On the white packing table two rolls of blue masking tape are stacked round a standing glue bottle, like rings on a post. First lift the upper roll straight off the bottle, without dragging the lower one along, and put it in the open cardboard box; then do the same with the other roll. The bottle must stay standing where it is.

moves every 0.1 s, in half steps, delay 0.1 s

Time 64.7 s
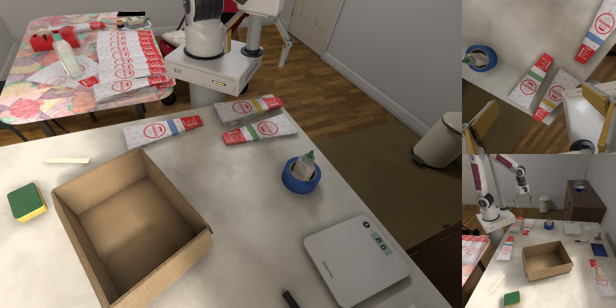C550 R524578401500600500409500540144

hold
R510508490
R526520473500498500500
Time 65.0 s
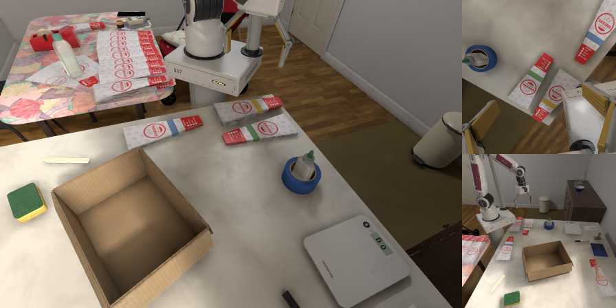C550 R524578401500600500409500540144

R547538451497494501500
R566552433495488502500
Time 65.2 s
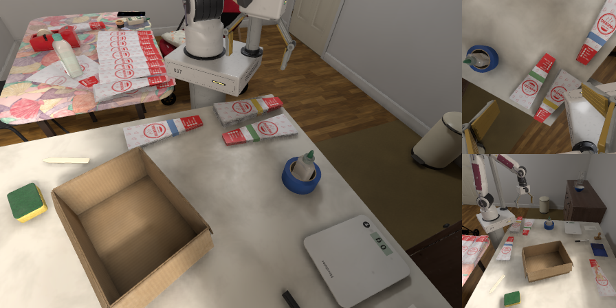C550 R526579399500600500408500540144

R577560421492482502500
R583564415492478502500
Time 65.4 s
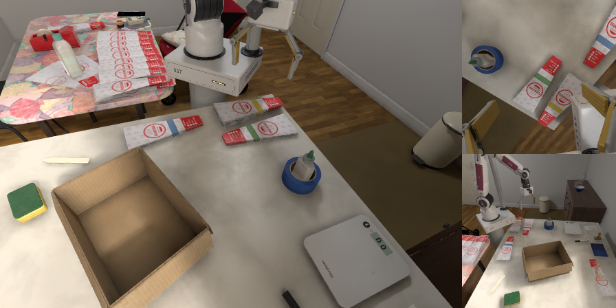C550 R531584393499600499407500537144

R585566414489476503500
R586566413487476502500
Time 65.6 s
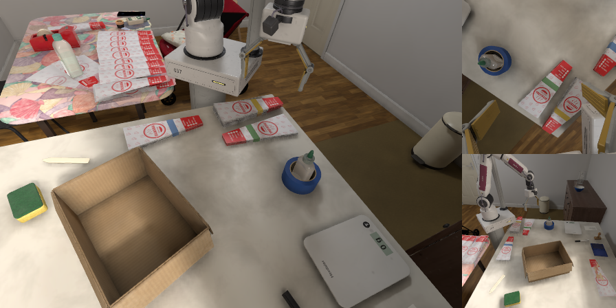C550 R538589386498600497405499531144

R586568413487474502500
R584568413487474500500
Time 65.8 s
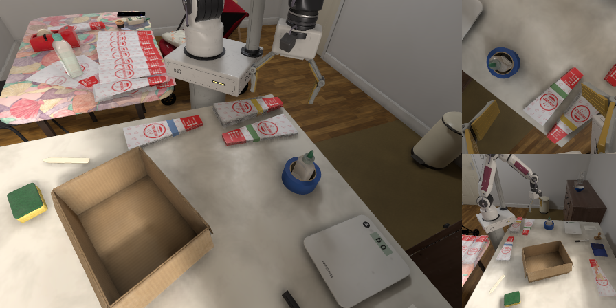C550 R545594379497600493403499524144

R583572415488474500500
R581576419487474500500
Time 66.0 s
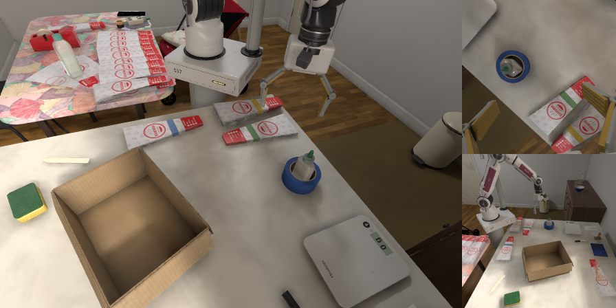C550 R552600372497600490401499517144

R576586423488476500500
R567596432489478499500
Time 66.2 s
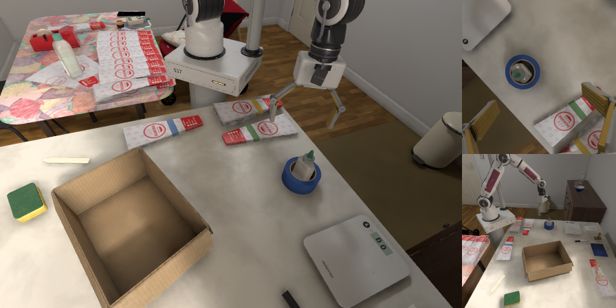C550 R559606365498599487401499510144

R553600445492484498500
R537592461
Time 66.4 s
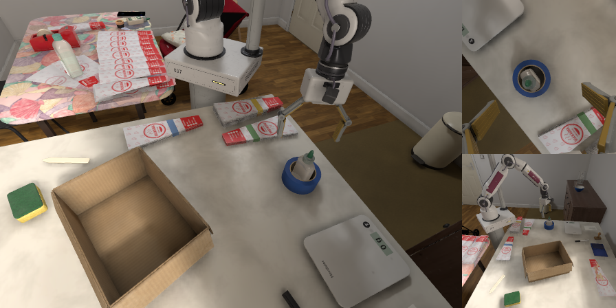C550 R564614360498599485400499504144

R524570477
R511540488496498498500
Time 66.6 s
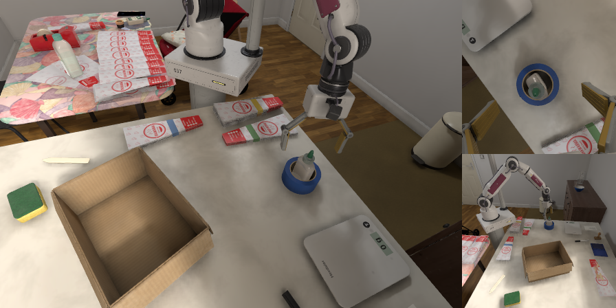C550 R567622357499599484400499502144

hold
hold
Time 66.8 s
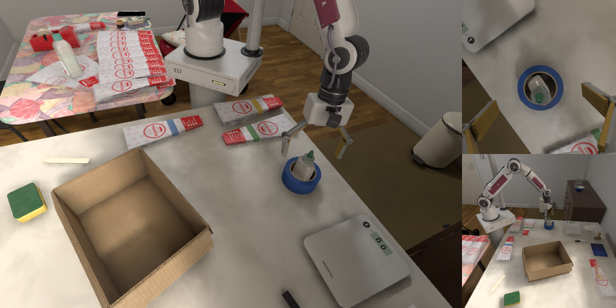C550 R568625356500599483400500501144

hold
R500504500
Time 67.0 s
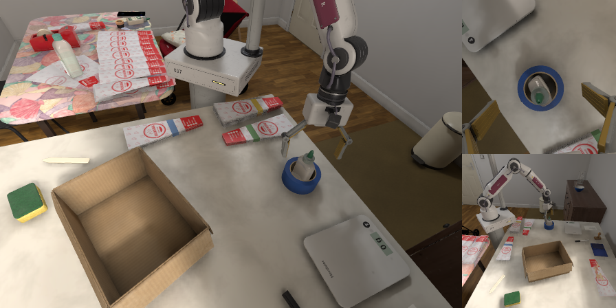C550 R568625356500598483400500501144

R500526500
R497554501
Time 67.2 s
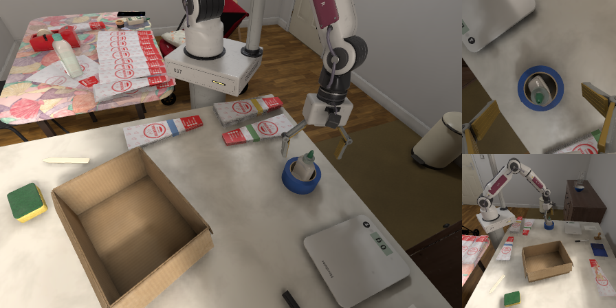C550 R568625356500598482400500501144

R497584501
R497598501
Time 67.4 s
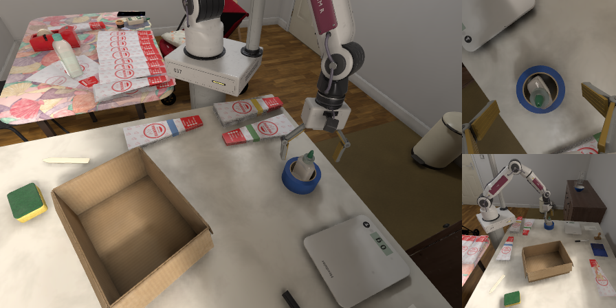C550 R568630356500598483400500501144

R499586502
R500562500500500500460
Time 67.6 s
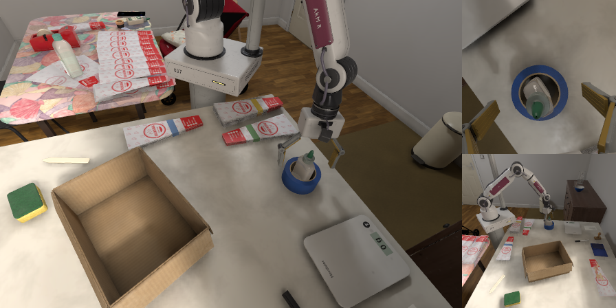C550 R568638356500599483400500501144

R500534500500500500460
R501516498500500500460
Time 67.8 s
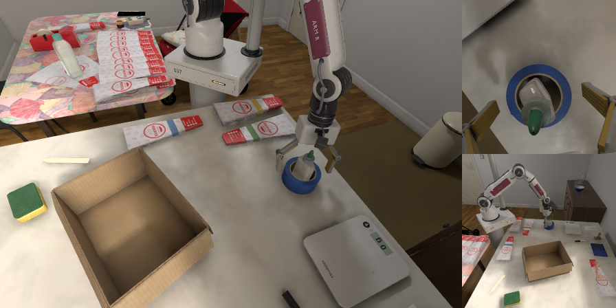C550 R568643356500599483400500501144

R500506500500500500460
R500502500500500500477
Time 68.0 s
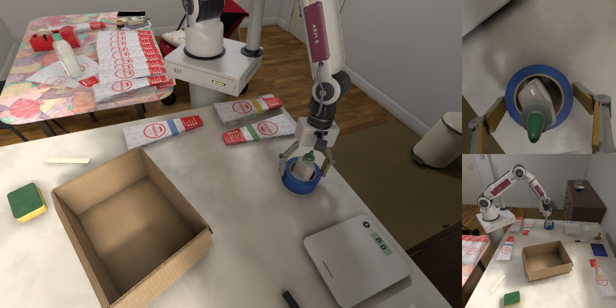C550 R568644356500599483400500501110

hold
hold
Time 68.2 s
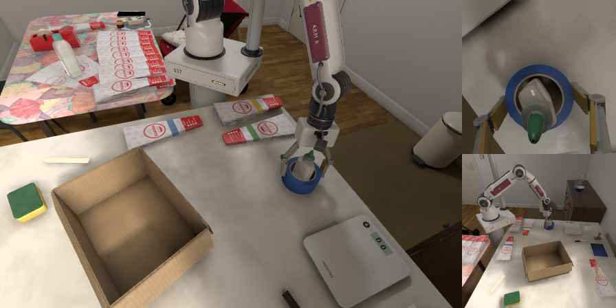C550 R568644356500599483400500501110

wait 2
R500492500
R500478500
R500448500
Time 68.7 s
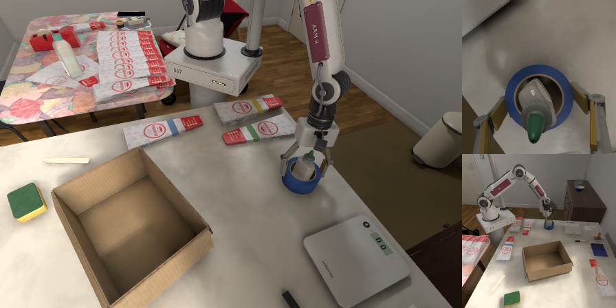C550 R568644356500599483400500501110

R500420500
R500392500
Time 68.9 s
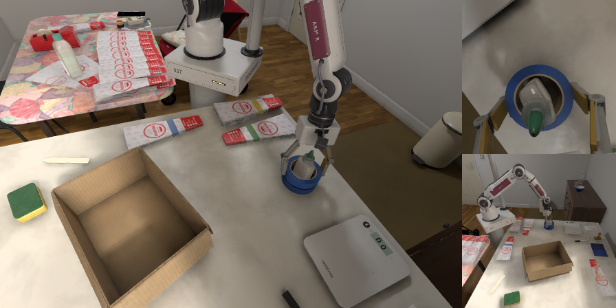C550 R568642356500599483400500501110

R500376500
R498364499
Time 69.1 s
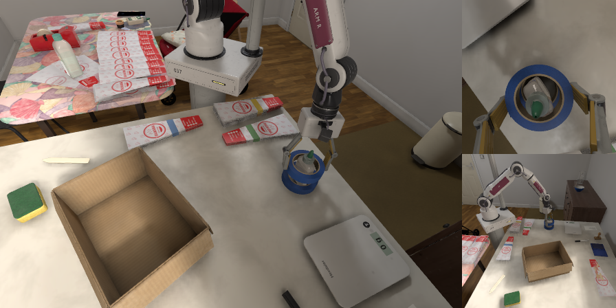C550 R568634356500598483400500501110

R490364497
R461382488
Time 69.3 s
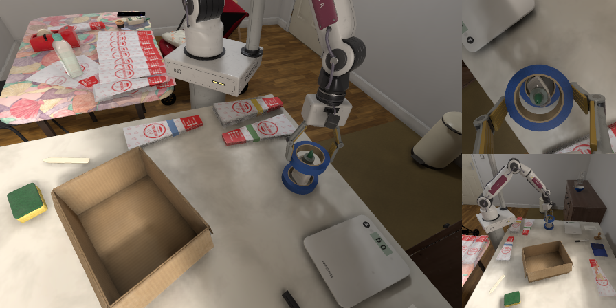C550 R567623356500598483400500501110

R427408479
R395444468
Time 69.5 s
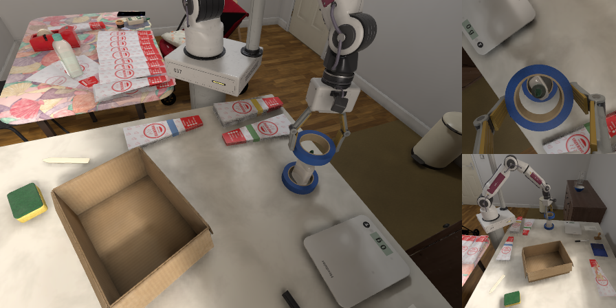C550 R566612355500598482400500501110

R379470464
R370490459
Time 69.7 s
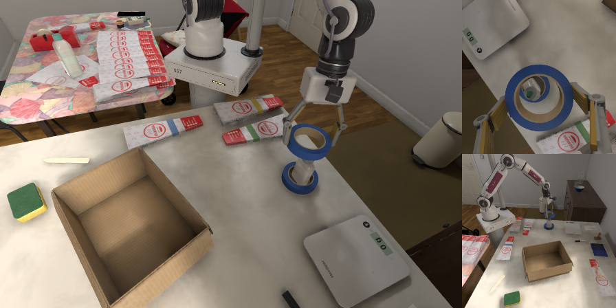C550 R558606353500599483400500501110

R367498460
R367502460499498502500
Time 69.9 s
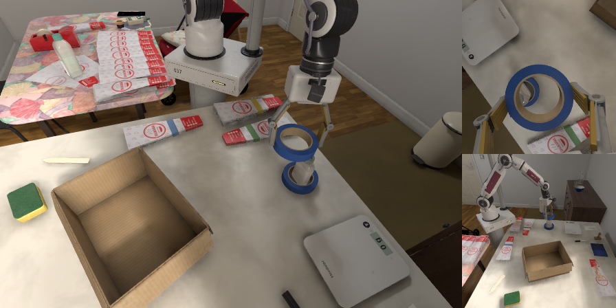C550 R548605350500599483400501501110

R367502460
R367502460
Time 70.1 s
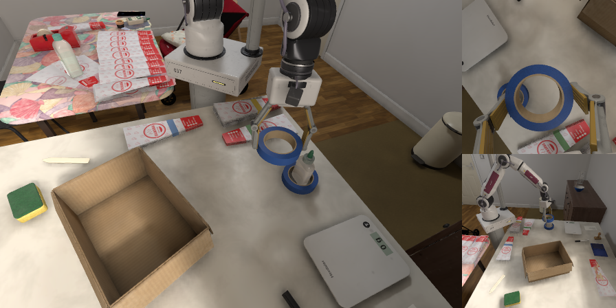C550 R537605346500599483400501501110

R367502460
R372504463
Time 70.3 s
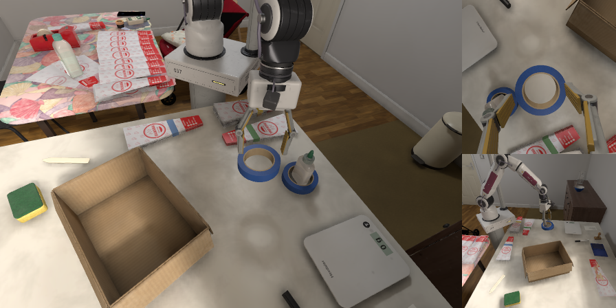C550 R526605343500599483400500500096

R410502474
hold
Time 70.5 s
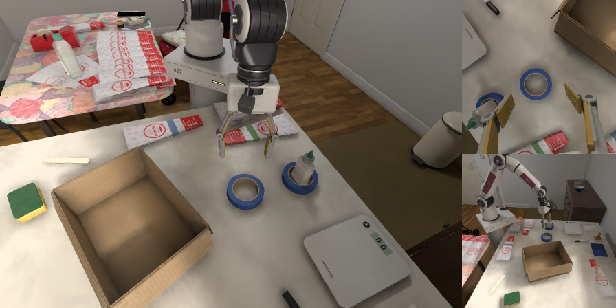C550 R515605340500599483400500500096

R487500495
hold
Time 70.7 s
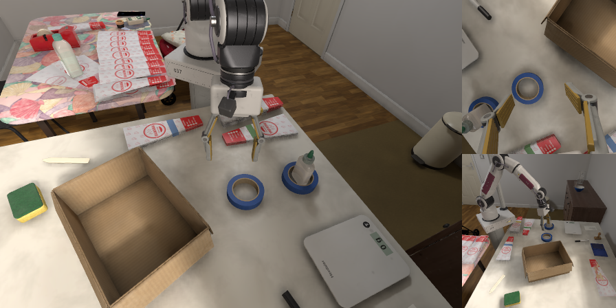C550 R510606338501599483400501500096

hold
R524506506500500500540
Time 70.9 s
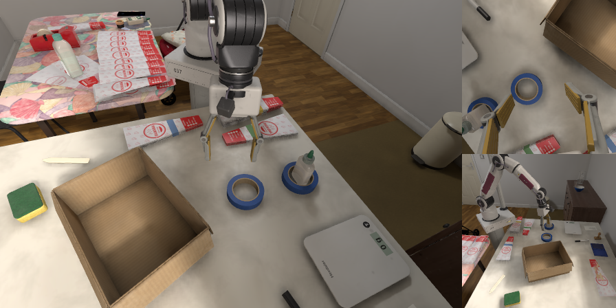C550 R509606338500598483400500500096

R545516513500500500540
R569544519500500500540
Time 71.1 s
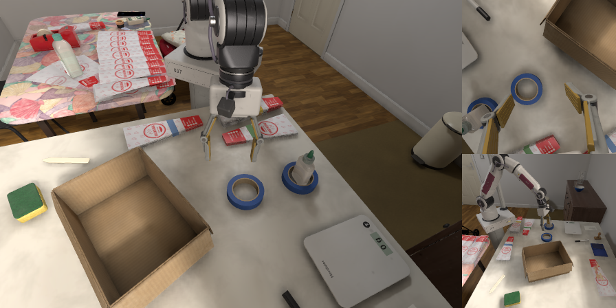C550 R510606338500598483400500500096

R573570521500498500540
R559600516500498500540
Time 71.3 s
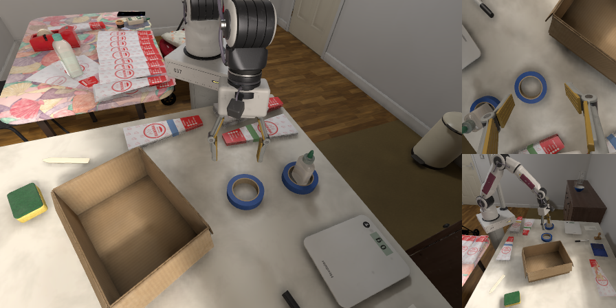C550 R515608339500598482400500500096

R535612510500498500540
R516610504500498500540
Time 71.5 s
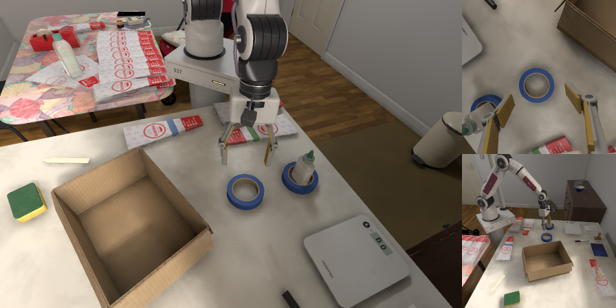C550 R521615341500598483400500499096

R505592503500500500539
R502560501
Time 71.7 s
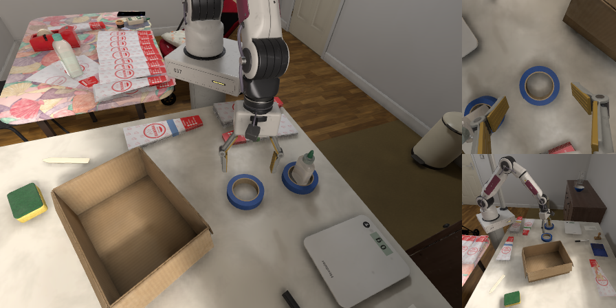C550 R522625342500599483400499499129

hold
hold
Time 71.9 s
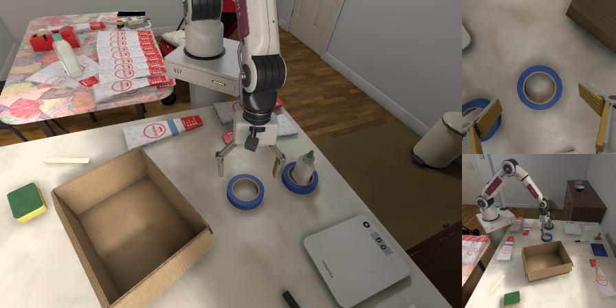C550 R523631342499599483400499499141

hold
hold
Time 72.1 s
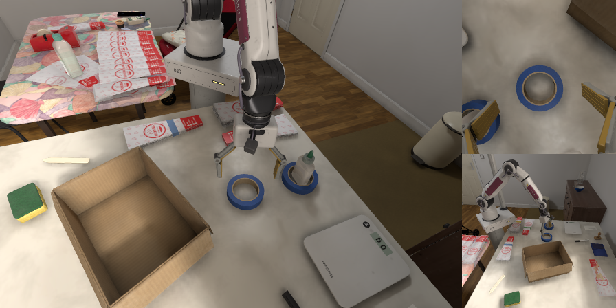C550 R523632342500599483400499499144

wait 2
R501524498
R501552498
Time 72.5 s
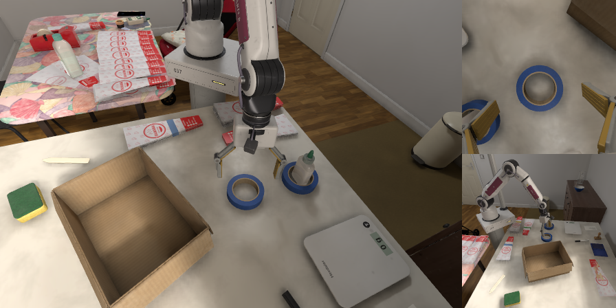C550 R523632342500598483400499499144

R500584500
R500596500
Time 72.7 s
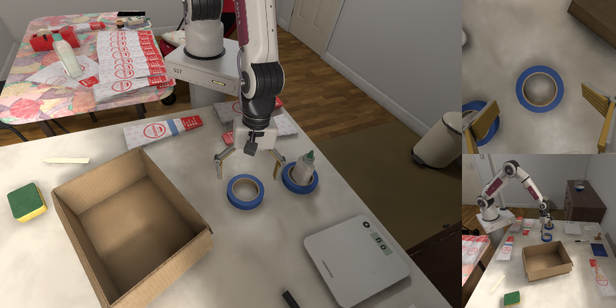C550 R523635341500598483400500499144

R500584500
R500560500498498499460
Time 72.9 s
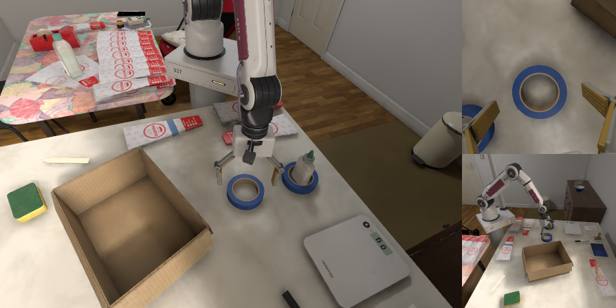C550 R523643342500599483400499499144

R500534500498500499460
R499516502500500500460
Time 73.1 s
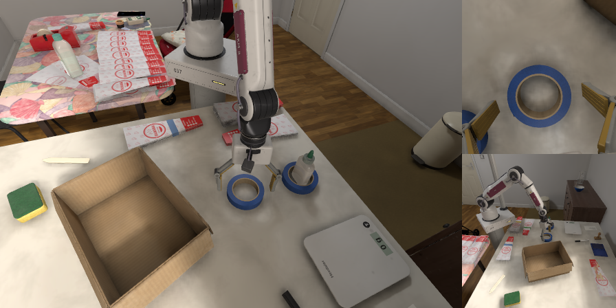C550 R523649341500599483400499499144

R500506500500500500460
R500502500500500500477
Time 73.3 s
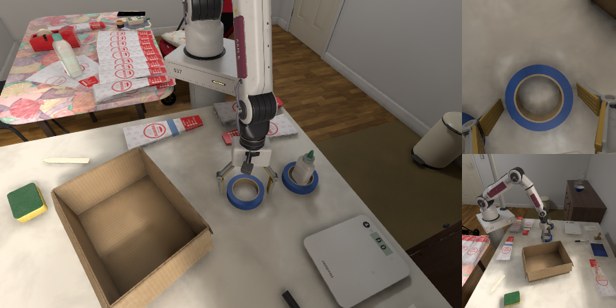C550 R523651341500598483400500499119

R500500500
hold
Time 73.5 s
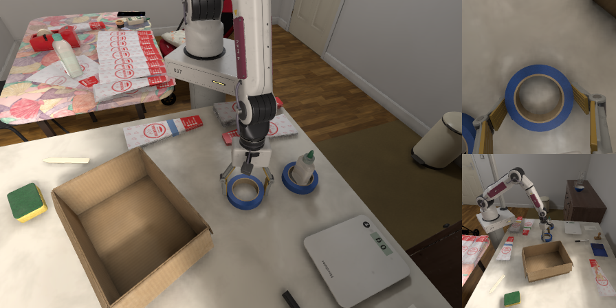C550 R523651341500598483400500499111

hold
hold
hold
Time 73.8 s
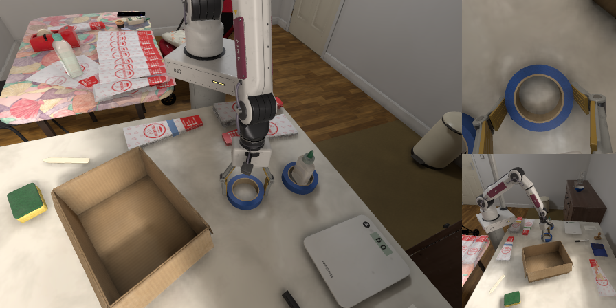C550 R523651341500598483400500499111

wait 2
R500490500
R500476500
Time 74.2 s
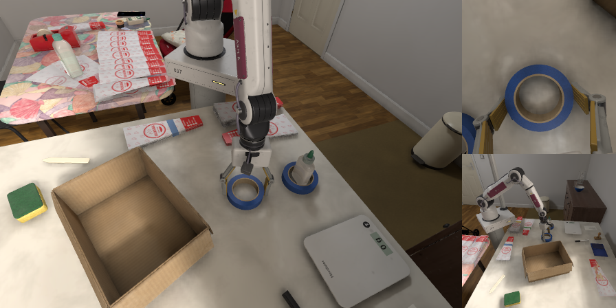C550 R523651342500598483400500499111

R500444500
R500416500
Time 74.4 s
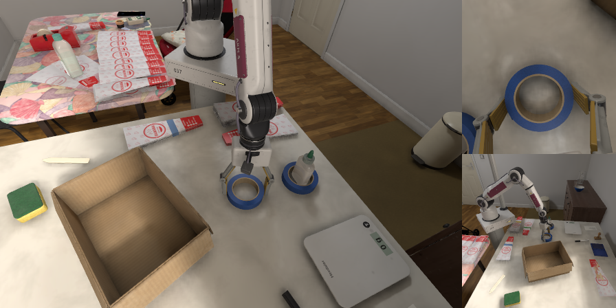C550 R523650342500598482400500499111

R501386498
R500370500
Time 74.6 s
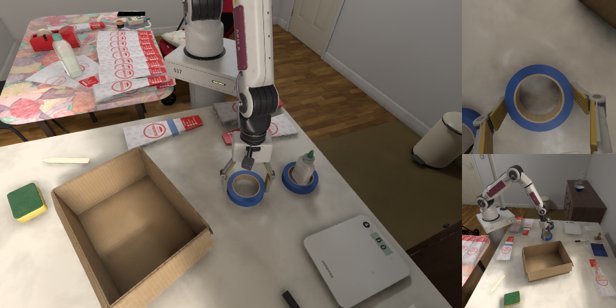C550 R523644342500598482400500499111

R500360500
R496358498
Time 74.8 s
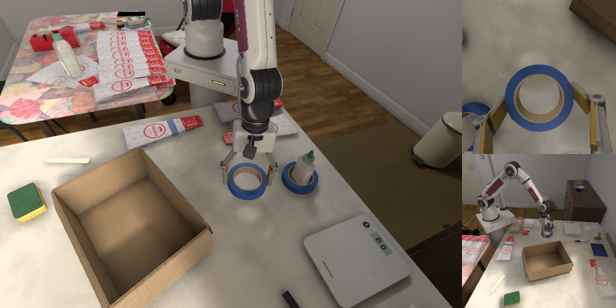C550 R523634342500598482400500499111

R479366493
R453380486
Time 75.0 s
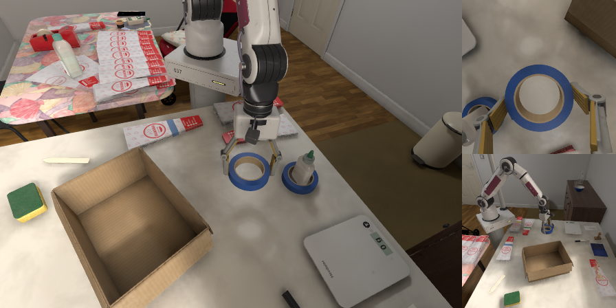C550 R523622342500598482400500499111

R418414476
R390448468
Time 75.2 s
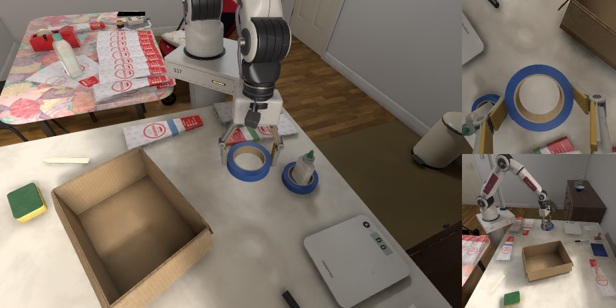C550 R520612341500598482400500499111

R371478462
R364494460
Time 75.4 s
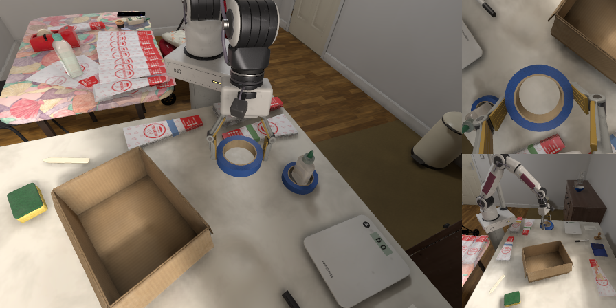C550 R512606338500598483400500499111

R361502459
R361504459
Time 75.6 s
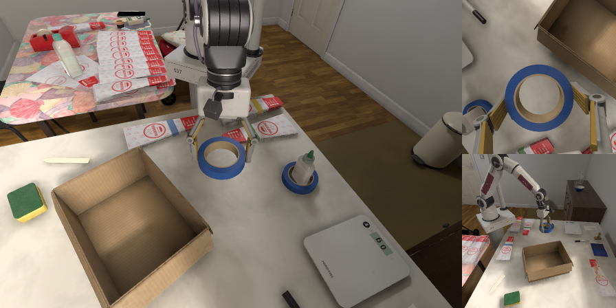C550 R501605335501598483400500499111

R361504459
R363504459
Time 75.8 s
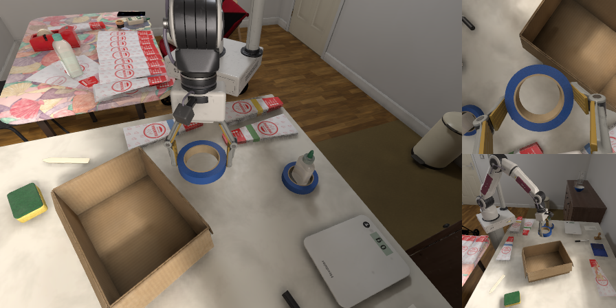C550 R490606332500599483400500499111

R363504459
R363506459
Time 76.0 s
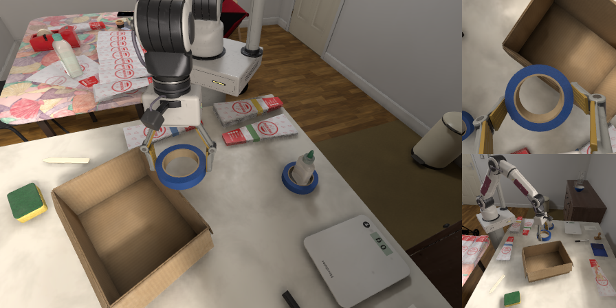C550 R479606328501599483400500499111

R363512459
R367522460
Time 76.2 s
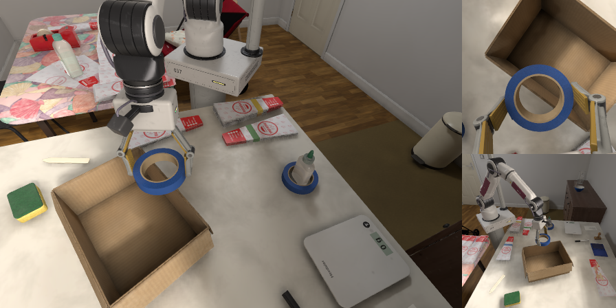C550 R467606325500599483400500499111

R384532466
R408538473
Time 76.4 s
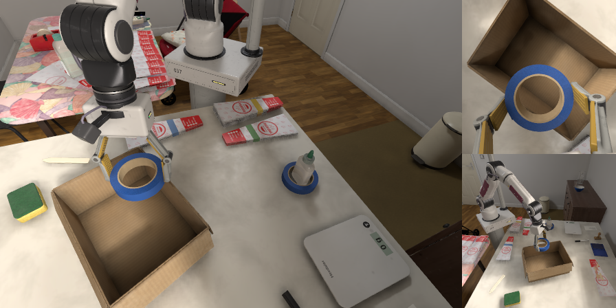C550 R456608322501599483400500499111

R445530484
R473516492
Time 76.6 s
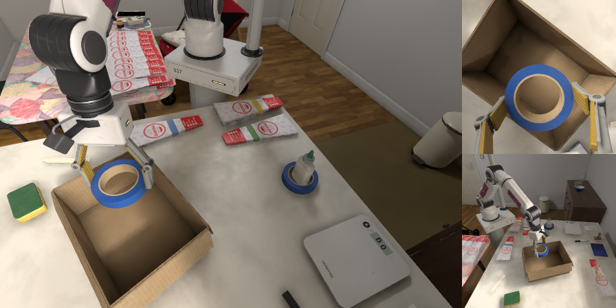C550 R448611319501599483400500499111

hold
hold
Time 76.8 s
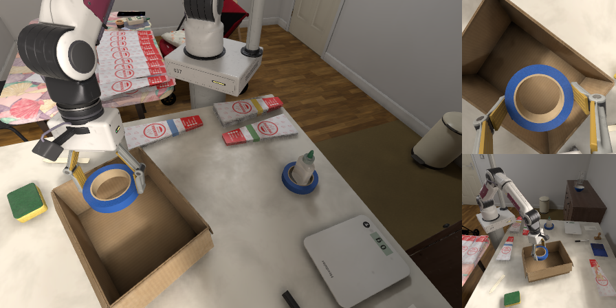C550 R444613318500599483400500499111

hold
R501522503
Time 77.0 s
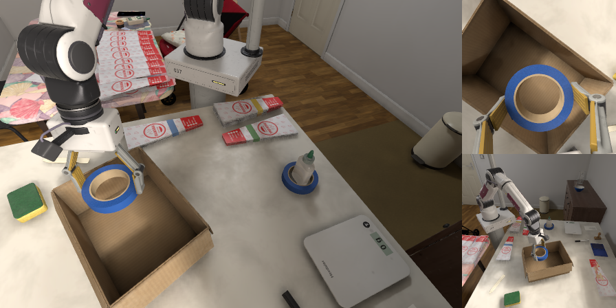C550 R444613318500598483400500499111

R499546506
R498580508
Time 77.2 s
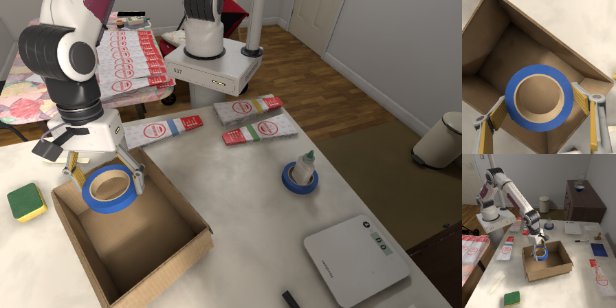C550 R444614318500598483400500499111

R499602506
R498616504
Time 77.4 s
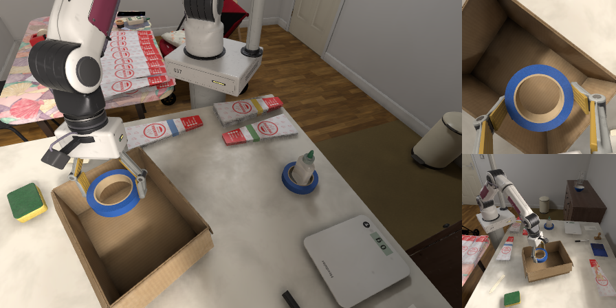C550 R444621319500598483400500499111

R499620502
R500614500
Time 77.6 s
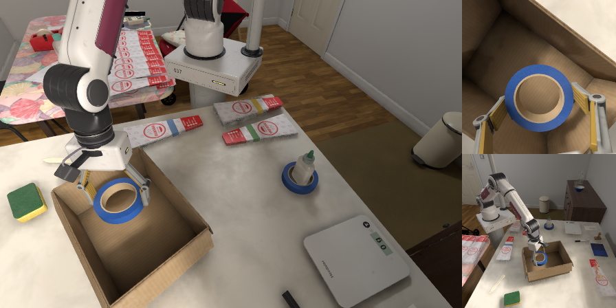C550 R444630319500599483400500499111

R500602500500502500500
R500576500
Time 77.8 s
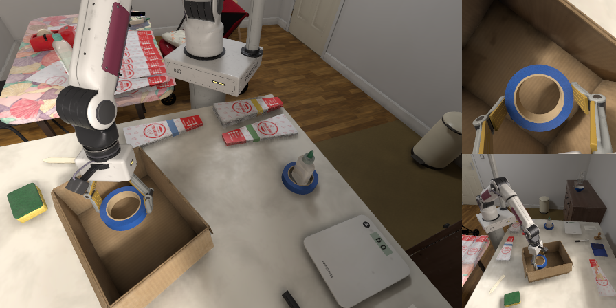C550 R444640319500599483400500499111

R500552500
R500530500
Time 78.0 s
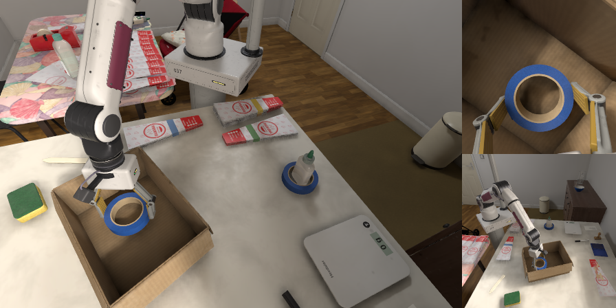C550 R444646319500599483400500500111

R500518500500500500514
hold
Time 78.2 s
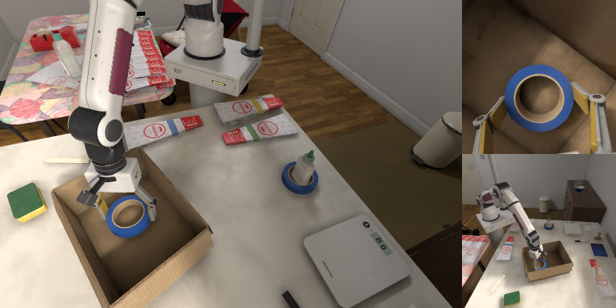C550 R444649319500599483400500500111

R500504500
hold
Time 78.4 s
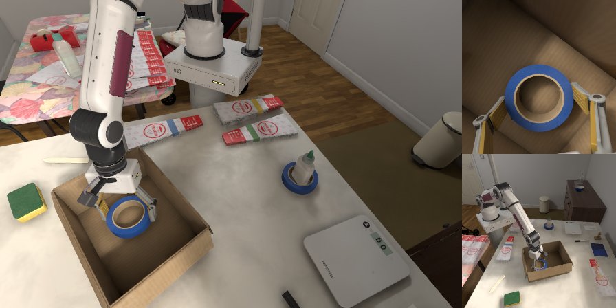C550 R444649319500599483400500500115

hold
hold
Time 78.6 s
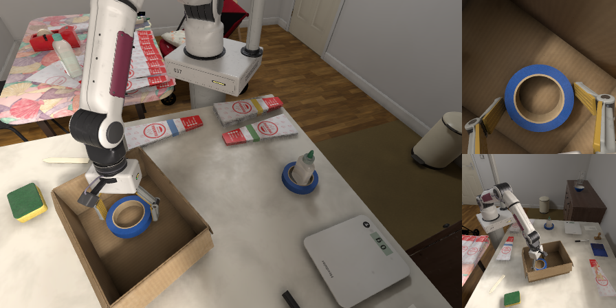C550 R444650319500599483400500500125

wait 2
R500482500
R500460500
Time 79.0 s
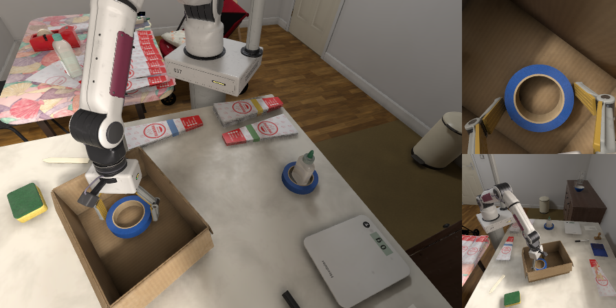C550 R444650319500599483400500500125

R500422500
R500392500
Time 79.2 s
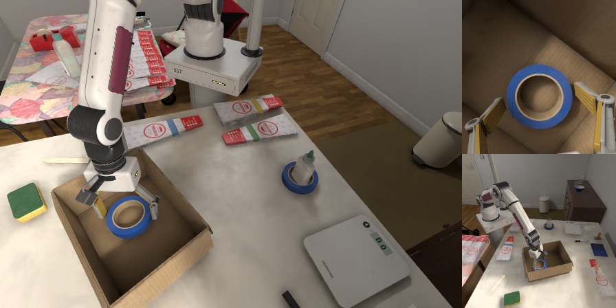C550 R444646319500599483400500500125

R500368500
R502358501500500500519
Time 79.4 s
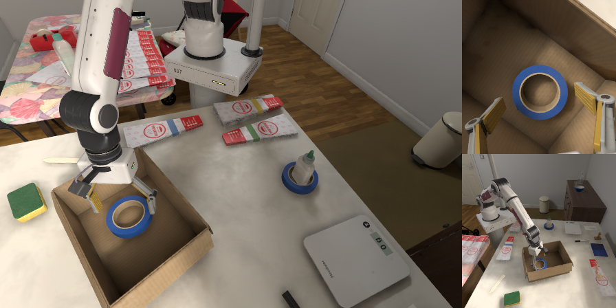C550 R444637319500598483400500500125

R508356502
R521362507
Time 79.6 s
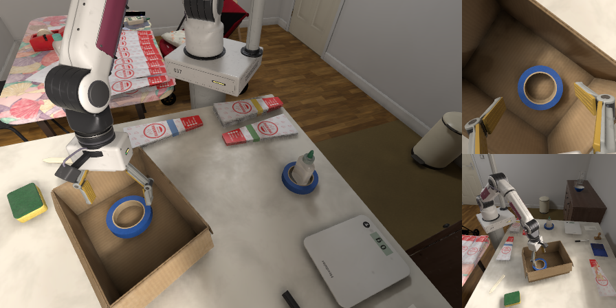C550 R444625319500598482400500500125

R555388516500498500500
R592420527498498499500
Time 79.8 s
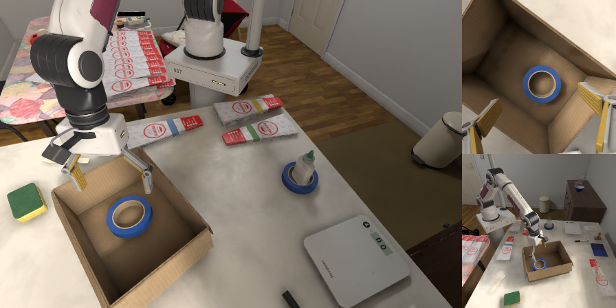C550 R445614320500598482400500500144

R621456536
R635480541496498500500
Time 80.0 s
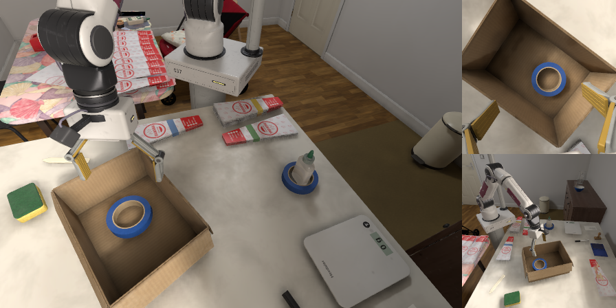C550 R453608322500598482400500499144

R638494543496498500500
R640500544494498499500
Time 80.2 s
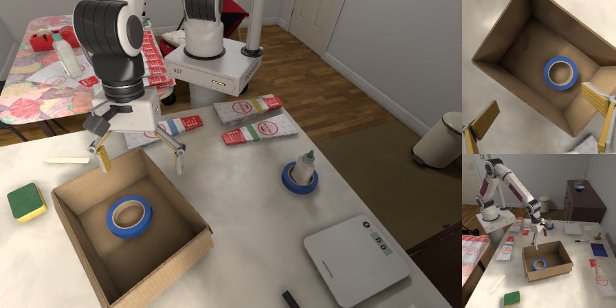C550 R464606325500598480400500499144

R641502542494498499500
R641502542494496499500
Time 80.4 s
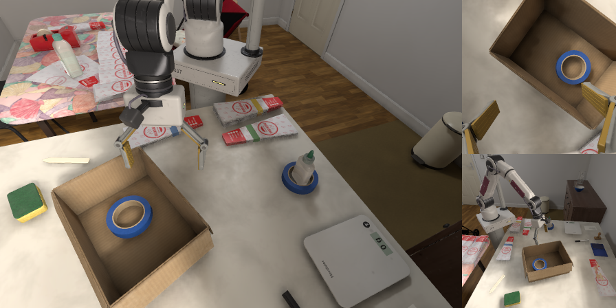C550 R476606329500598479400499499144

R639502541
R639502541495496497500
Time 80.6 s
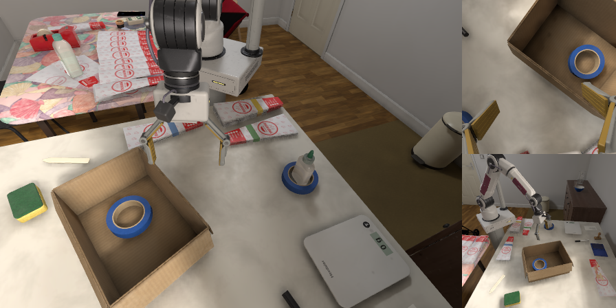C550 R487606332500597477400499498144

R639502541495498497500
R640502544494498499500
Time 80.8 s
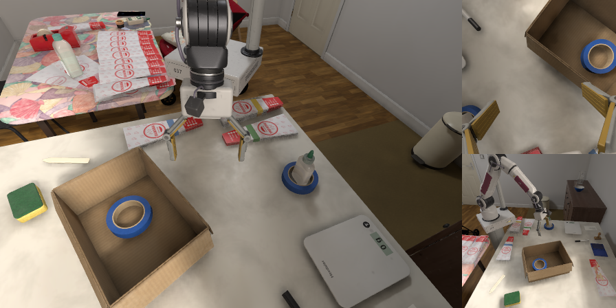C550 R499606336500597475400499497144

R640500544494496499500
R641500542494496499500
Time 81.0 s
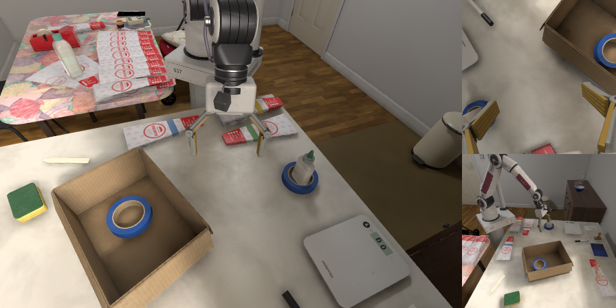C550 R510607339500596474400499497144

R641502542495496497500
R641502542495496497500
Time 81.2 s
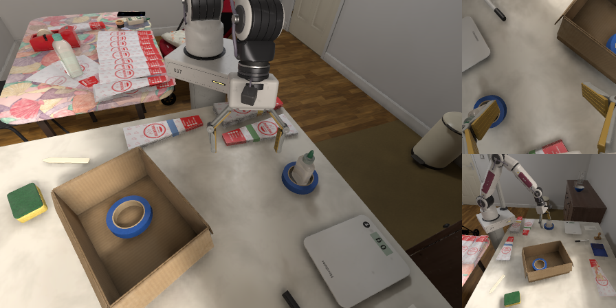C550 R522607343501596472400499495144

R640502544495498497500
R640502544494498499500
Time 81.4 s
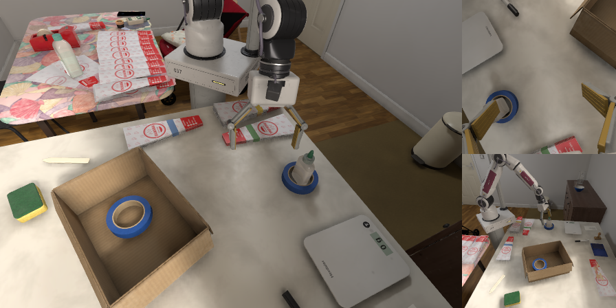C550 R533607346501595470400500494144

R640508544494498499500
R636516542
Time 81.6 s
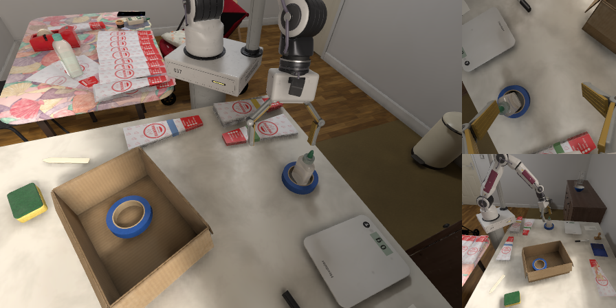C550 R544607350501595468400499494144

R623542537496496498500
R602570530
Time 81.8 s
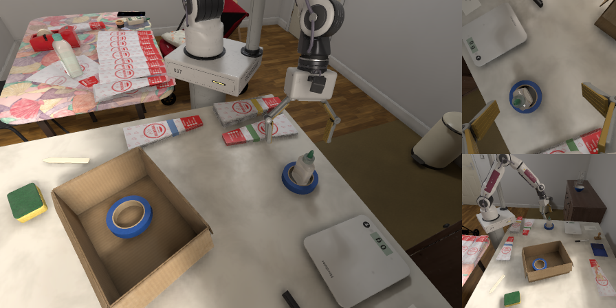C550 R556608353501594467400499494144

R570590522
R541590513
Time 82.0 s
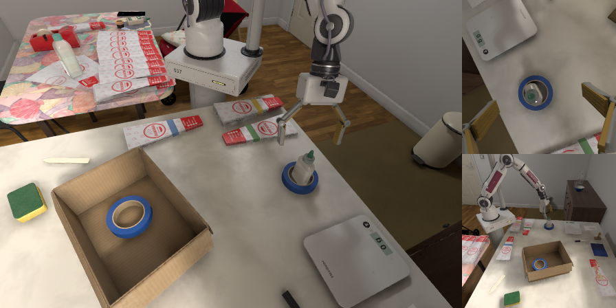C550 R564614356502594466400499493144

R517564507
hold
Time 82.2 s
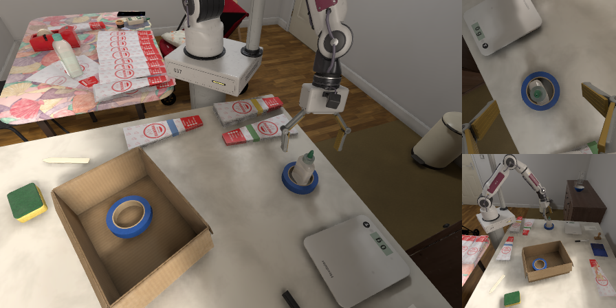C550 R567622357502594467400499493144

R500510500498500499500
hold
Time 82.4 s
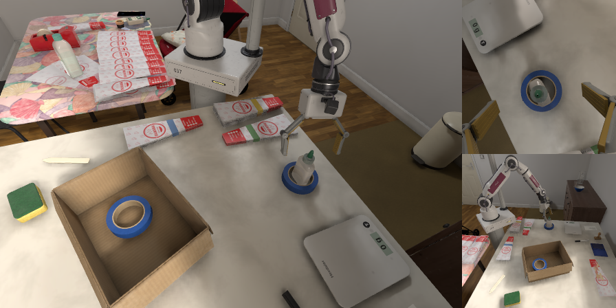C550 R568624357502594466400500492144

hold
R500500500
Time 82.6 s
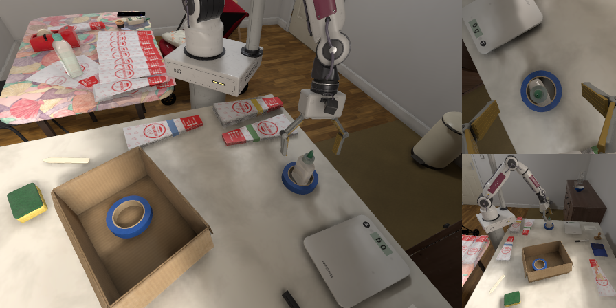C550 R568624357502594466400500493144

hold
R500512500
R500534500
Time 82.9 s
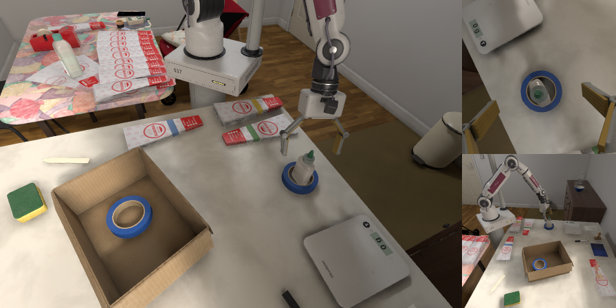C550 R568624357502594466400500493144

R500564500
R500592500
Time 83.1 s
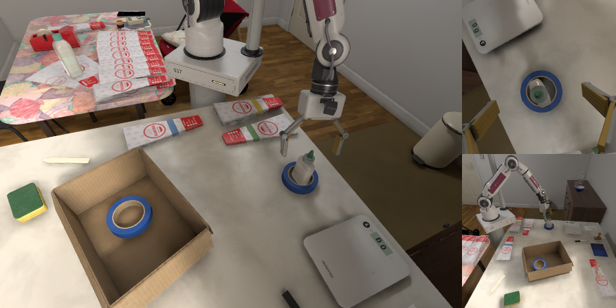C550 R568626357502594466400500493144

R500606500
R500606500
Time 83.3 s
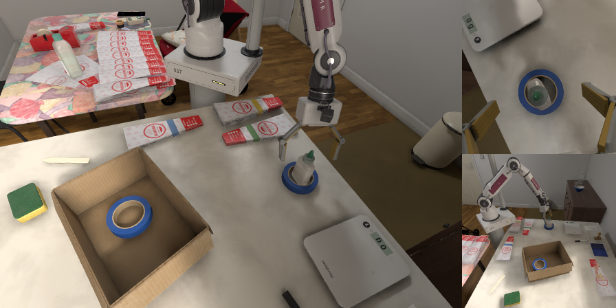C550 R568632357502594466400500493144

R500590500
R500566500
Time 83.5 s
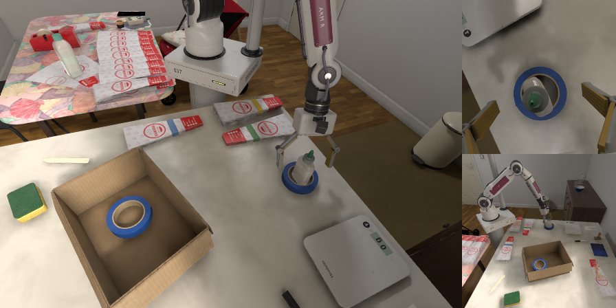C550 R568642357502594466400499493144

R500540500
hold
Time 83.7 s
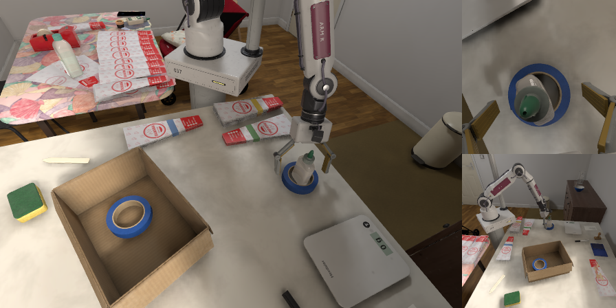C550 R567648357502594466400499493144

hold
hold
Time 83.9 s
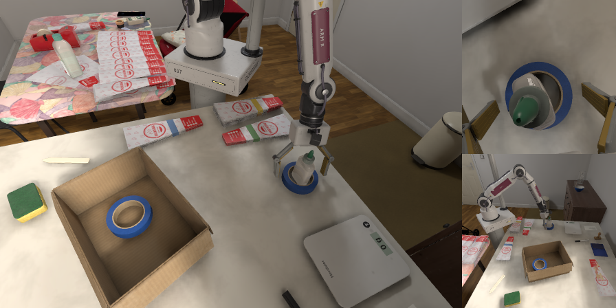C550 R568650357502594466400500493144

R500500500500500500460
R500500500500500500460
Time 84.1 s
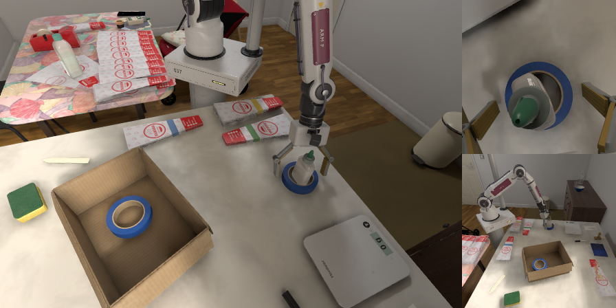C550 R568651357502594466400500493144

R500502500500500500460
R500502500500500500460
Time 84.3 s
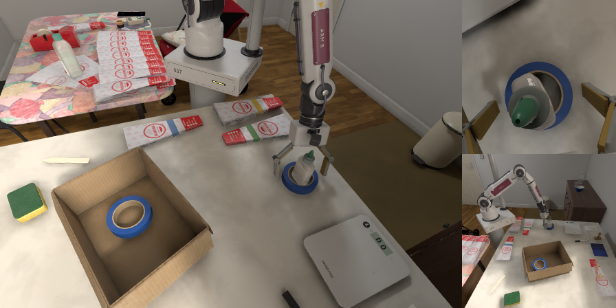C550 R568650357502594466400500493140

R500500500500500500477
R500500500
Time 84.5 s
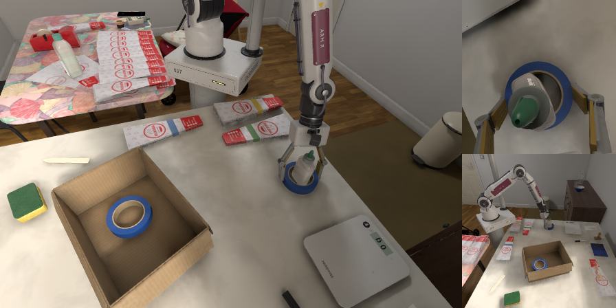C550 R568651357502594466400500493108

hold
hold
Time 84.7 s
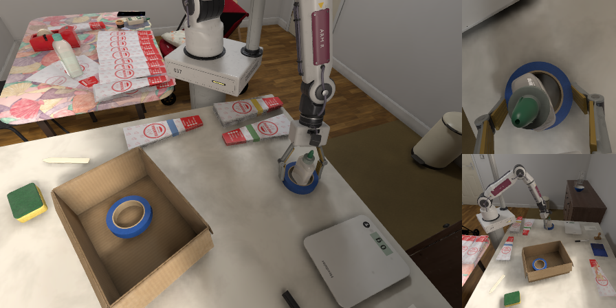C550 R568651357502594466400500493108

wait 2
R500490500
R500476500
R500448500
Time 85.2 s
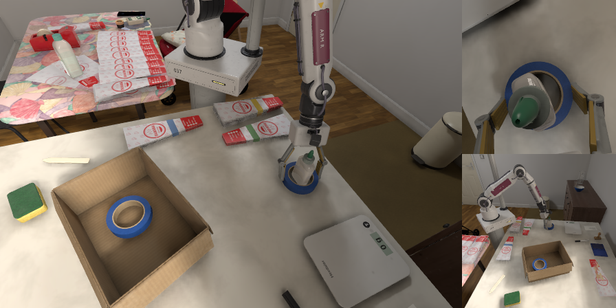C550 R568651357502594466400500493108

R500422500
R500394500
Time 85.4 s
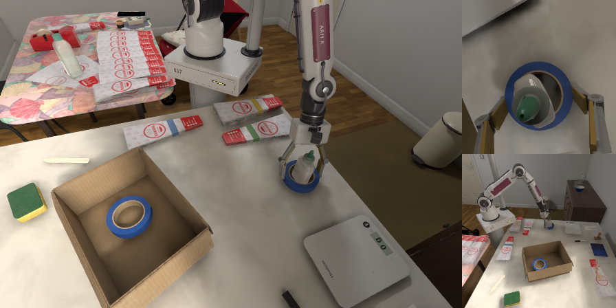C550 R568648357502594466400500493108

R500376500
R500366500
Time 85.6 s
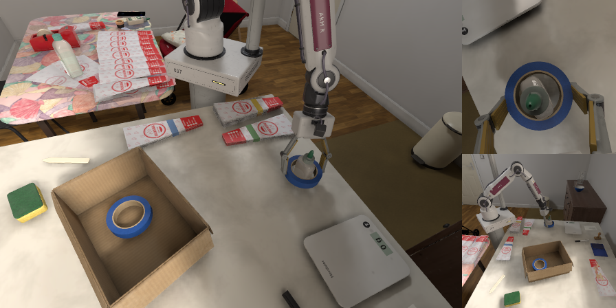C550 R568640357502594466400500493108

R498364499
R486368492
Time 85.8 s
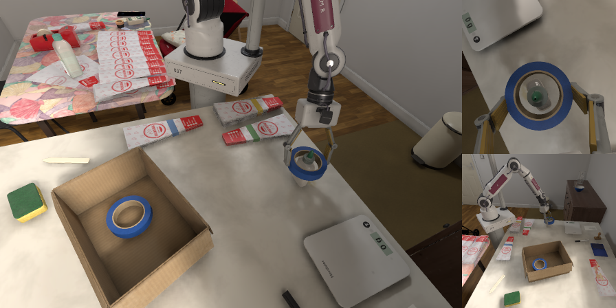C550 R568629357502594466400500493108

R470378484
R439406465500498500500
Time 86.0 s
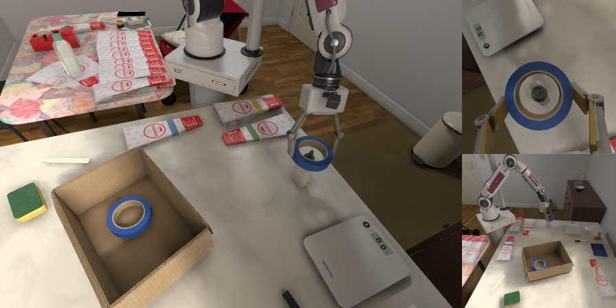C550 R567618357502594466400500493108

R414436449
R391468436500496500500
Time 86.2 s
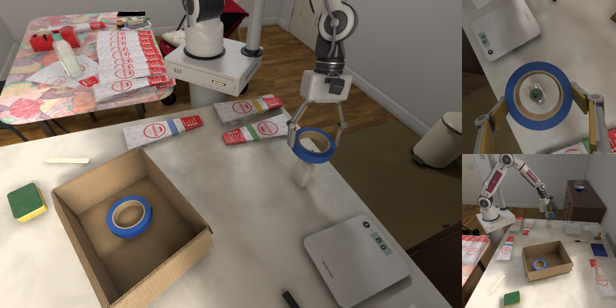C550 R564609355503594466400500492108

R382486432500496500500
R379498430
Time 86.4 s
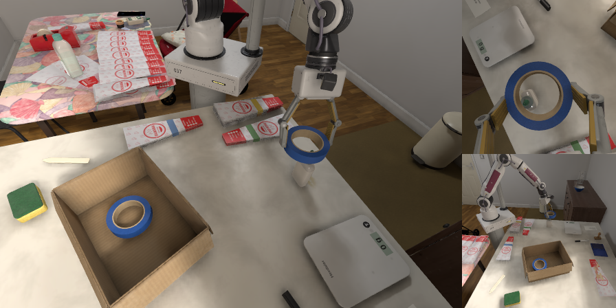C550 R555605350503594466400500491108

R379502430499496502500
R379502430499494502500
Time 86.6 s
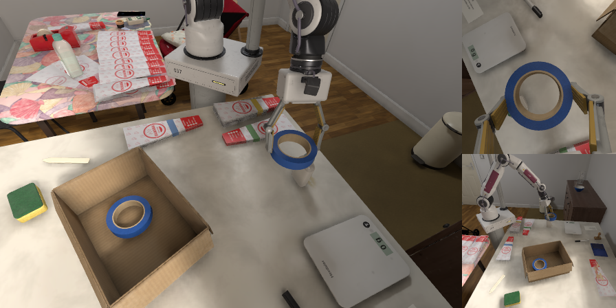C550 R546605344504594466401501490108

R380502432499494502500
R381502431499494502500
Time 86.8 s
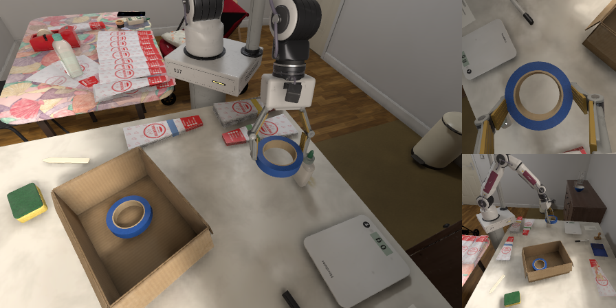C550 R536605338504594466401500489108

R380502432
R379502430499496502500
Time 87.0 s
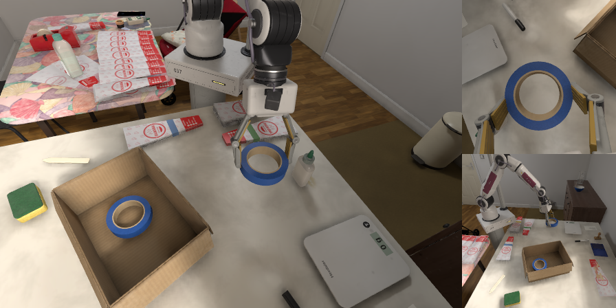C550 R526605333505594467401500487108

R378502431500494500500
R379502430
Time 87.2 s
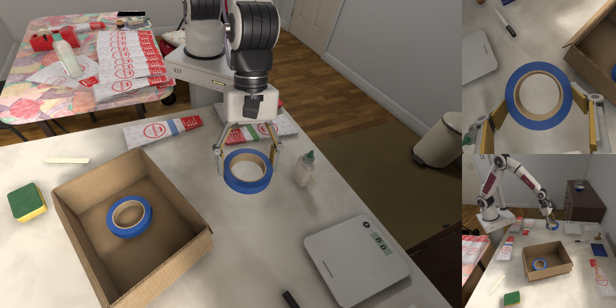C550 R516605327505594467401500486108

R379500430498494499500
R381502431497496501500
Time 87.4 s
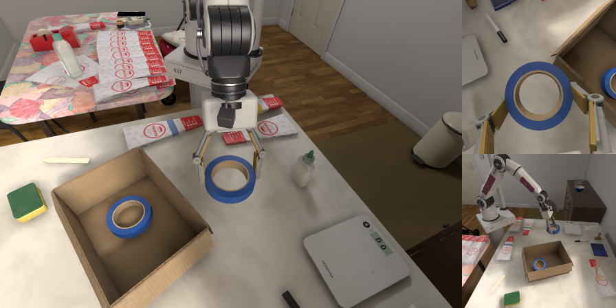C550 R506605321506594467401500484108

R380502432499494502500
R381504431
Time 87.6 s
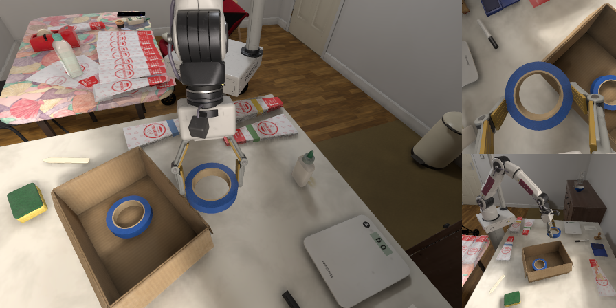C550 R496606316507594467402501482108

R381506431499494502500
R381512431
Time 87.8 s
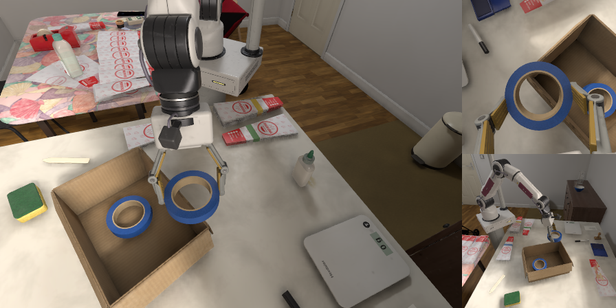C550 R486606310507594467402500480108

R383520434
R401530444
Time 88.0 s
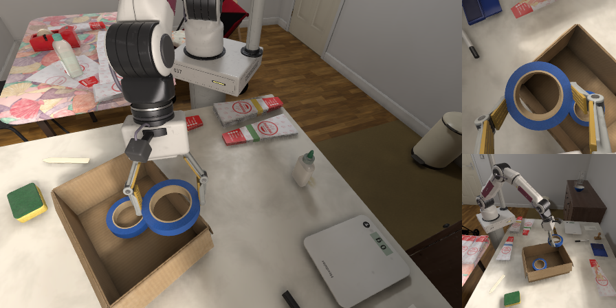C550 R477607304507594467402500479108

R422536455
R454530472
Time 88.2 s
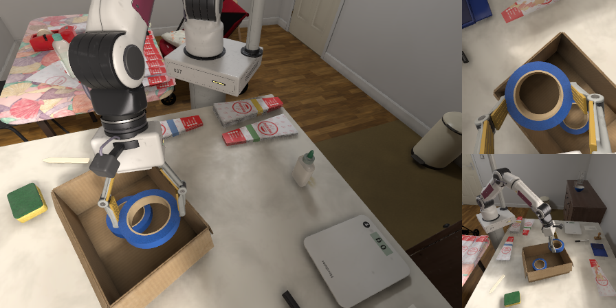C550 R468609299507594467402500479108

hold
hold
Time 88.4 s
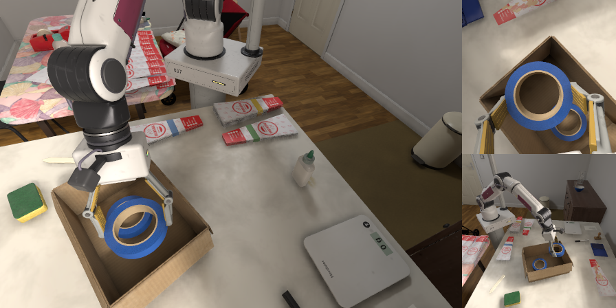C550 R462612296507594467402500479108

hold
R500500500500498500500
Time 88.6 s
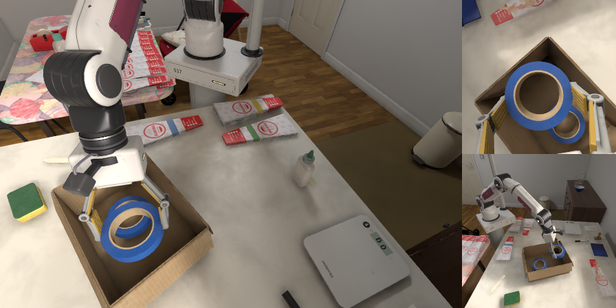C550 R462612295507594467402500479108

hold
hold
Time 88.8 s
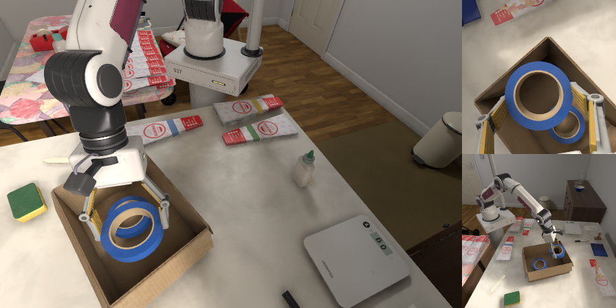C550 R462612295507594467402500478108

hold
R502520501
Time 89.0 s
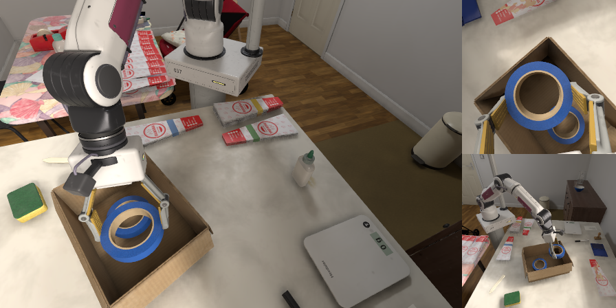C550 R462613295507594467402500478108

R504546502
R504580502
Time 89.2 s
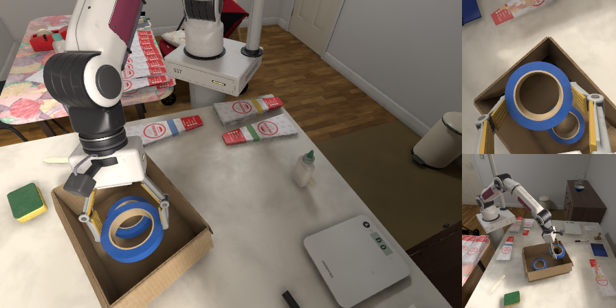C550 R462614295507594467402500478108

R502602501
R500614500
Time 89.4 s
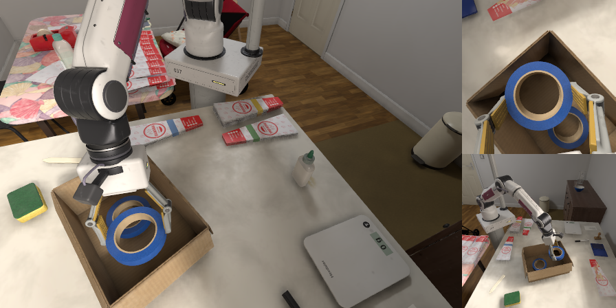C550 R462620296507594467402500478108

R499620502
R499614502
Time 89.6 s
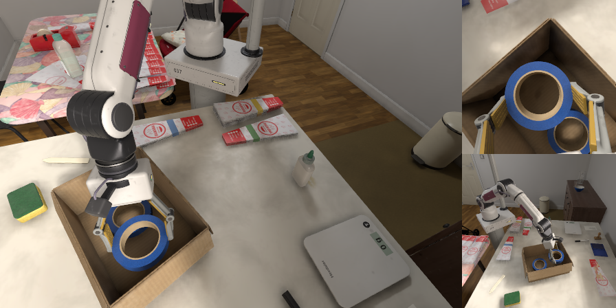C550 R462630296507594467402500478108

R499602502
R500576500
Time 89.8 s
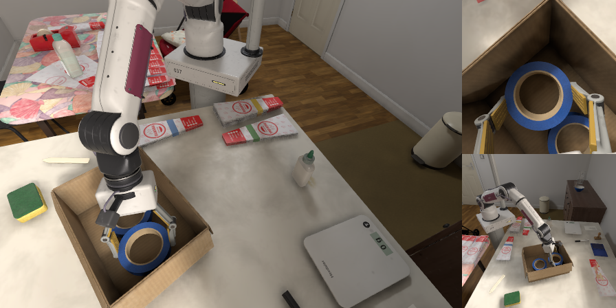C550 R462640296507594467402500478108

R500552500
R501530498
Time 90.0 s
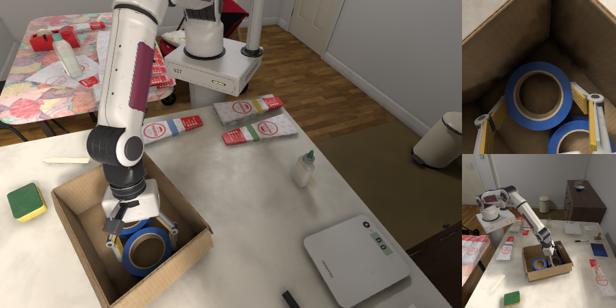C550 R462646296507594467402500478108

R500518500500500500517
R500508500
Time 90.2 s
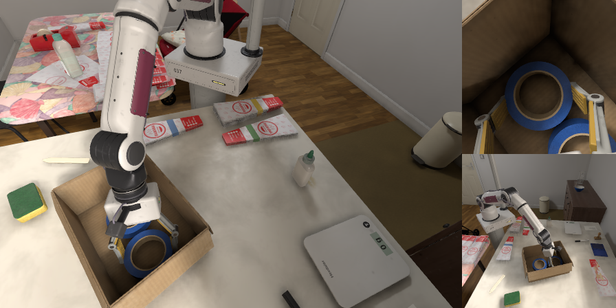C550 R462649296507594467402500478108

R500504500
hold
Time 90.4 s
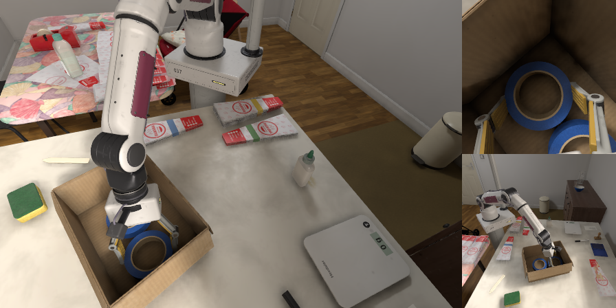C550 R462649296507594467402500478108

hold
hold
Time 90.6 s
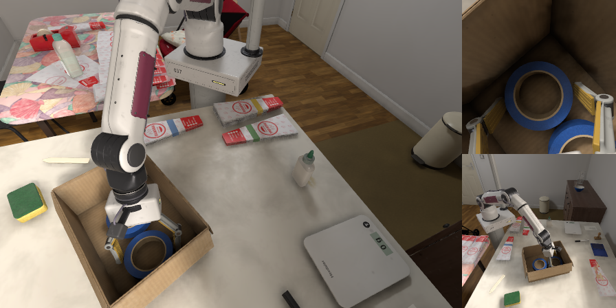C550 R462649296507594467402500478125

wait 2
R500484500
R500462500
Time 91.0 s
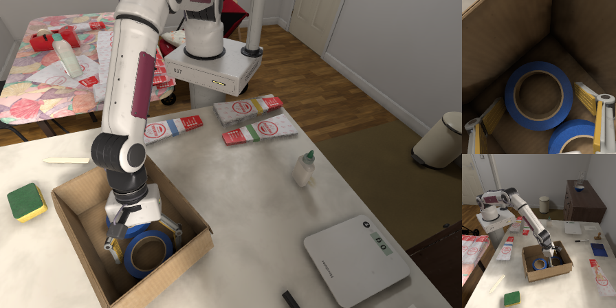C550 R462649296507594467402500478125

R500424500
R500394500
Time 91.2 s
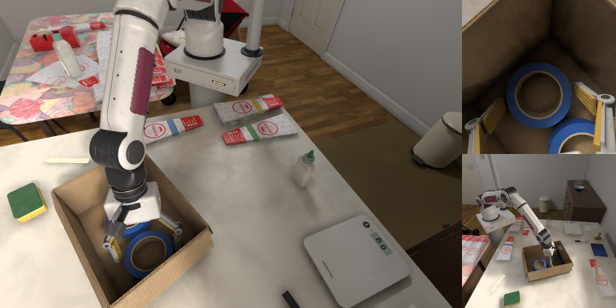C550 R462646296507594467402500478125

R500370500
R500360500500500500519
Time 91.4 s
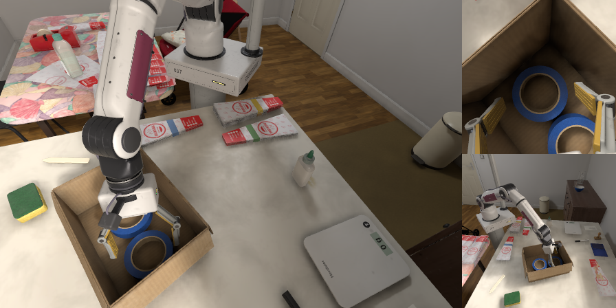C550 R462637296507594466402500478125

R501358503
R501358510
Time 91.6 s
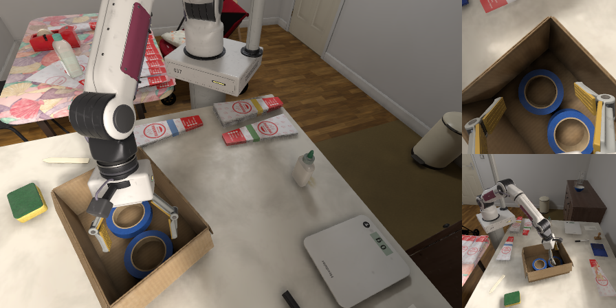C550 R462626296507594466402500478125

R506368535
R508384561
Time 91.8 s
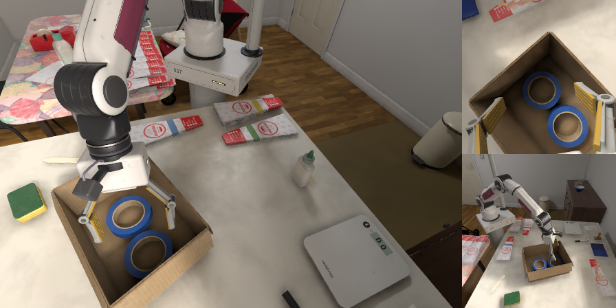C550 R462614296507594466402500478129

R510412578
R510438578
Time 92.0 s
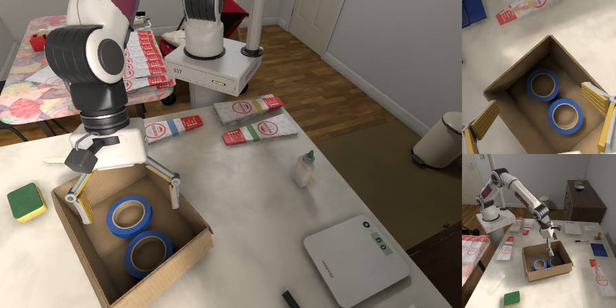C550 R463604302507594466402499478144

R508466557
hold
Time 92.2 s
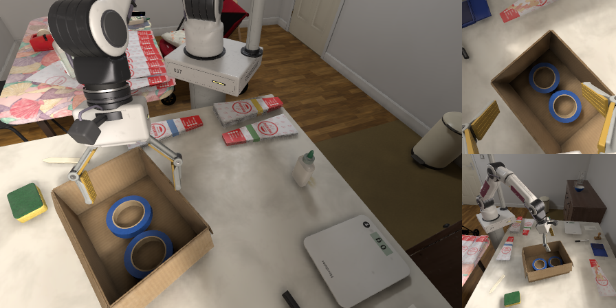C550 R464600308507594466402499478144

hold
hold
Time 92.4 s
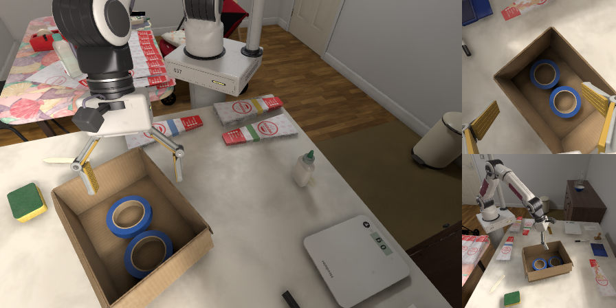C550 R464598310507594466402500478144

R500500500
hold
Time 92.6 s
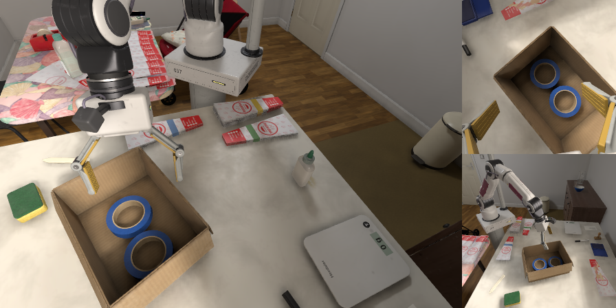C550 R464598310507594466402500478144

hold
hold
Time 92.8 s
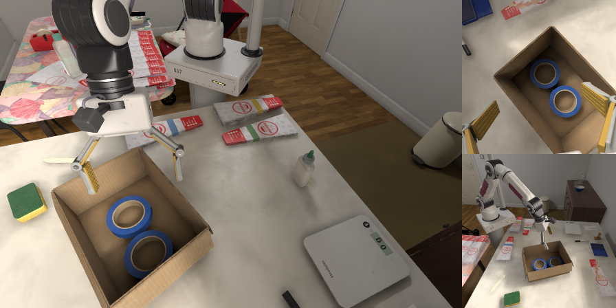C550 R464598310507594466402500478144

hold
hold
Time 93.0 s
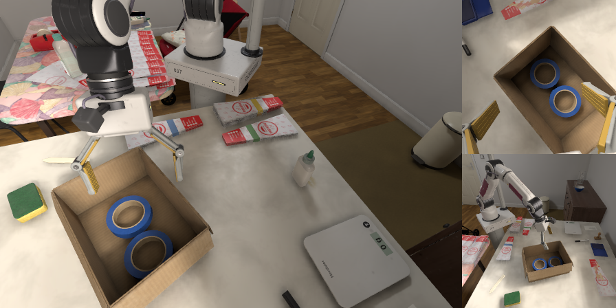C550 R464598310507594467402500478144

hold
hold
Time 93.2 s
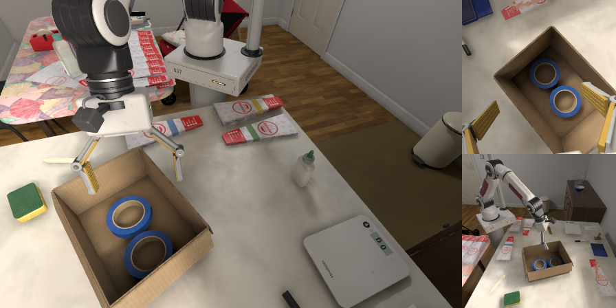C550 R464598310507594467402500478144

done
